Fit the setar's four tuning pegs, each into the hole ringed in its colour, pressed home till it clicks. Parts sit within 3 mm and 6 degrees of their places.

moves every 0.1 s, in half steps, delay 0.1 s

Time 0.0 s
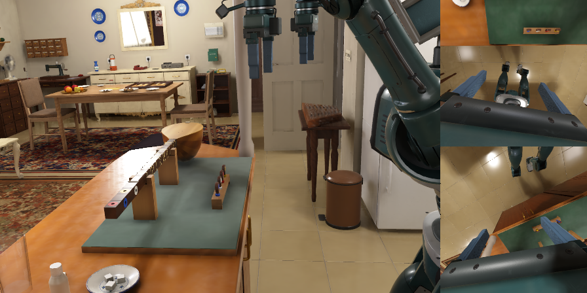C516 R562528559501600500465500406110e628495588 L523529490500600499534500594110e551487422

hold
R500494500 L500494500
R500480500e500482500 L500480500e500482500
R500464500e500464500 L500464500e500464500
R500458500e500456500 L500456500e500456500
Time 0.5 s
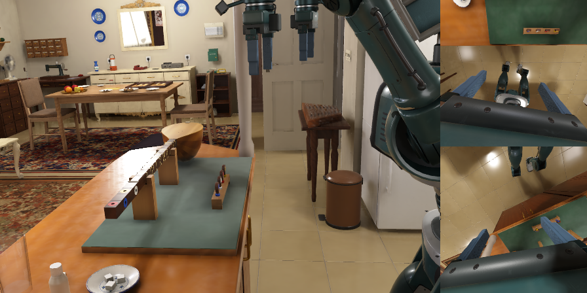C516 R562524559501600500465500406110e628494588 L523525490500600499534500594110e551486423

R500462500e500458500 L500460500e500458500
R500472500e501468503 L500472500e498466499
R500488500
hold
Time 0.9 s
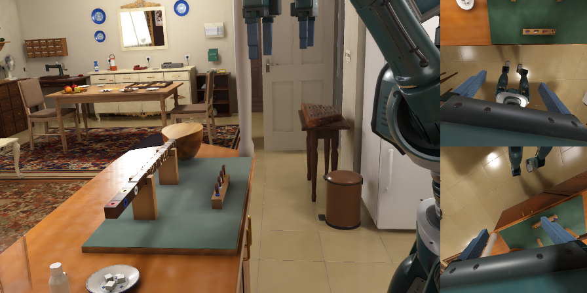C516 R563517559501600500465500406110e628485588 L523518490500600499534500594110e551476422

L500500500
hold
hold
B501499501
B509496507
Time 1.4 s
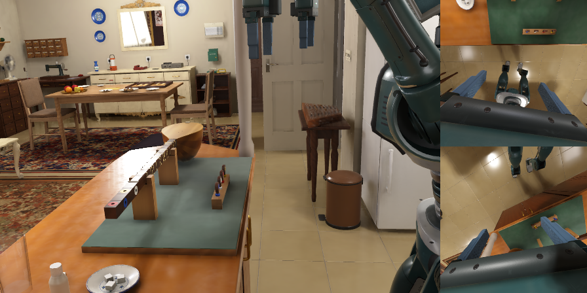C516 R562517559501600500465500406110e628485588 L523518490500600499534500594110e551477422

B523491517
B537485527
B546481534
B551479537
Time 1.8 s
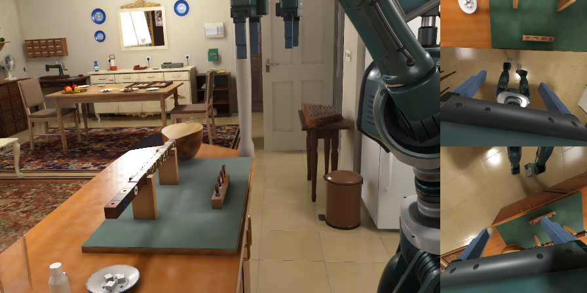C516 R545517564501600500472500404110e608485598 L510518493500600499527500596110e544477427

B550480536
B542483531
B530488523
B515494512
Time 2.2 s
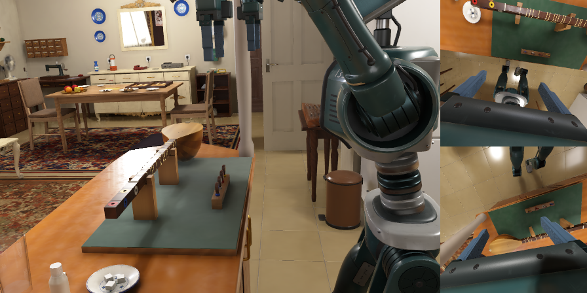C516 R523518570501600500481500402110e586485607 L495518495501600499518501598110e536477432

hold
hold
hold
hold
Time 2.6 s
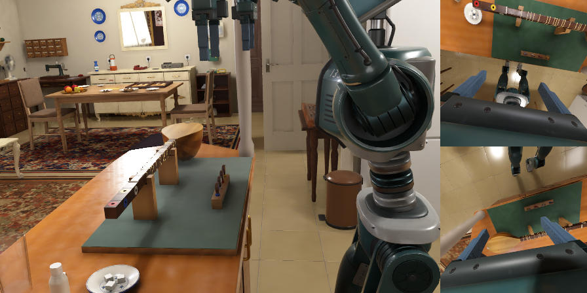C516 R521517569501600500482500402110e580485609 L494518495500600500517500598110e534477433

hold
hold
hold
R506502502500508500500 L501506506505494496500
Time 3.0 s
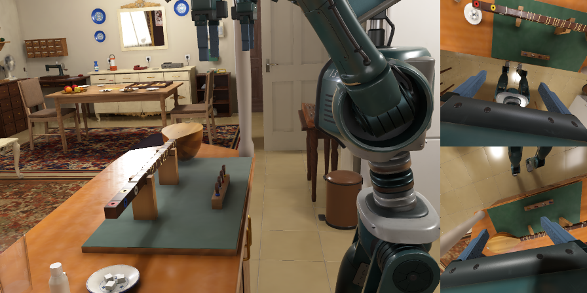C516 R521517569501600500482500402110e580485609 L494518495500600499517500598110e534477433

R512504503498516499500 L500514514513488492500
R523506509498530496500 L500524524521478488500
R534508514498542496500 L501532534530466482500
R544508518497552498500 L498538542537458474500
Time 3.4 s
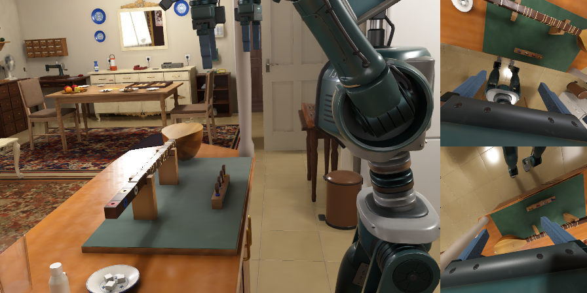C516 R525518571502600499465500406110e583485610 L494522499507599512504488599110e532478431

R549508521497560501500 L496542548541454472500e478528465
R553508525496564502500 L495542553543452469500e482528463
R554508527493564503494 L494538554543452469492
R552508526492564504500 L493538553544452467500
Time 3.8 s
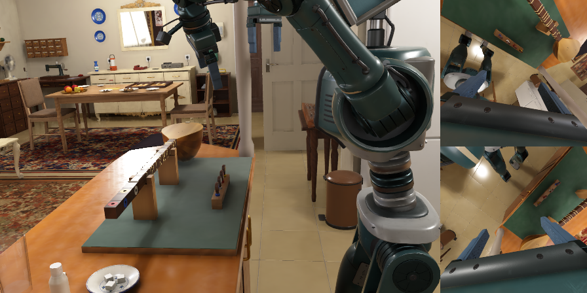C516 R537520576499600495424496435110e598490617 L493532511518585549460461583108e526486422

R551510528491564506490e558548532 L491540552544452467487
R548514526488562506500e553562536 L490538549541452468500
R543518525486562510495e546574539 L489538551541450468494
R536520522481558514500e538588540 L489538548539448468500
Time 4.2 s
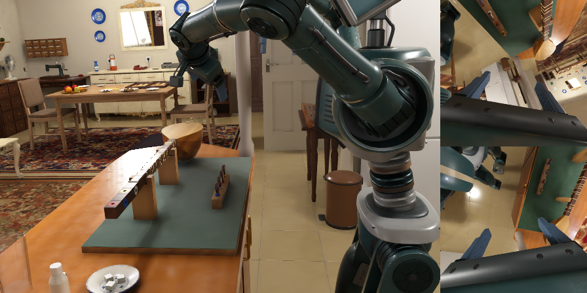C516 R547523581491599489405488473096e608499622 L492540521514563576428454552091e522493416

R525522520474552516496 L487536544537448467493
R505520518466540521500 L484534540533446467500
R480516518460528526495 L484534538528444466493
R455510515456510533500 L483534535525442467500
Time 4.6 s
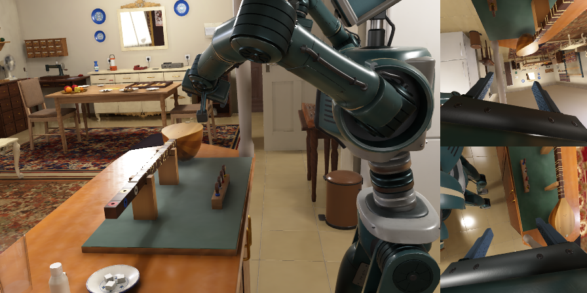C516 R549527586467590472406470514086e610531634 L489548532489539592404471501075e516503413

R437504507453494536496 L483536532522440464494
R424492491460478541500 L485534529519442462500e469520542
R417482472468470543495 L489534526517444461493
R410476458475470543500 L491536523516442460500
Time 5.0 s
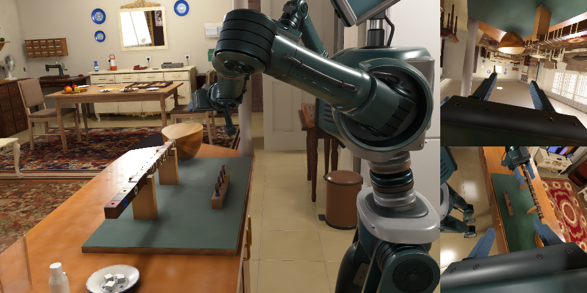C516 R533526584450564442416448515077e598553635 L486556539460533585410502457062e509508422

R405478452482474541495 L492536519516442460493
R405494459488484531500e483480503 L495534518516442460500
R409512469495496518496e451504498 L497534515514444461494
R410530472502504504500e415524490 L498534513514444461500
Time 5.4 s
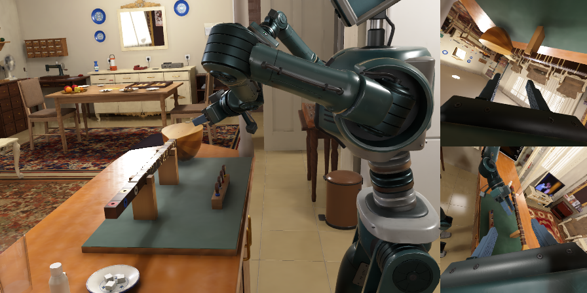C516 R515525576446547430427432510068e596551635 L485563542440539569437530428050e505511434

R408542471510508490495e396520482 L499534512516442462493
R406546467515512479500e383506473 L502534511514442461500e492522575
R407544463518514471496 L506536509516444460493e497524568
R408544461519514469500 L509536508514442459500
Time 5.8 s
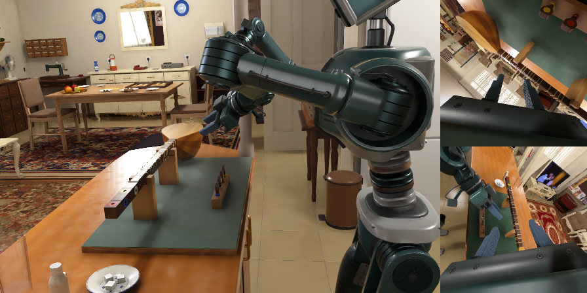C516 R495534569448557437421439510059e574555631 L486571545429553545484550415037e502517451

R408544464517512468496 L512536508514444459495
R415552468513508467500 L514536507512446457500
R419560469507504468500 L514538507511446456500
R424568470503502468500 L518538510507446454500
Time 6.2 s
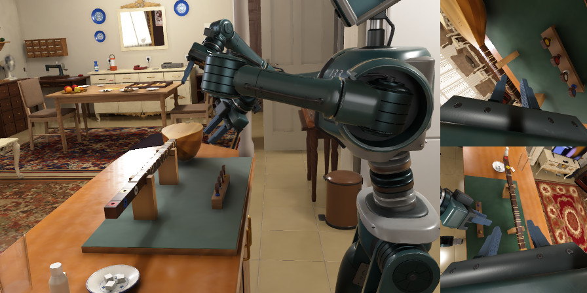C516 R474546560462576447409461509055e546551617 L489580547437575518543554427029e502526466

R429578469500500468500 L519538508507446451500
R437584469496500471500 L519538508508448452500
R443588466493500471500 L520538509508450450500
R453586466492502473500 L519536511507454451500
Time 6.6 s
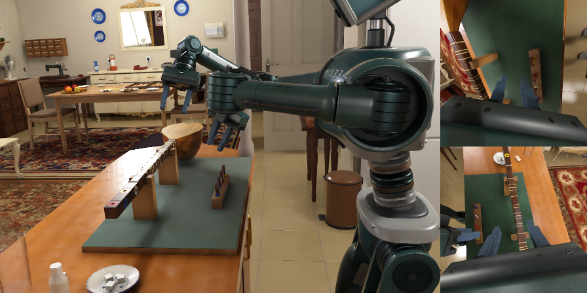C516 R461560554478581445402480509055e536552607 L493587548461592504580536451029e503533471

R461580468491502477500 L518532510506458456500
R470568472492502483500 L516526509506464463500
R477554477494504488500 L512520508503472471500e504520508
R485538483496504492500 L508514506502480480500e503510509
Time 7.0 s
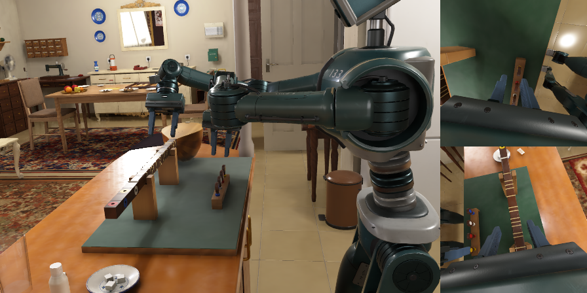C516 R453578546491580440401497511055e528556593 L497594550494600499598506482029e504543476

R491526489496502495500 L507508505502488487500
R496514495 L503504502502494494500
L500502500501498498500
hold
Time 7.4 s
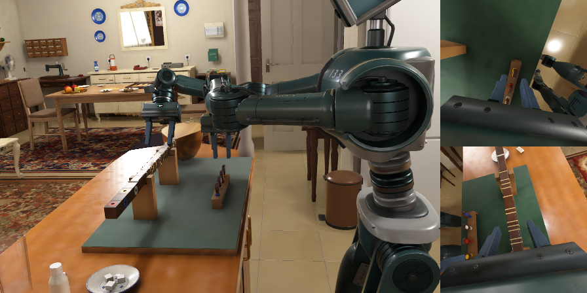C516 R451581545492579439401500512055e527557591 L497595551500600500599500488029e505544476

hold
hold
R499516487 L502516501
R501532474 L504532501
R500542468 L503542499
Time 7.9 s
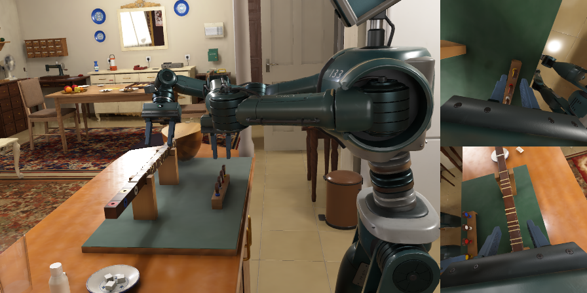C516 R451584543492579439401500512055e527559590 L498598551500600500599500488029e505546476

R498544467501500498487 L501542498497502501493
R498534472 L500534500
R499526480 L502524501500500500500
R498514492 L500514500
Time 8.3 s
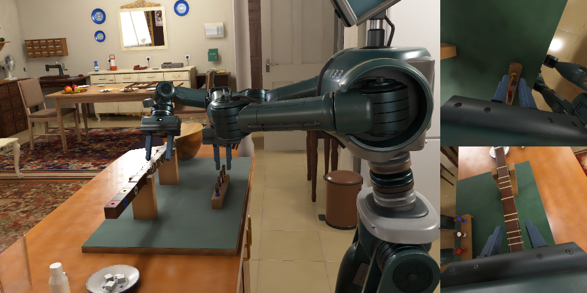C516 R451592536493579439401500512042e527562586 L498606551500600499599500487022e505550477

hold
hold
R500498500500500500460 L500498500500500500478
R500500500498500499460 L500500500
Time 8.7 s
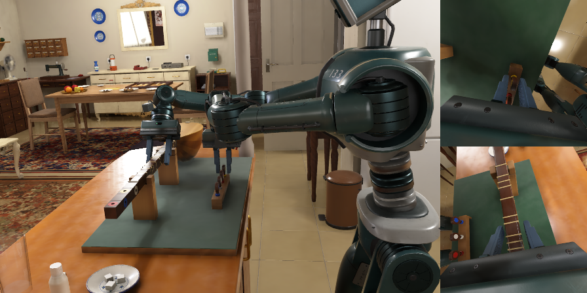C516 R451593536493579439401500512042e527562586 L498607551500600499599500487022e505550477

R500500500498500499460
hold
hold
hold
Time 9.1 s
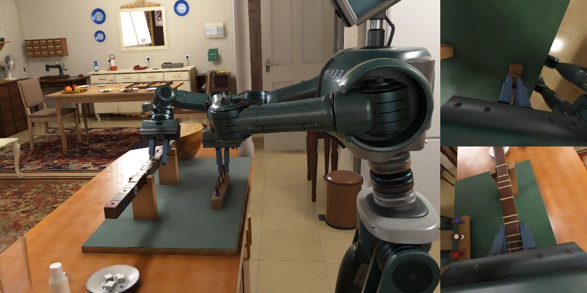C516 R451593536493579439401501512026e527562586 L498607551500600499599500487008e505550477

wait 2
L500490500
L500480500
L500464500
L501450498
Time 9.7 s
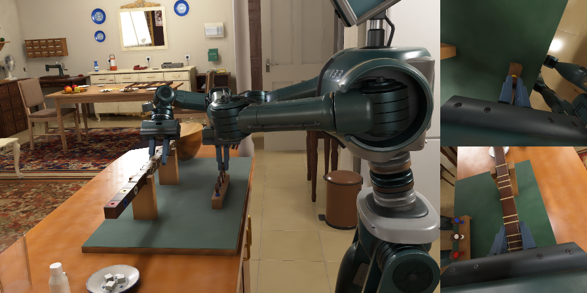C516 R451593536493579439401501512026e527562586 L498604551500600499599500487008e505549477

R500502500 L500430493
R500504500 L498416482e491452482
R500506500 L493410454
R500510500500500500500 L487414428
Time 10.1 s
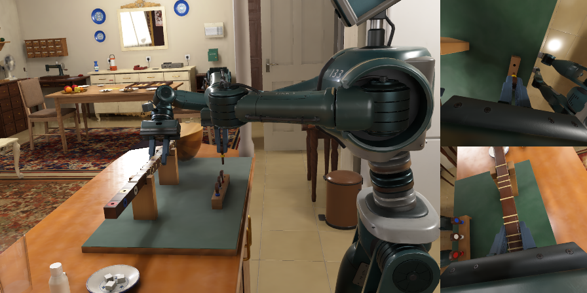C516 R451593536493579439401501512026e527562586 L498588548500600500599500487008e504542475

R500512500 L480432402
R500514500 L478454388e481466393
R500516500 L472470379e489468378
R500518500 L467482378e497484384
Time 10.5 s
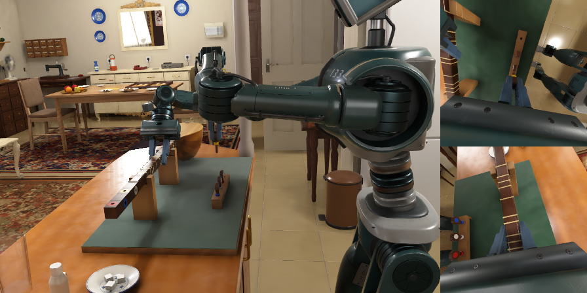C516 R451593536493579439401500512026e527562586 L493574526499600500599501487008e499534456

R500520500 L456490380e505498390
R500522500 L444494387e512502401
L430496394
L419498403500500500500
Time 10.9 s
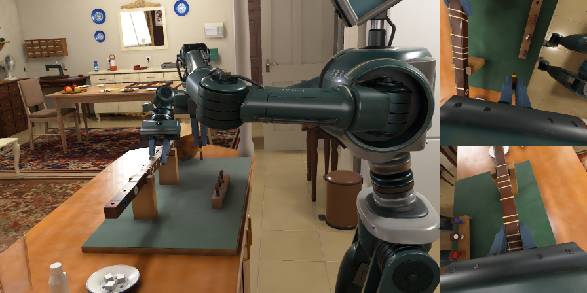C516 R451593536493579439401500512026e527563586 L483572501500600500599500487008e500532432

L409502413
L402506420
L399508428
L398510437
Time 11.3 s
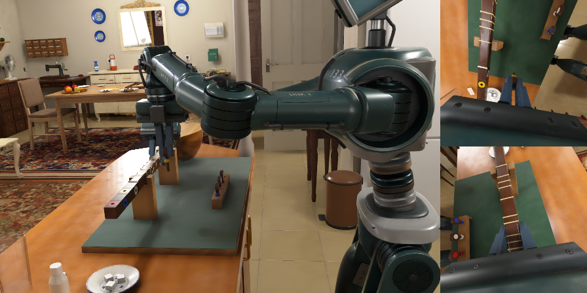C516 R451593536493578438401500512026e527563586 L463572482501600500599499487008e502534421

L410508451e497492515
Re504502505 L428508463
L448504477
L467504487
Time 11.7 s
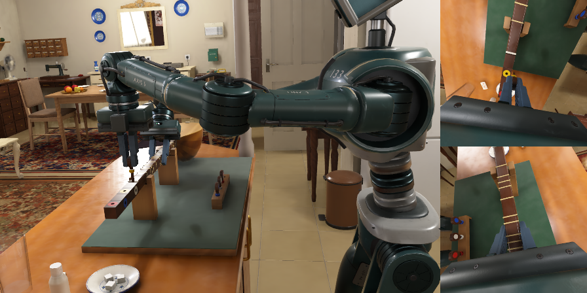C516 R451593536493578438401500512026e527562586 L446573472501600500599499487008e502533424

L485504494
L493502500
hold
hold
hold
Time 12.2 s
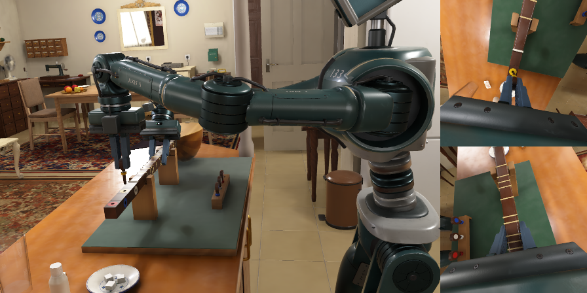C516 R451593536493578438401500512026e527562587 L443574471500600499599500487008e501533426

hold
L497502501
L494502501
hold
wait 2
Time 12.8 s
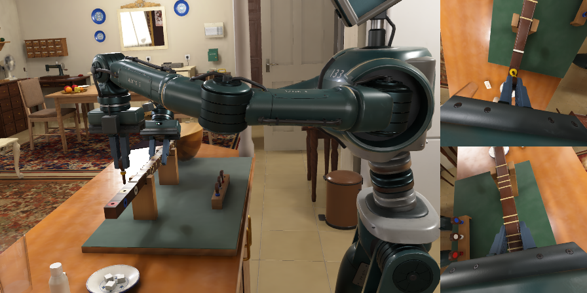C516 R451593536493578438401500512026e527562587 L443574471500600500599500487008e501533426

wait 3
L497506498
L496512495
L497518493
L498524496
L496528499
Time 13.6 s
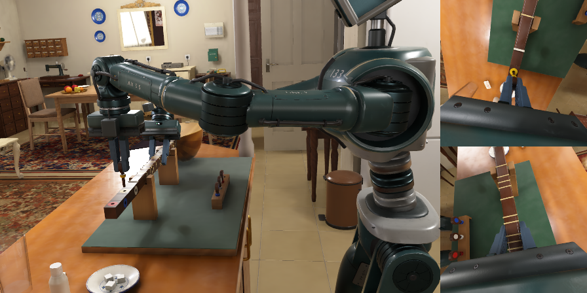C516 R451593536493578438401500512026e527562587 L443576469500600500599500487008e501535425

L496528502
L497528501
L497528501
L497526501
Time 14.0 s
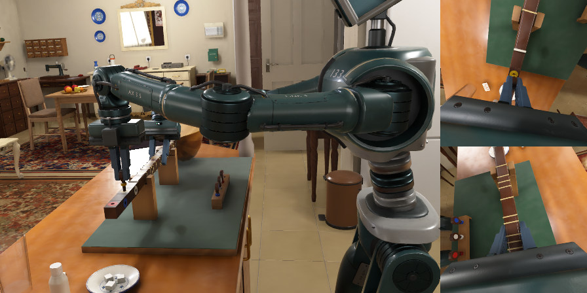C516 R451593536493578438401500512026e527562586 L443581470500600500599500487008e501537424

L497526501
L496526499
L496526499
L497520501
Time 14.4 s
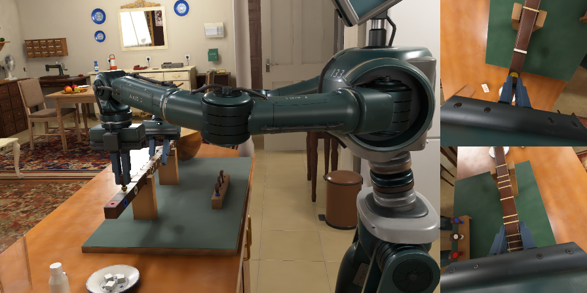C516 R451593536493578438401500512026e527562586 L443583470500600500599500487008e501538424

L497520501
L497522501
hold
hold
L496506499
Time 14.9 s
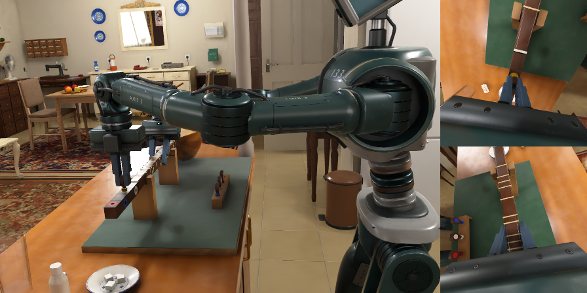C516 R451593536493578438401500512026e527562586 L443584470499600499599500487008e501538424

L498506499
L498502499
L498498499
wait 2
L497498501500500500512
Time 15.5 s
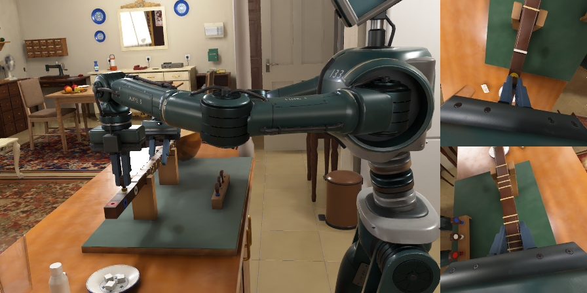C516 R451593536493578438401500512026e527562587 L443584470500600500599500487008e501538424

hold
hold
hold
hold
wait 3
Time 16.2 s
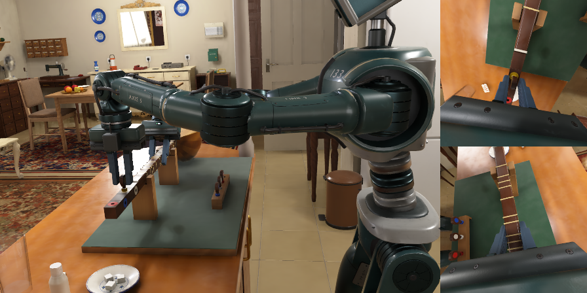C516 R451593536493578438401500512026e527562587 L442583470500600500599500487020e501538424

L498498499500500500509
L498488499
L497474501
L499460502
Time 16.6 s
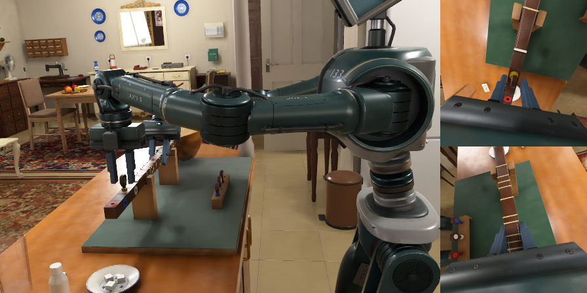C516 R451593536493578438401500512026e527562587 L443581469499600500599500487029e501536424

L513458509
L540468523
L566488538
L585510549e508504474
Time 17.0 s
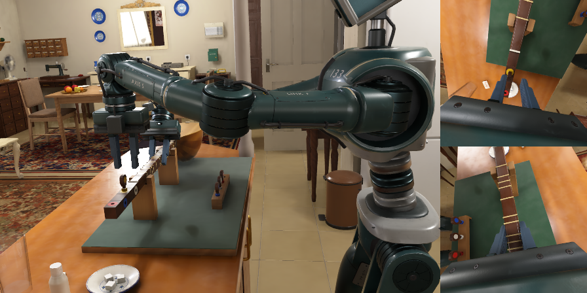C516 R451593536493578438401500512026e527562587 L449573473499600500599501487029e502534422

L594528557
L595534563499498497500
L591538569
L583538577
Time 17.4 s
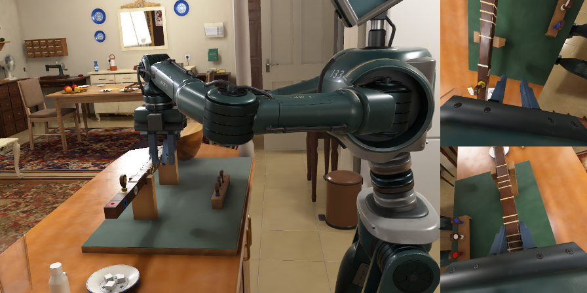C516 R451593536493578438401500512026e527562587 L467577483499600499599501488029e503536419

L577538586
L566538591
L557538600e483510578
L547536605
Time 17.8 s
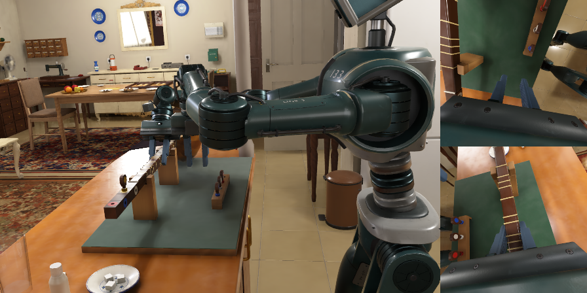C516 R451593536493578438401500512026e527562587 L486586504499600499599500488029e499541434

L539532606
L529530602
L520528594
L512522578
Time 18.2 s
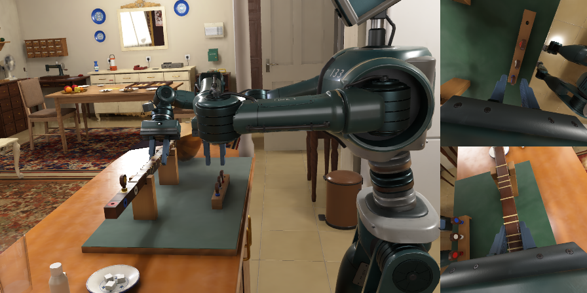C516 R451593536493578438401500512026e527562587 L494592524500600499599500488029e498543450

L506516558
L504510537
L501506520
hold
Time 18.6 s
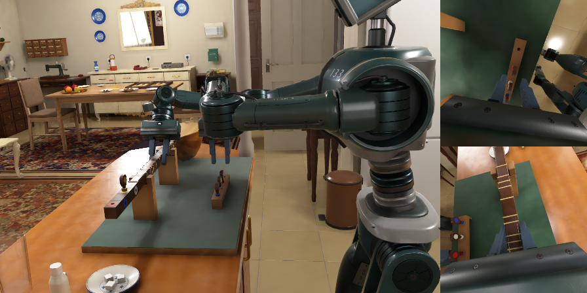C516 R451593536493578438401500512026e527562587 L497595538500600499599500488029e500545464

hold
hold
hold
hold
L497518501
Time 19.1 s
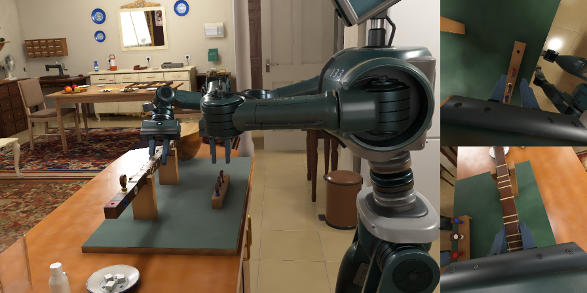C516 R451593536493578438401500512026e527562587 L497595538500600500599500488029e500545464

L497536501e500508500
L496544502e501514498
L496542502500500500493
L497538501
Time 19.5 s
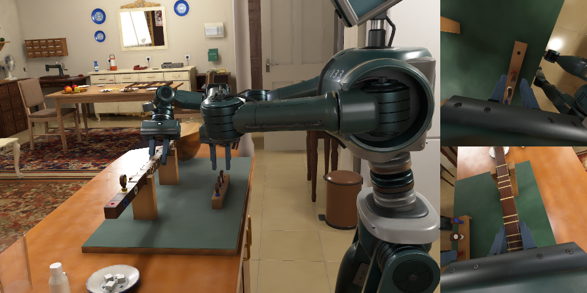C516 R451593536493578438401500512026e527562587 L497601539500600500599500488029e500547464

L498528499
L497514501
hold
hold
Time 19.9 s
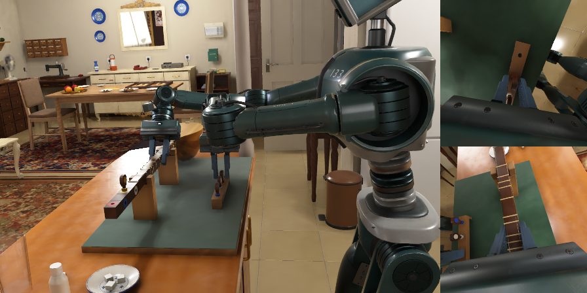C516 R451593536493578438401500512026e527562587 L496607539500600500599500488022e501550464

L500502500500502500478
hold
hold
hold
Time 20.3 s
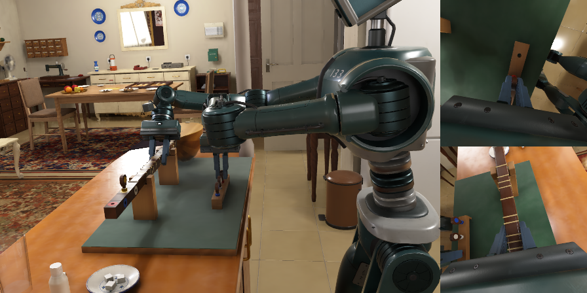C516 R451593536493578438401500512026e527562587 L497607539499600500599501487009e501550464

hold
L497502501
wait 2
L497492501
L497480501
L497466501
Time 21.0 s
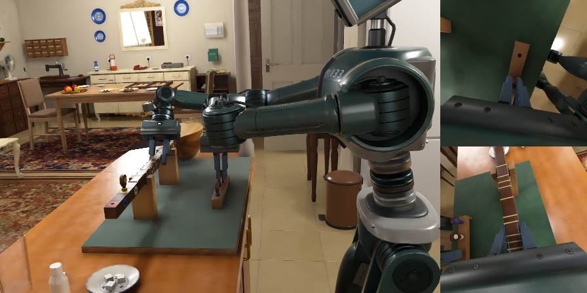C516 R451593536493578438401500512026e527562587 L497606539499600500599501487008e501549464

L498452499
L497430493
L495412482
Re503510499 L489406456e493448461
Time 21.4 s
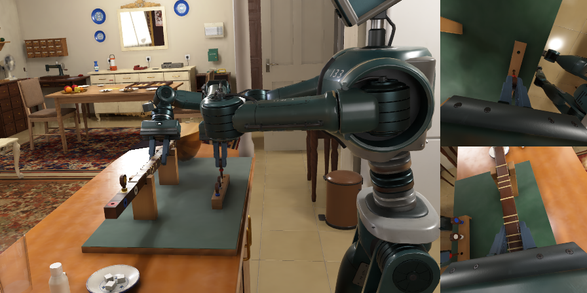C516 R451593536493578438401500512026e527562587 L496593538499600500599501487008e500542462

L484410428
L477428402
L472452386e499470392
L463474380e508468386
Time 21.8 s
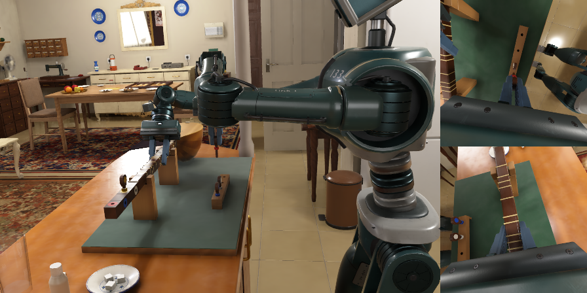C516 R451593536493578438401500512026e527562587 L493575520499600500599501487008e498534444

L455486382e515482394
L443492386e518500406
L430496389498498499500e522508415
L422500395e521506434
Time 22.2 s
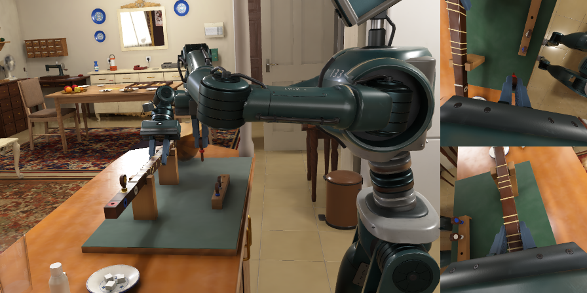C516 R451593536493578438401500512026e527562587 L484572498500600500599500487008e501532426

L415504401e521504444
L409506406
L407508409
L406508414
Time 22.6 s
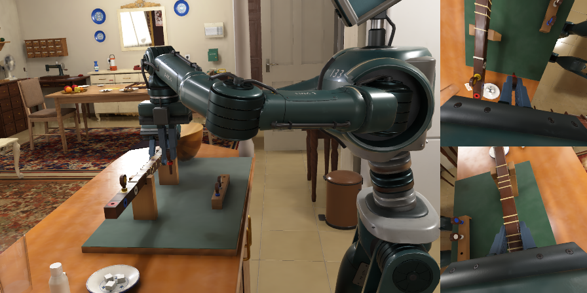C516 R451593536493578438401500512026e527562587 L463572473500600500599500488008e505533413

L407510419
L418510432
L435508446
L454506464
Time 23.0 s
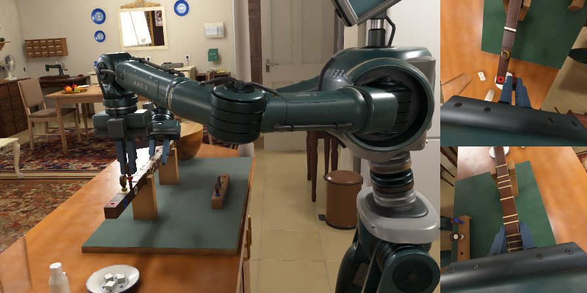C516 R451593536493578438401500512026e527562587 L447574458501600499599499488008e505534414

L470504480
L484502491
L494502498
hold
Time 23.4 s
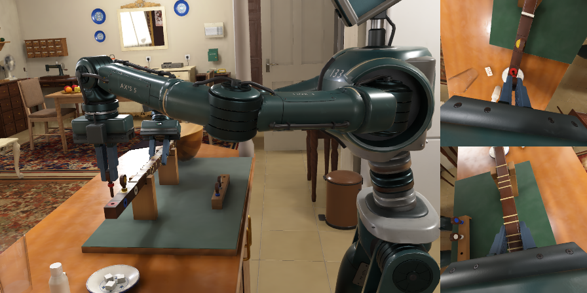C516 R451593536493578438401500512026e527562587 L440574452500600499599500488008e504534416

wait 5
L497504501
L497510498
L497518498
L497524498
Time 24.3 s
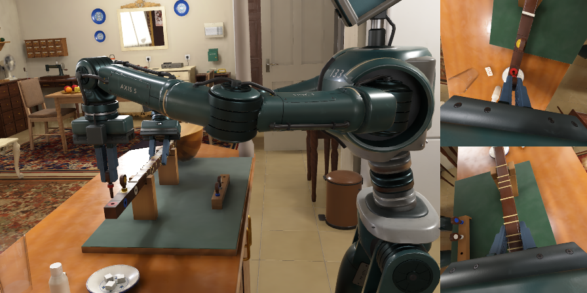C516 R451593536493578438401500512026e527562587 L440575452500600499599500488008e504535416

L497528501
L497528501
L497528501
L497528501
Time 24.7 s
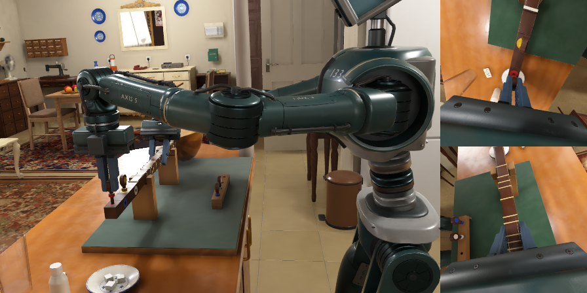C516 R451593536493578438401500512026e527562587 L440580452500600499599500488008e504537415

L497526501
L497526501
L497526501
L497522501
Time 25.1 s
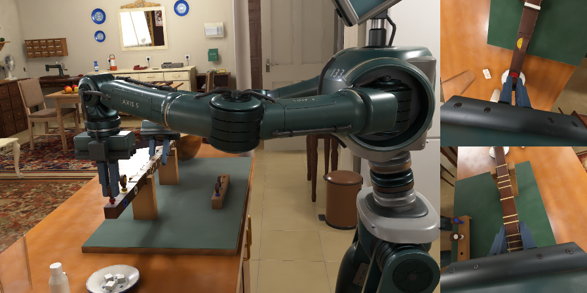C516 R451593536492578438401500512026e527562586 L440583452499600499599500488008e504538415

L497518501
L497522501
L497524501
L498524499501500498500
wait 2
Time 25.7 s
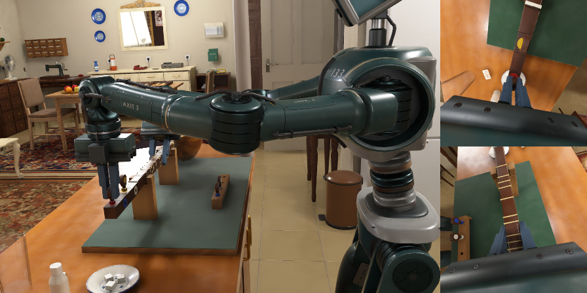C516 R451593536492578438401500512026e527562586 L440584452499600499599501488008e504539415

L497506501
L498508499
L498504499
L498500499
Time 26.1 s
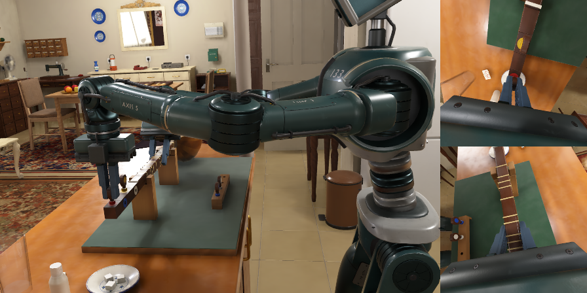C516 R451593536492578438401500512026e527562587 L440584452500600499599500488008e504539415

L498498499
hold
hold
L497502501
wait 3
L497502501500500500512
hold
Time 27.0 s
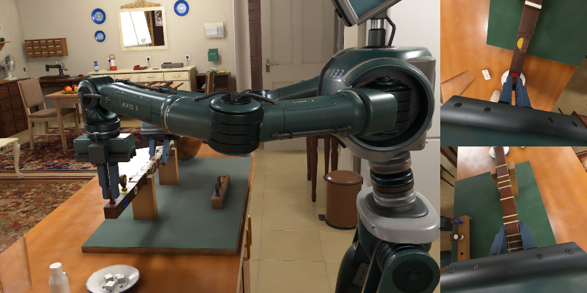C516 R451593536492578438401500512026e527562587 L440584452500600500599500488009e504539415

hold
hold
L498498499500500500509
L498488499
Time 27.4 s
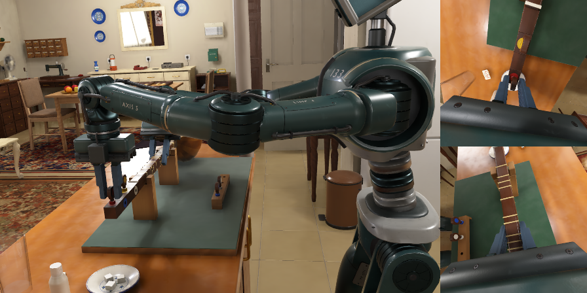C516 R451593536492578438401500512026e527562587 L440584452500600500599500488024e504539415

L497474501
L497462501
L507458507
L531464529
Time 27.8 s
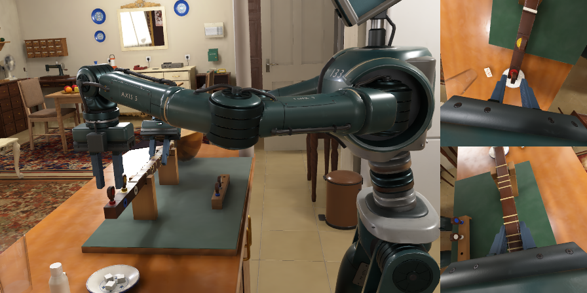C516 R451593536492578438401500512026e527562587 L441577452499600500599500488029e504536415

L555480550
L574504565
L586522576e507510486
L589530578499500497500
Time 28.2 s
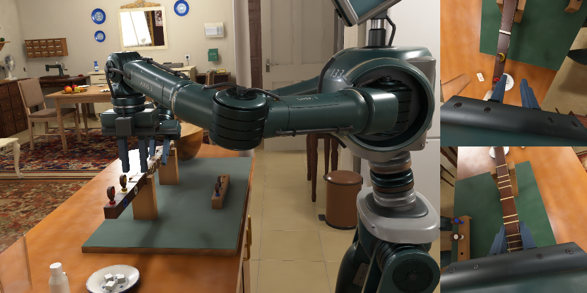C516 R451593536492578438401500512026e527562587 L457575465499600500599501488029e506536411

L589532583
L586534586
L581538587
L573542591
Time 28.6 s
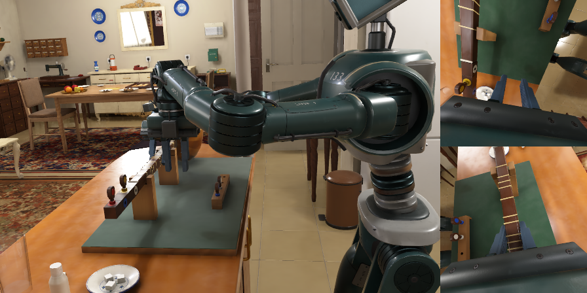C516 R451593536492578438401500512026e527563587 L476581483499600499599501488029e504540415

L566544594
L558544596
L547544590e482514575
L531538575
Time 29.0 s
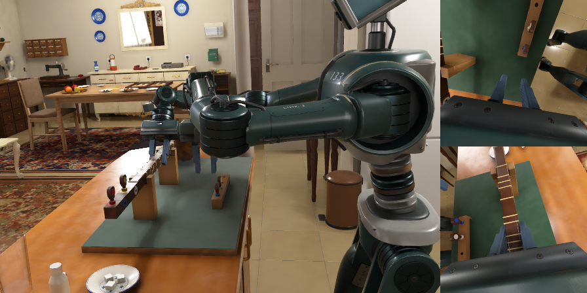C516 R451593536492578438401500512026e527562587 L490591504500600499599500488029e500544430

L520532560
L511524541
L502512526
hold
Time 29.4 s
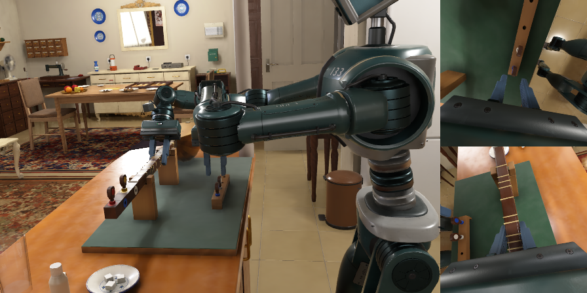C516 R451593536492578438401500512026e527561587 L494595513500600499599500488029e499546439

hold
L497502501
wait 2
L497518501
L497534501
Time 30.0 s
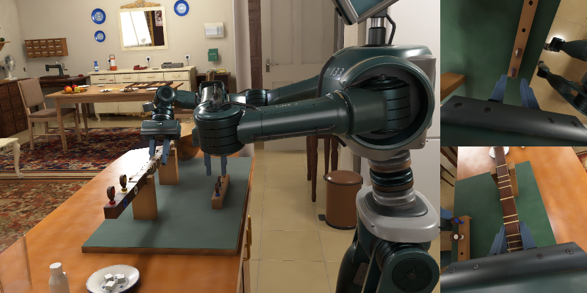C516 R451593536492578438401500512026e527561587 L494596514500600500599500488029e499546439

L497544501
L496544502500500500493
L497536501
L497526501
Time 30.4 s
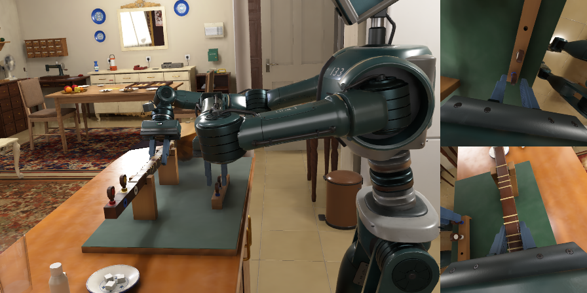C516 R451593536492578438401500512026e527561587 L494605514500600500599500488024e499551439

L499516502
hold
hold
L498500499498502499478
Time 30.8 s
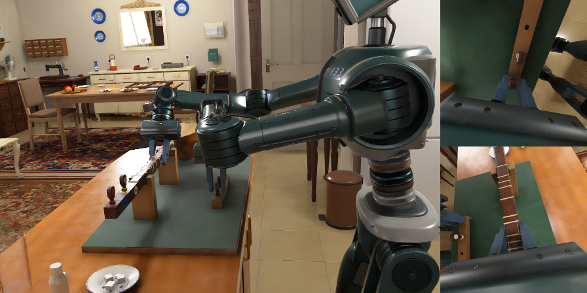C516 R451593536492578438401500512026e527561587 L494607514500600500599500488022e499552439

hold
L497502501500500500500
hold
hold
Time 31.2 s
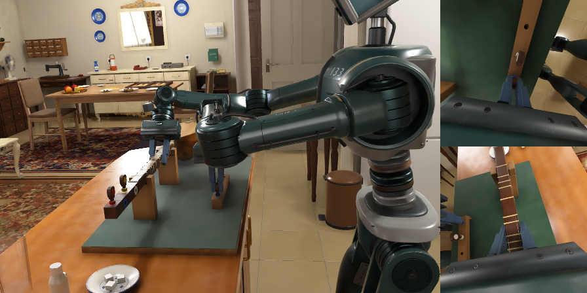C516 R451593536492578438401500512026e527561587 L494607514500600499599500487008e499552439

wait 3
L497494501
L497482501
L497466501
L497454498499500502500
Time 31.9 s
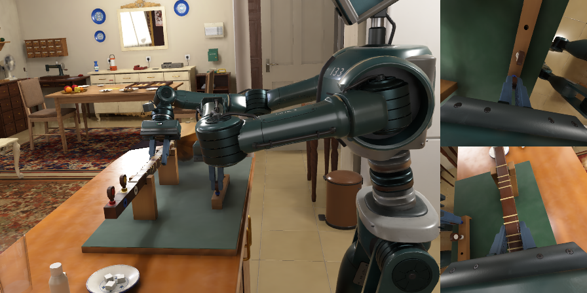C516 R451593536492578438401500512026e527561587 L494605514500600499599500487008e499551439

R500524500 L489448485502500511500e498466482
R501524498 L478452468503500524500e501462460
R503526499 L466470450502500536500e507474444
R504526498 L459488440504500544500e513482431
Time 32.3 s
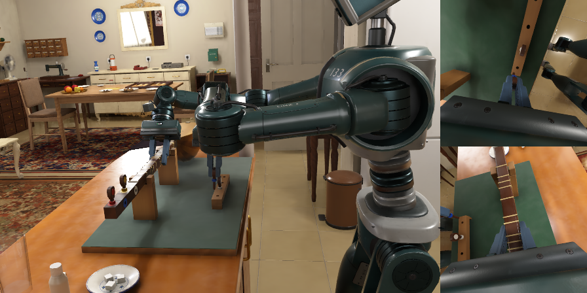C516 R451593536492578438401500512026e527562587 L492594510490600501599510487008e499545435

R506528499 L458500435506500548500
L459502436505500549500
R508530498 L459502433507500551500
L460502434507500551500
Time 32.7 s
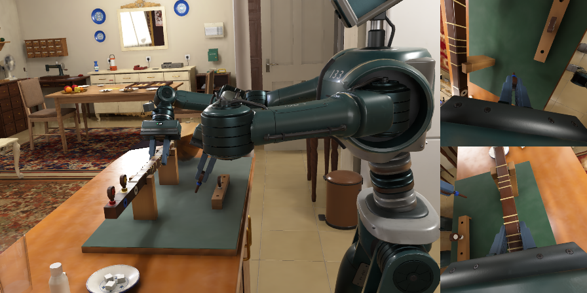C516 R451593536492578438401500512026e527563587 L483593497456590505589544488008e502543419

R511532498 L460500434505498549500
R511532498502502497500 L459498436505498549500
L462498435505500549500
L465496435507500551500
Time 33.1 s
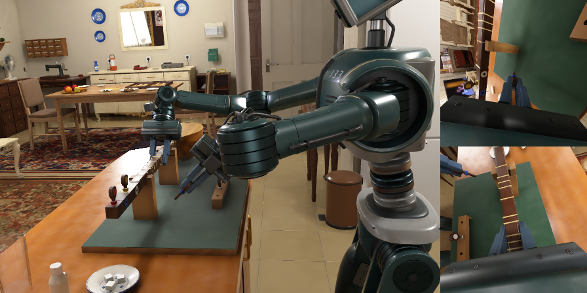C516 R451593536491578438401499512026e528563588 L474593482426567509567574492008e510546403

L465494435507500551500
L464492436505500549500e553518447
L466492440505500549500e545512458
L467494446504500547500
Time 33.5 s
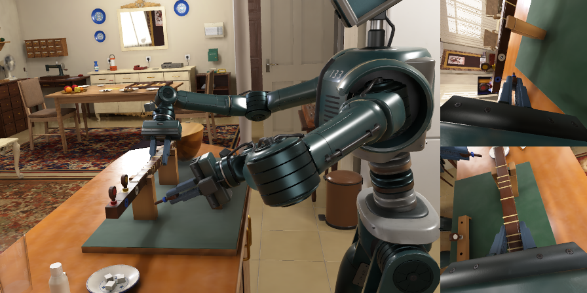C516 R451593536491578438401499512026e528563588 L467592468407535511535594496008e522551390

L469496464503500538500
L472496481503500531500
L477498494502502521500
L484500499501500513500
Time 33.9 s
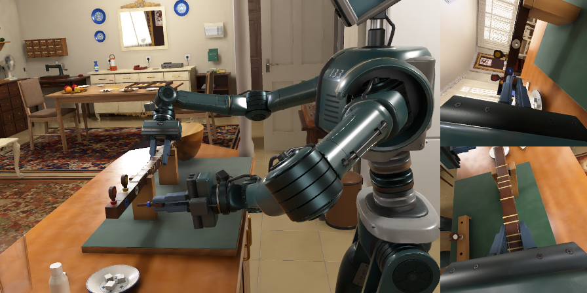C516 R451593536491578438401499512026e528563588 L460591459401504512504600499008e527556387

L492500502501500506500
hold
hold
hold
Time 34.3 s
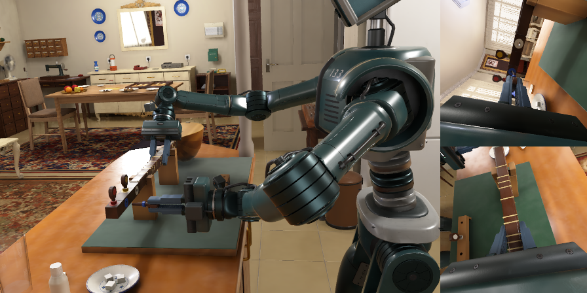C516 R451593536491578438401499512026e528563588 L458591460401501513501600500008e526556387

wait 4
L496498499
L489494498
L482494498
L477498501
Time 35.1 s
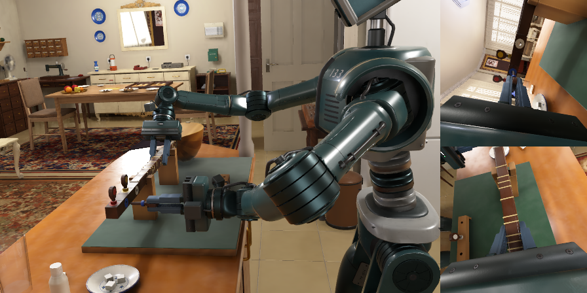C516 R451593536491578438401499512026e528563588 L457590459401501513501600500008e526556387

L473500504
L473500504
L473500504
L472500502
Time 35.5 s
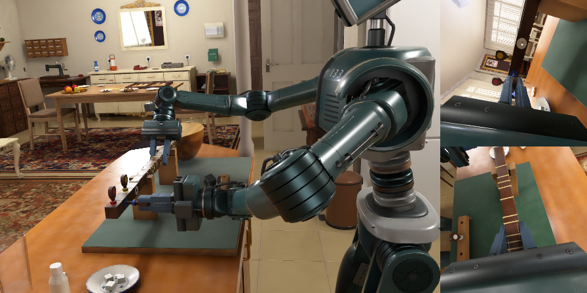C516 R451593536491578438401499513026e528563588 L452590460401501513501600500008e525556389

L474500502
R511532498 L480500501
L482500502
L483500500
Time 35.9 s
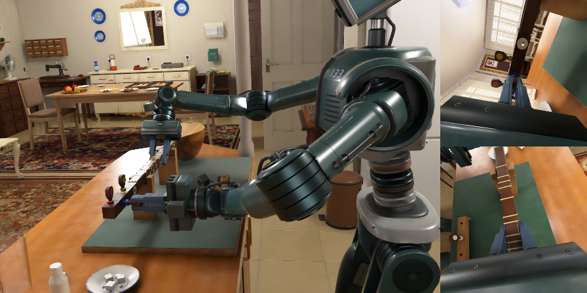C516 R451593536491578438401499514026e528563588 L449590460401501513501600500008e524556389

L484500501
L484500501
L483500500
L482500502
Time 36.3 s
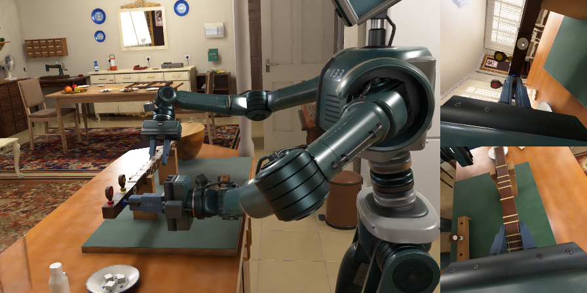C516 R451593536491578438401499514026e528563588 L448590460401501513501600500008e523556390

L480500501
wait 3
L497500501
L500500500
L507500500
L512500501
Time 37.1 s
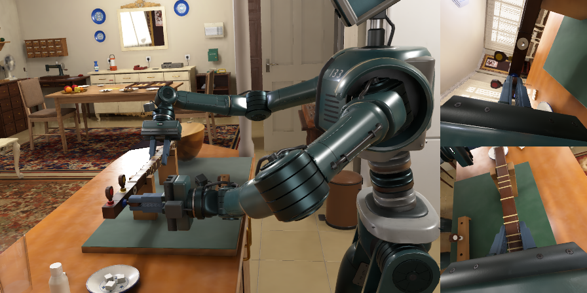C516 R451593536491578438401499513026e528563588 L448590460401501513501600500008e524556390

L507500500
L502500501
hold
hold
L502500501500500500512
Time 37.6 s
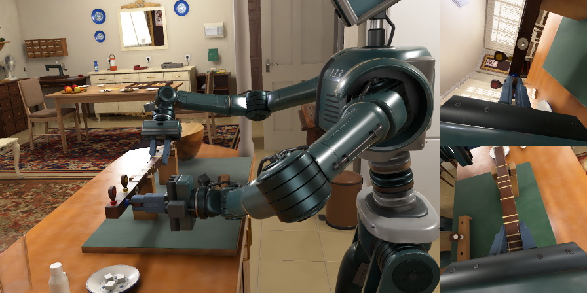C516 R451593536492578438401499512026e528563588 L449590460401501513501600500008e524556389

hold
hold
hold
L503502499500500500509
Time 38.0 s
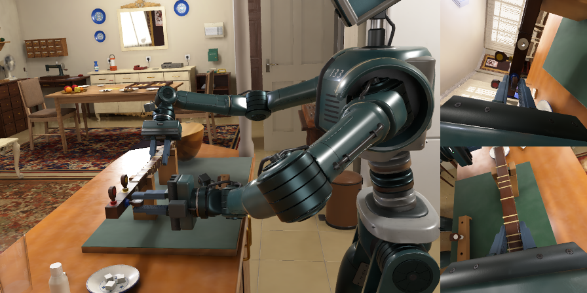C516 R451593536492578438401499512026e528563588 L450590460401501513501600500020e524556389

L513502499
L527502496
L541502494
L554502503499500494500
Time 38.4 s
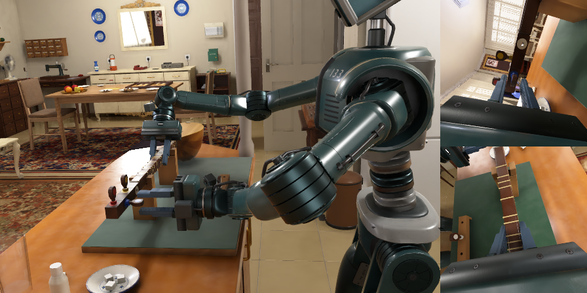C516 R451593536492578438401499512026e528563588 L454590460401501513501600500029e525556388

L564500520499500484500
L557502541496500473500e484494513
L543502561496500461500e459488535
L533502576494500452500
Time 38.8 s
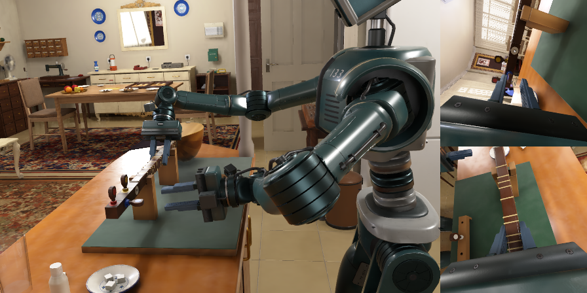C516 R451593536492578438401499512026e528563588 L467590465402516512516599498029e526556387

L532502580493500449500
L533504579493500449500
L532504578495500448500
L533502576495500448500e446476582
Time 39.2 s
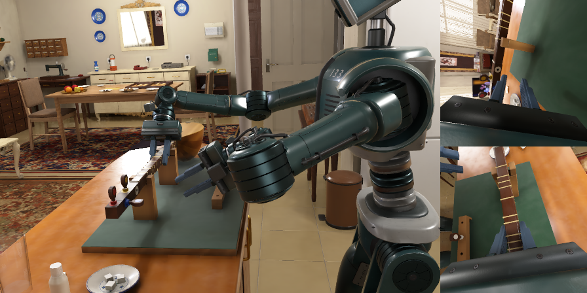C516 R451593536492578438401499512026e528563588 L474590482415551510551586493029e514554401

L536502578493500449500
L538500579493500449500
L537500576495500448500
L540498576495500448500
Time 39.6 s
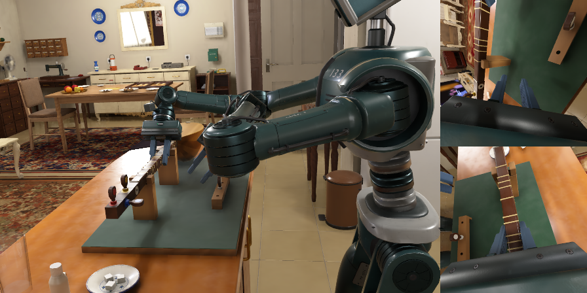C516 R451593536492578438401499512026e528563588 L483590501444582506582557490029e501549424

L540498576496500449500
L537500574495500451500
L535506570496500453500
L530512562497500459500
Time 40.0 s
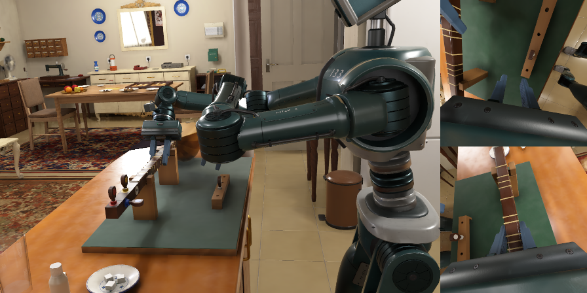C516 R451593536492578438401499512026e528563588 L491590516474596503596526488029e499549438

L519522550497500466500
L511528534497500476500
L505522521499500484500
L502512511500500493500
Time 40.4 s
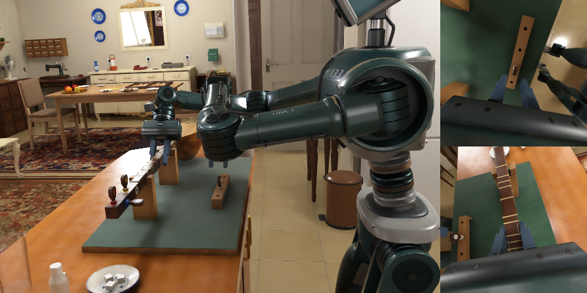C516 R451593536492578438401499512026e528563588 L495594525497600500599503488029e499552451

L501506506499500497500
hold
hold
hold
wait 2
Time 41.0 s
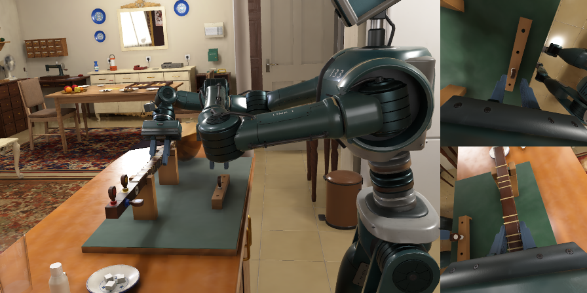C516 R451593536492578438401499512026e528563588 L495595526499600499599501488029e499553453

hold
L498500499
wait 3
L498518499
L497536501
R508532498 L497544501501500498500
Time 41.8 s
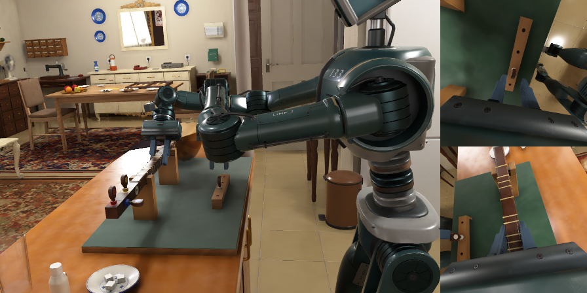C516 R451593536492578438401499512026e528563588 L495598526499600499599501488029e500555452

L497542501501500498493e502514497
L498538499
L499526502
L499514502
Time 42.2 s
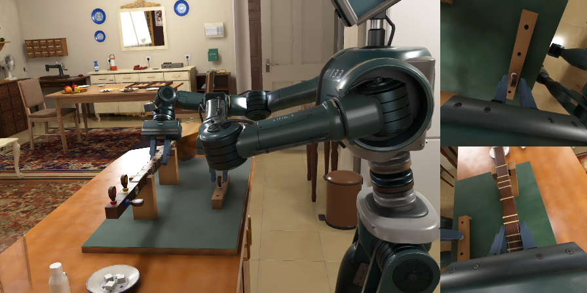C516 R451593536492578438401499512026e528563588 L495606526500600500599500488022e500558452

hold
hold
L500500500500500500478
hold
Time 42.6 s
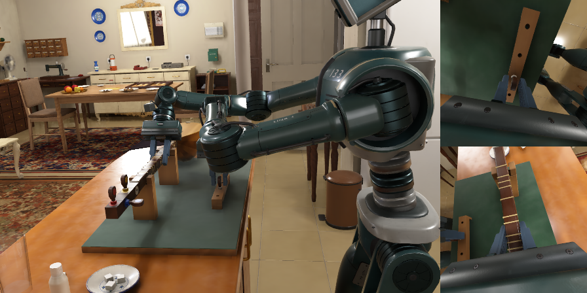C516 R451593536492578438401499512026e528563588 L495607526500600500599500488022e500559452

hold
hold
hold
hold
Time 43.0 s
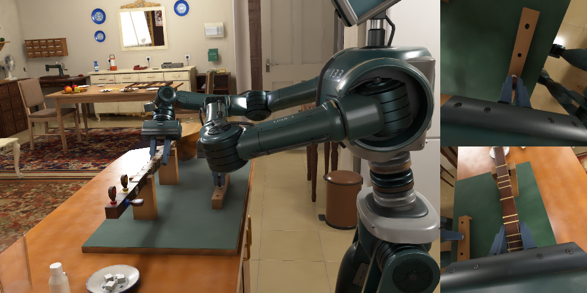C516 R451593536492578438401499512026e528563588 L495607526499600500599500488008e500559452

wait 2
L500492500
L500480500
L499466502
L497454498499500502500
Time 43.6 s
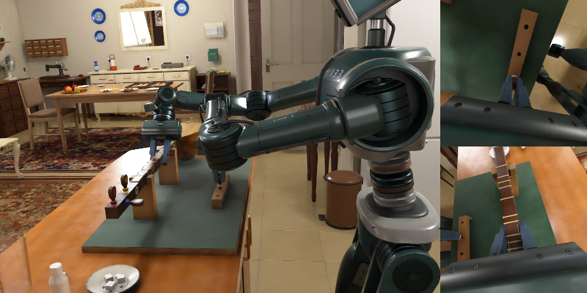C516 R451593536492578438401499512026e528563588 L495603526500600500599500488008e500557452

L490446486499500512500
L480450472503500524500
L471468458505500535500
R510532500 L461488447505500545500
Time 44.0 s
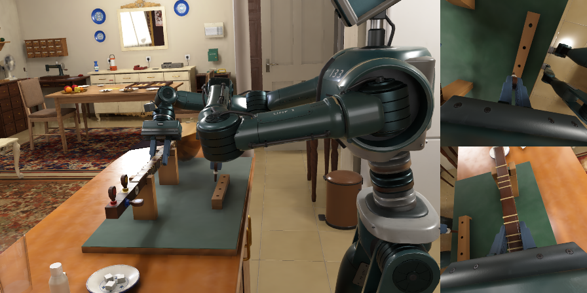C516 R451593536492578438401499512026e528563588 L492593522487599501598513488008e499552449

L460500441505500549500
L460502441505500549500
L460500441505500549500
R511532498 L462500442505500549500
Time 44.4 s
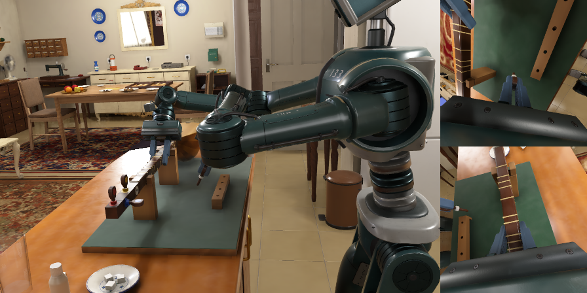C516 R451593536492578438401499512026e528563588 L483593508448585506584553489008e500550430

L463500441505500549500
L465498442505500549500e520502439
L465496442505500549500
L465494442505500549500
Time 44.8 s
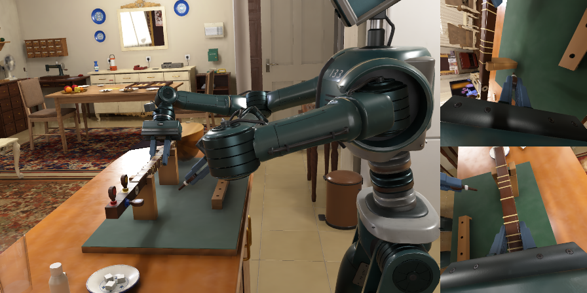C516 R451593536492578438401499512026e528563588 L476592496423563510563578492008e503551419

L466496440505498549500
L468494441507500551500
L469494447506500548500
L470494452504500547500e525514467
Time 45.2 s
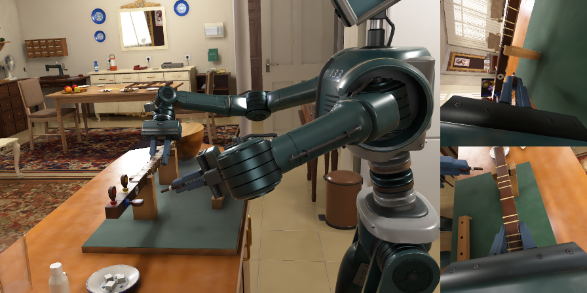C516 R451593536492578438401499512026e528563588 L469591483406531512531595496008e510555406

L471494468504500539500
L472496481503500531500
L477498494501500520500
L484500501501500513500
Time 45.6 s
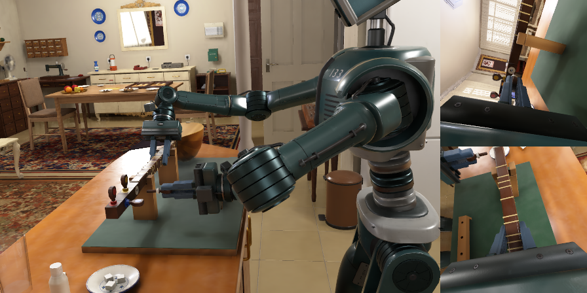C516 R451593536492578438401499512026e528563588 L462591477401504512504600499008e514558402

hold
hold
hold
hold
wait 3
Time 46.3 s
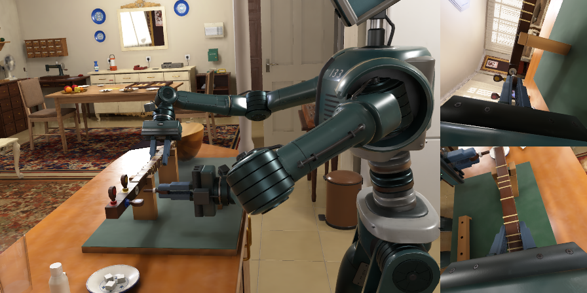C516 R451593536492578438401499512026e528563588 L461591477401500512500600500008e513559402

L496498499
L491496496
L483496496
L477498499
L472500502
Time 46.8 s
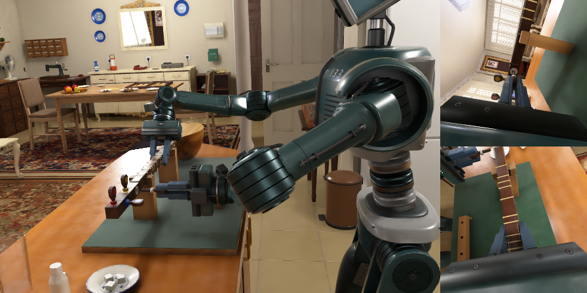C516 R451593536492578438401499512026e528563588 L459590477401500512500600500008e514558402

L472500505
L471500504
L472500502
L472500502
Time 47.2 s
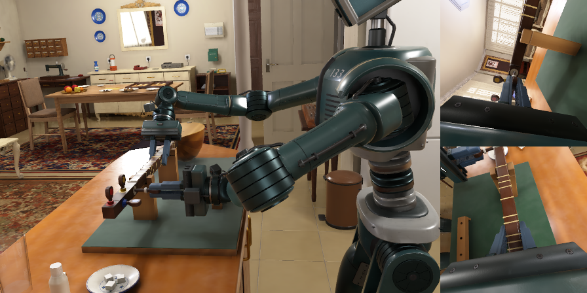C516 R451593536491578438401499514026e528563588 L456590477401500512500600500008e513558403

L471500500
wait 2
L473500501
L476500500
hold
L478500500
hold
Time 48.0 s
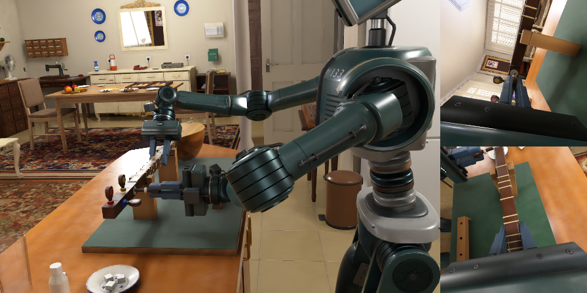C516 R451593536491578438401499514026e528563588 L456590478401500512500600500008e513558403

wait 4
L483500500
L486500500
L489502498
L489500498
L492498497
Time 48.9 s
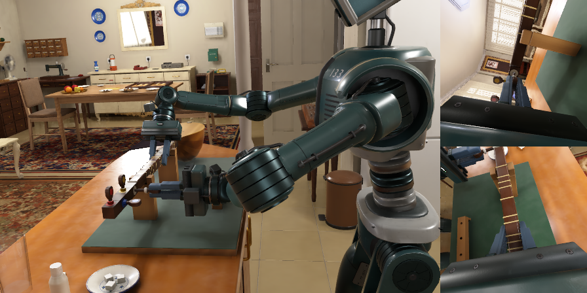C516 R451593536491578438401499514026e528563588 L456590478401500513500600500008e513558402

L493498500
hold
hold
L493500503
hold
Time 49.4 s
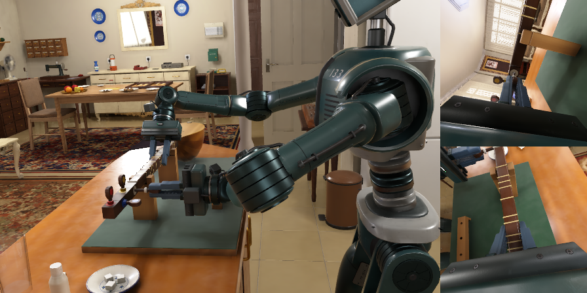C516 R451593536491578438401499514026e528563588 L456590478401501512501600500008e513558402

L494502501
L494504501
hold
L494504498
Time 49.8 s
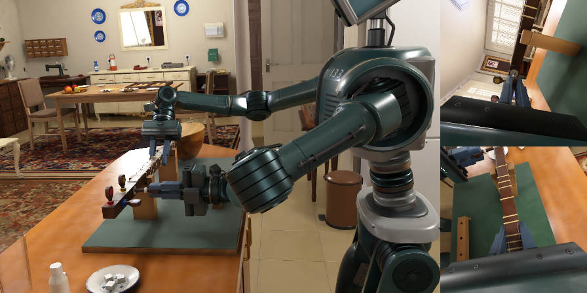C516 R451593536491578438401499514026e528563588 L456590478401500512500600500008e513559403

hold
L494506498
L493504495
L493502495
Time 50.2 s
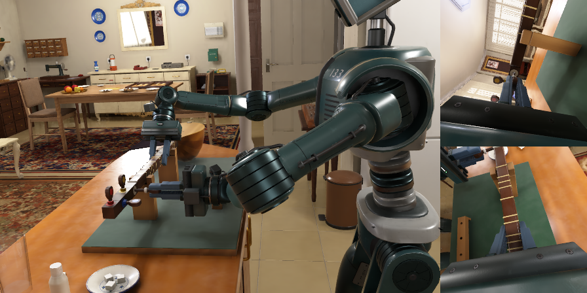C516 R451593536491578438401499513026e528563588 L456590478401500513500600500008e514559402

L495502497
hold
L496502499
L494502498500500500500
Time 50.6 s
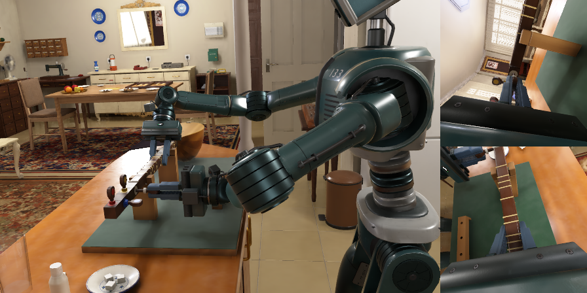C516 R451593536491578438401499513026e528563588 L455590478401500513500600500008e513559402

L493502500501502498500
L493502500499502497500
L492502502498502499500
L492502502498502499500
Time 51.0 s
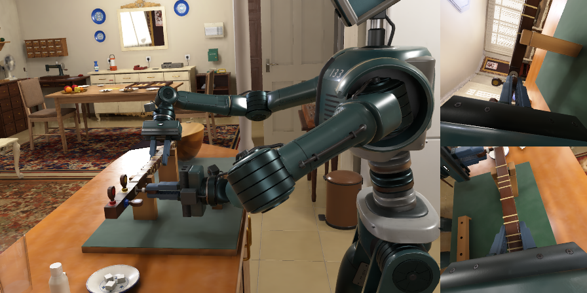C516 R451593536491578438401499513026e528563588 L454590478401500514500600500008e514558402

L492502502501502498500
L491502503501502498500
L488502504
L488502504499502497500
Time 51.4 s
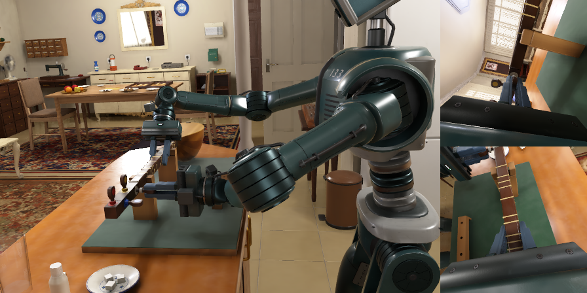C516 R451593536491578438401499513026e528563588 L453590478401500515500600500008e514558402

L488502504
L486500503
L486500503500502500500
L486500503
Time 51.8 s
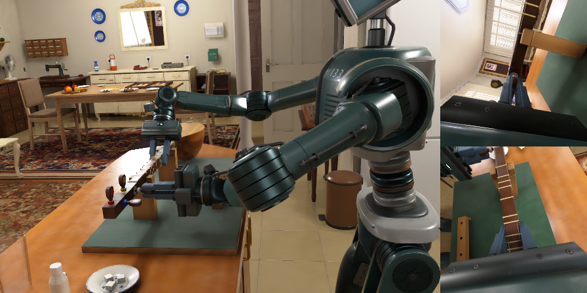C516 R451593536491578438401499514026e528563588 L451590478401501516501600500008e514557402

L488500504
L485500504
L485500504
L488500504499502497500
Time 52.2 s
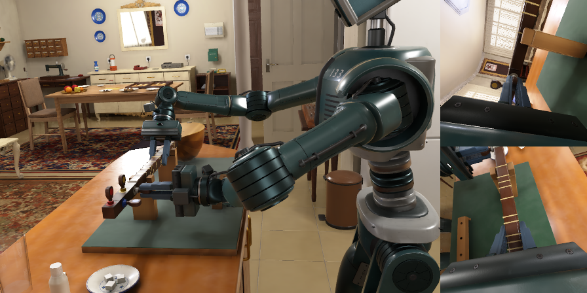C516 R451593536491578438401499514026e528563588 L450590478401501516501600500008e513557402

L486500503
L483500503
L482500505
L481500504
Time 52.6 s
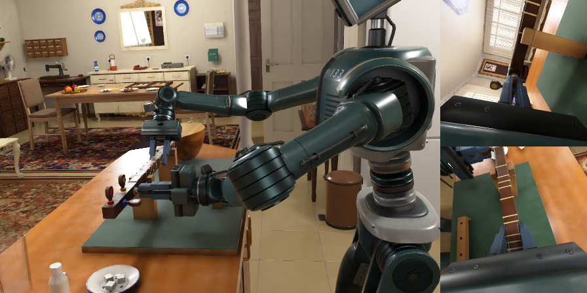C516 R451593536491578438401499514026e528563588 L450590478401502517502600500008e514557402

L481498504500500500500
L479498502
hold
R497502501500500500500 L497502501
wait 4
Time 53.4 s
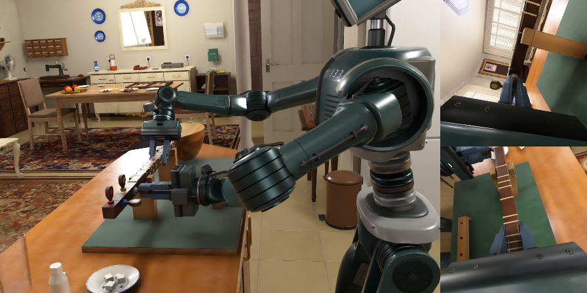C516 R451593536491578438401500513026e528563587 L450590478401501517501600500008e514558402

L502502501
L504502501
L509502501
L510502500
R496502502
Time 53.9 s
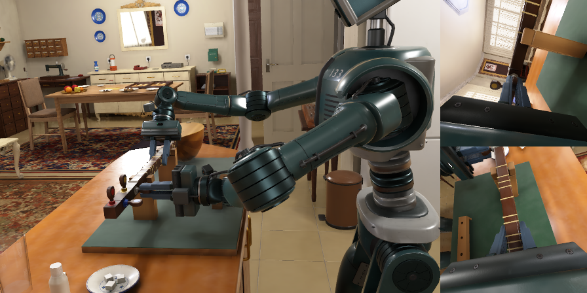C516 R451593536492578437401500513026e528563588 L451590478401501517501600500008e514558401

hold
hold
R496502502 L502502501
R499500502499504502518 L499502502500500500521
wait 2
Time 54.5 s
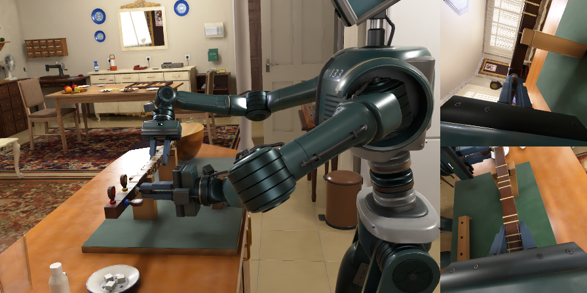C516 R451593536491577437401499513034e528563588 L451590478401501517501600500019e514558401

hold
R500498500500500500517 L503500499500500500515
R502486508 L518500498
R502466518 L538500494
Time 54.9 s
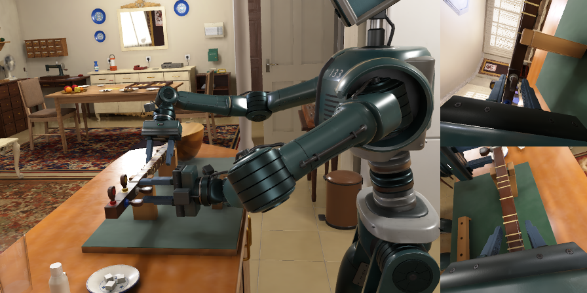C516 R451593536491577437401499514052e528563588 L451590478401501517501600500038e514558401

R505440532 L559488492e511496484
R505422542 L573470492
R507414546 L565446494500500500500
R505420542 L542432495
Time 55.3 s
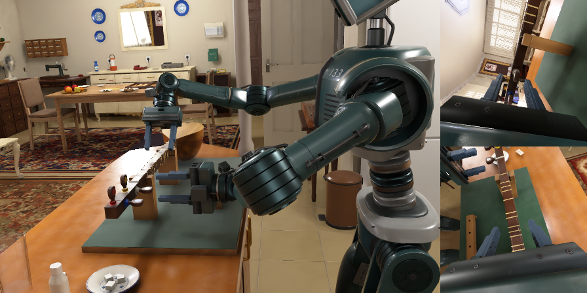C516 R452581542491577437401499514061e528558592 L463587477401501517501600500044e516557398

R502438533 L522438496
R502462521 L510458500
R502484508 L503480499e498488499
R501496503 Le497492501
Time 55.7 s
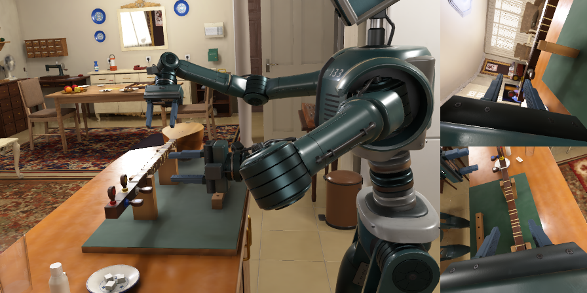C516 R453567550491577437401499514061e528550594 L469574476401502517502600500044e518553394

hold
hold
hold
hold
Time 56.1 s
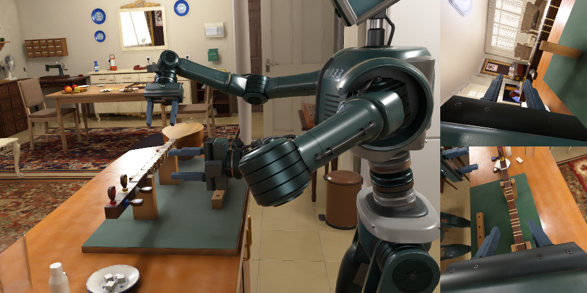C516 R453567550491577437401499514061e528550594 L469574476401501517501600500044e518552395

hold
hold
hold
hold
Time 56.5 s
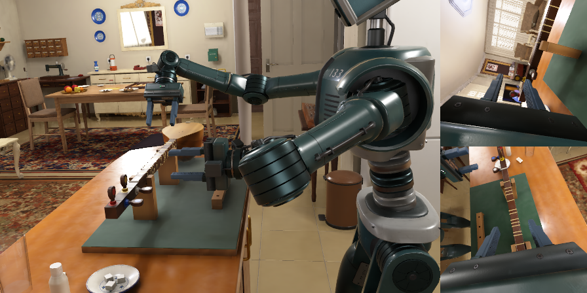C516 R453567550491577437401499514061e528551594 L469574476401501517501600500044e518552395

hold
hold
hold
hold
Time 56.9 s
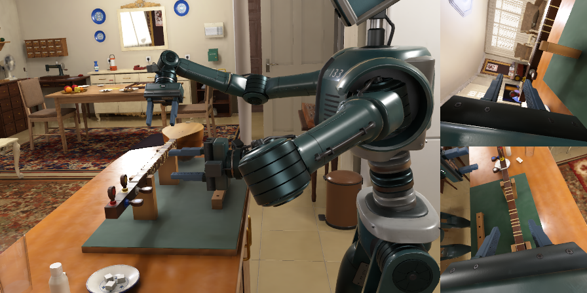C516 R453567550491577437401499514061e528551594 L469574476401501517501600500044e518552395

done
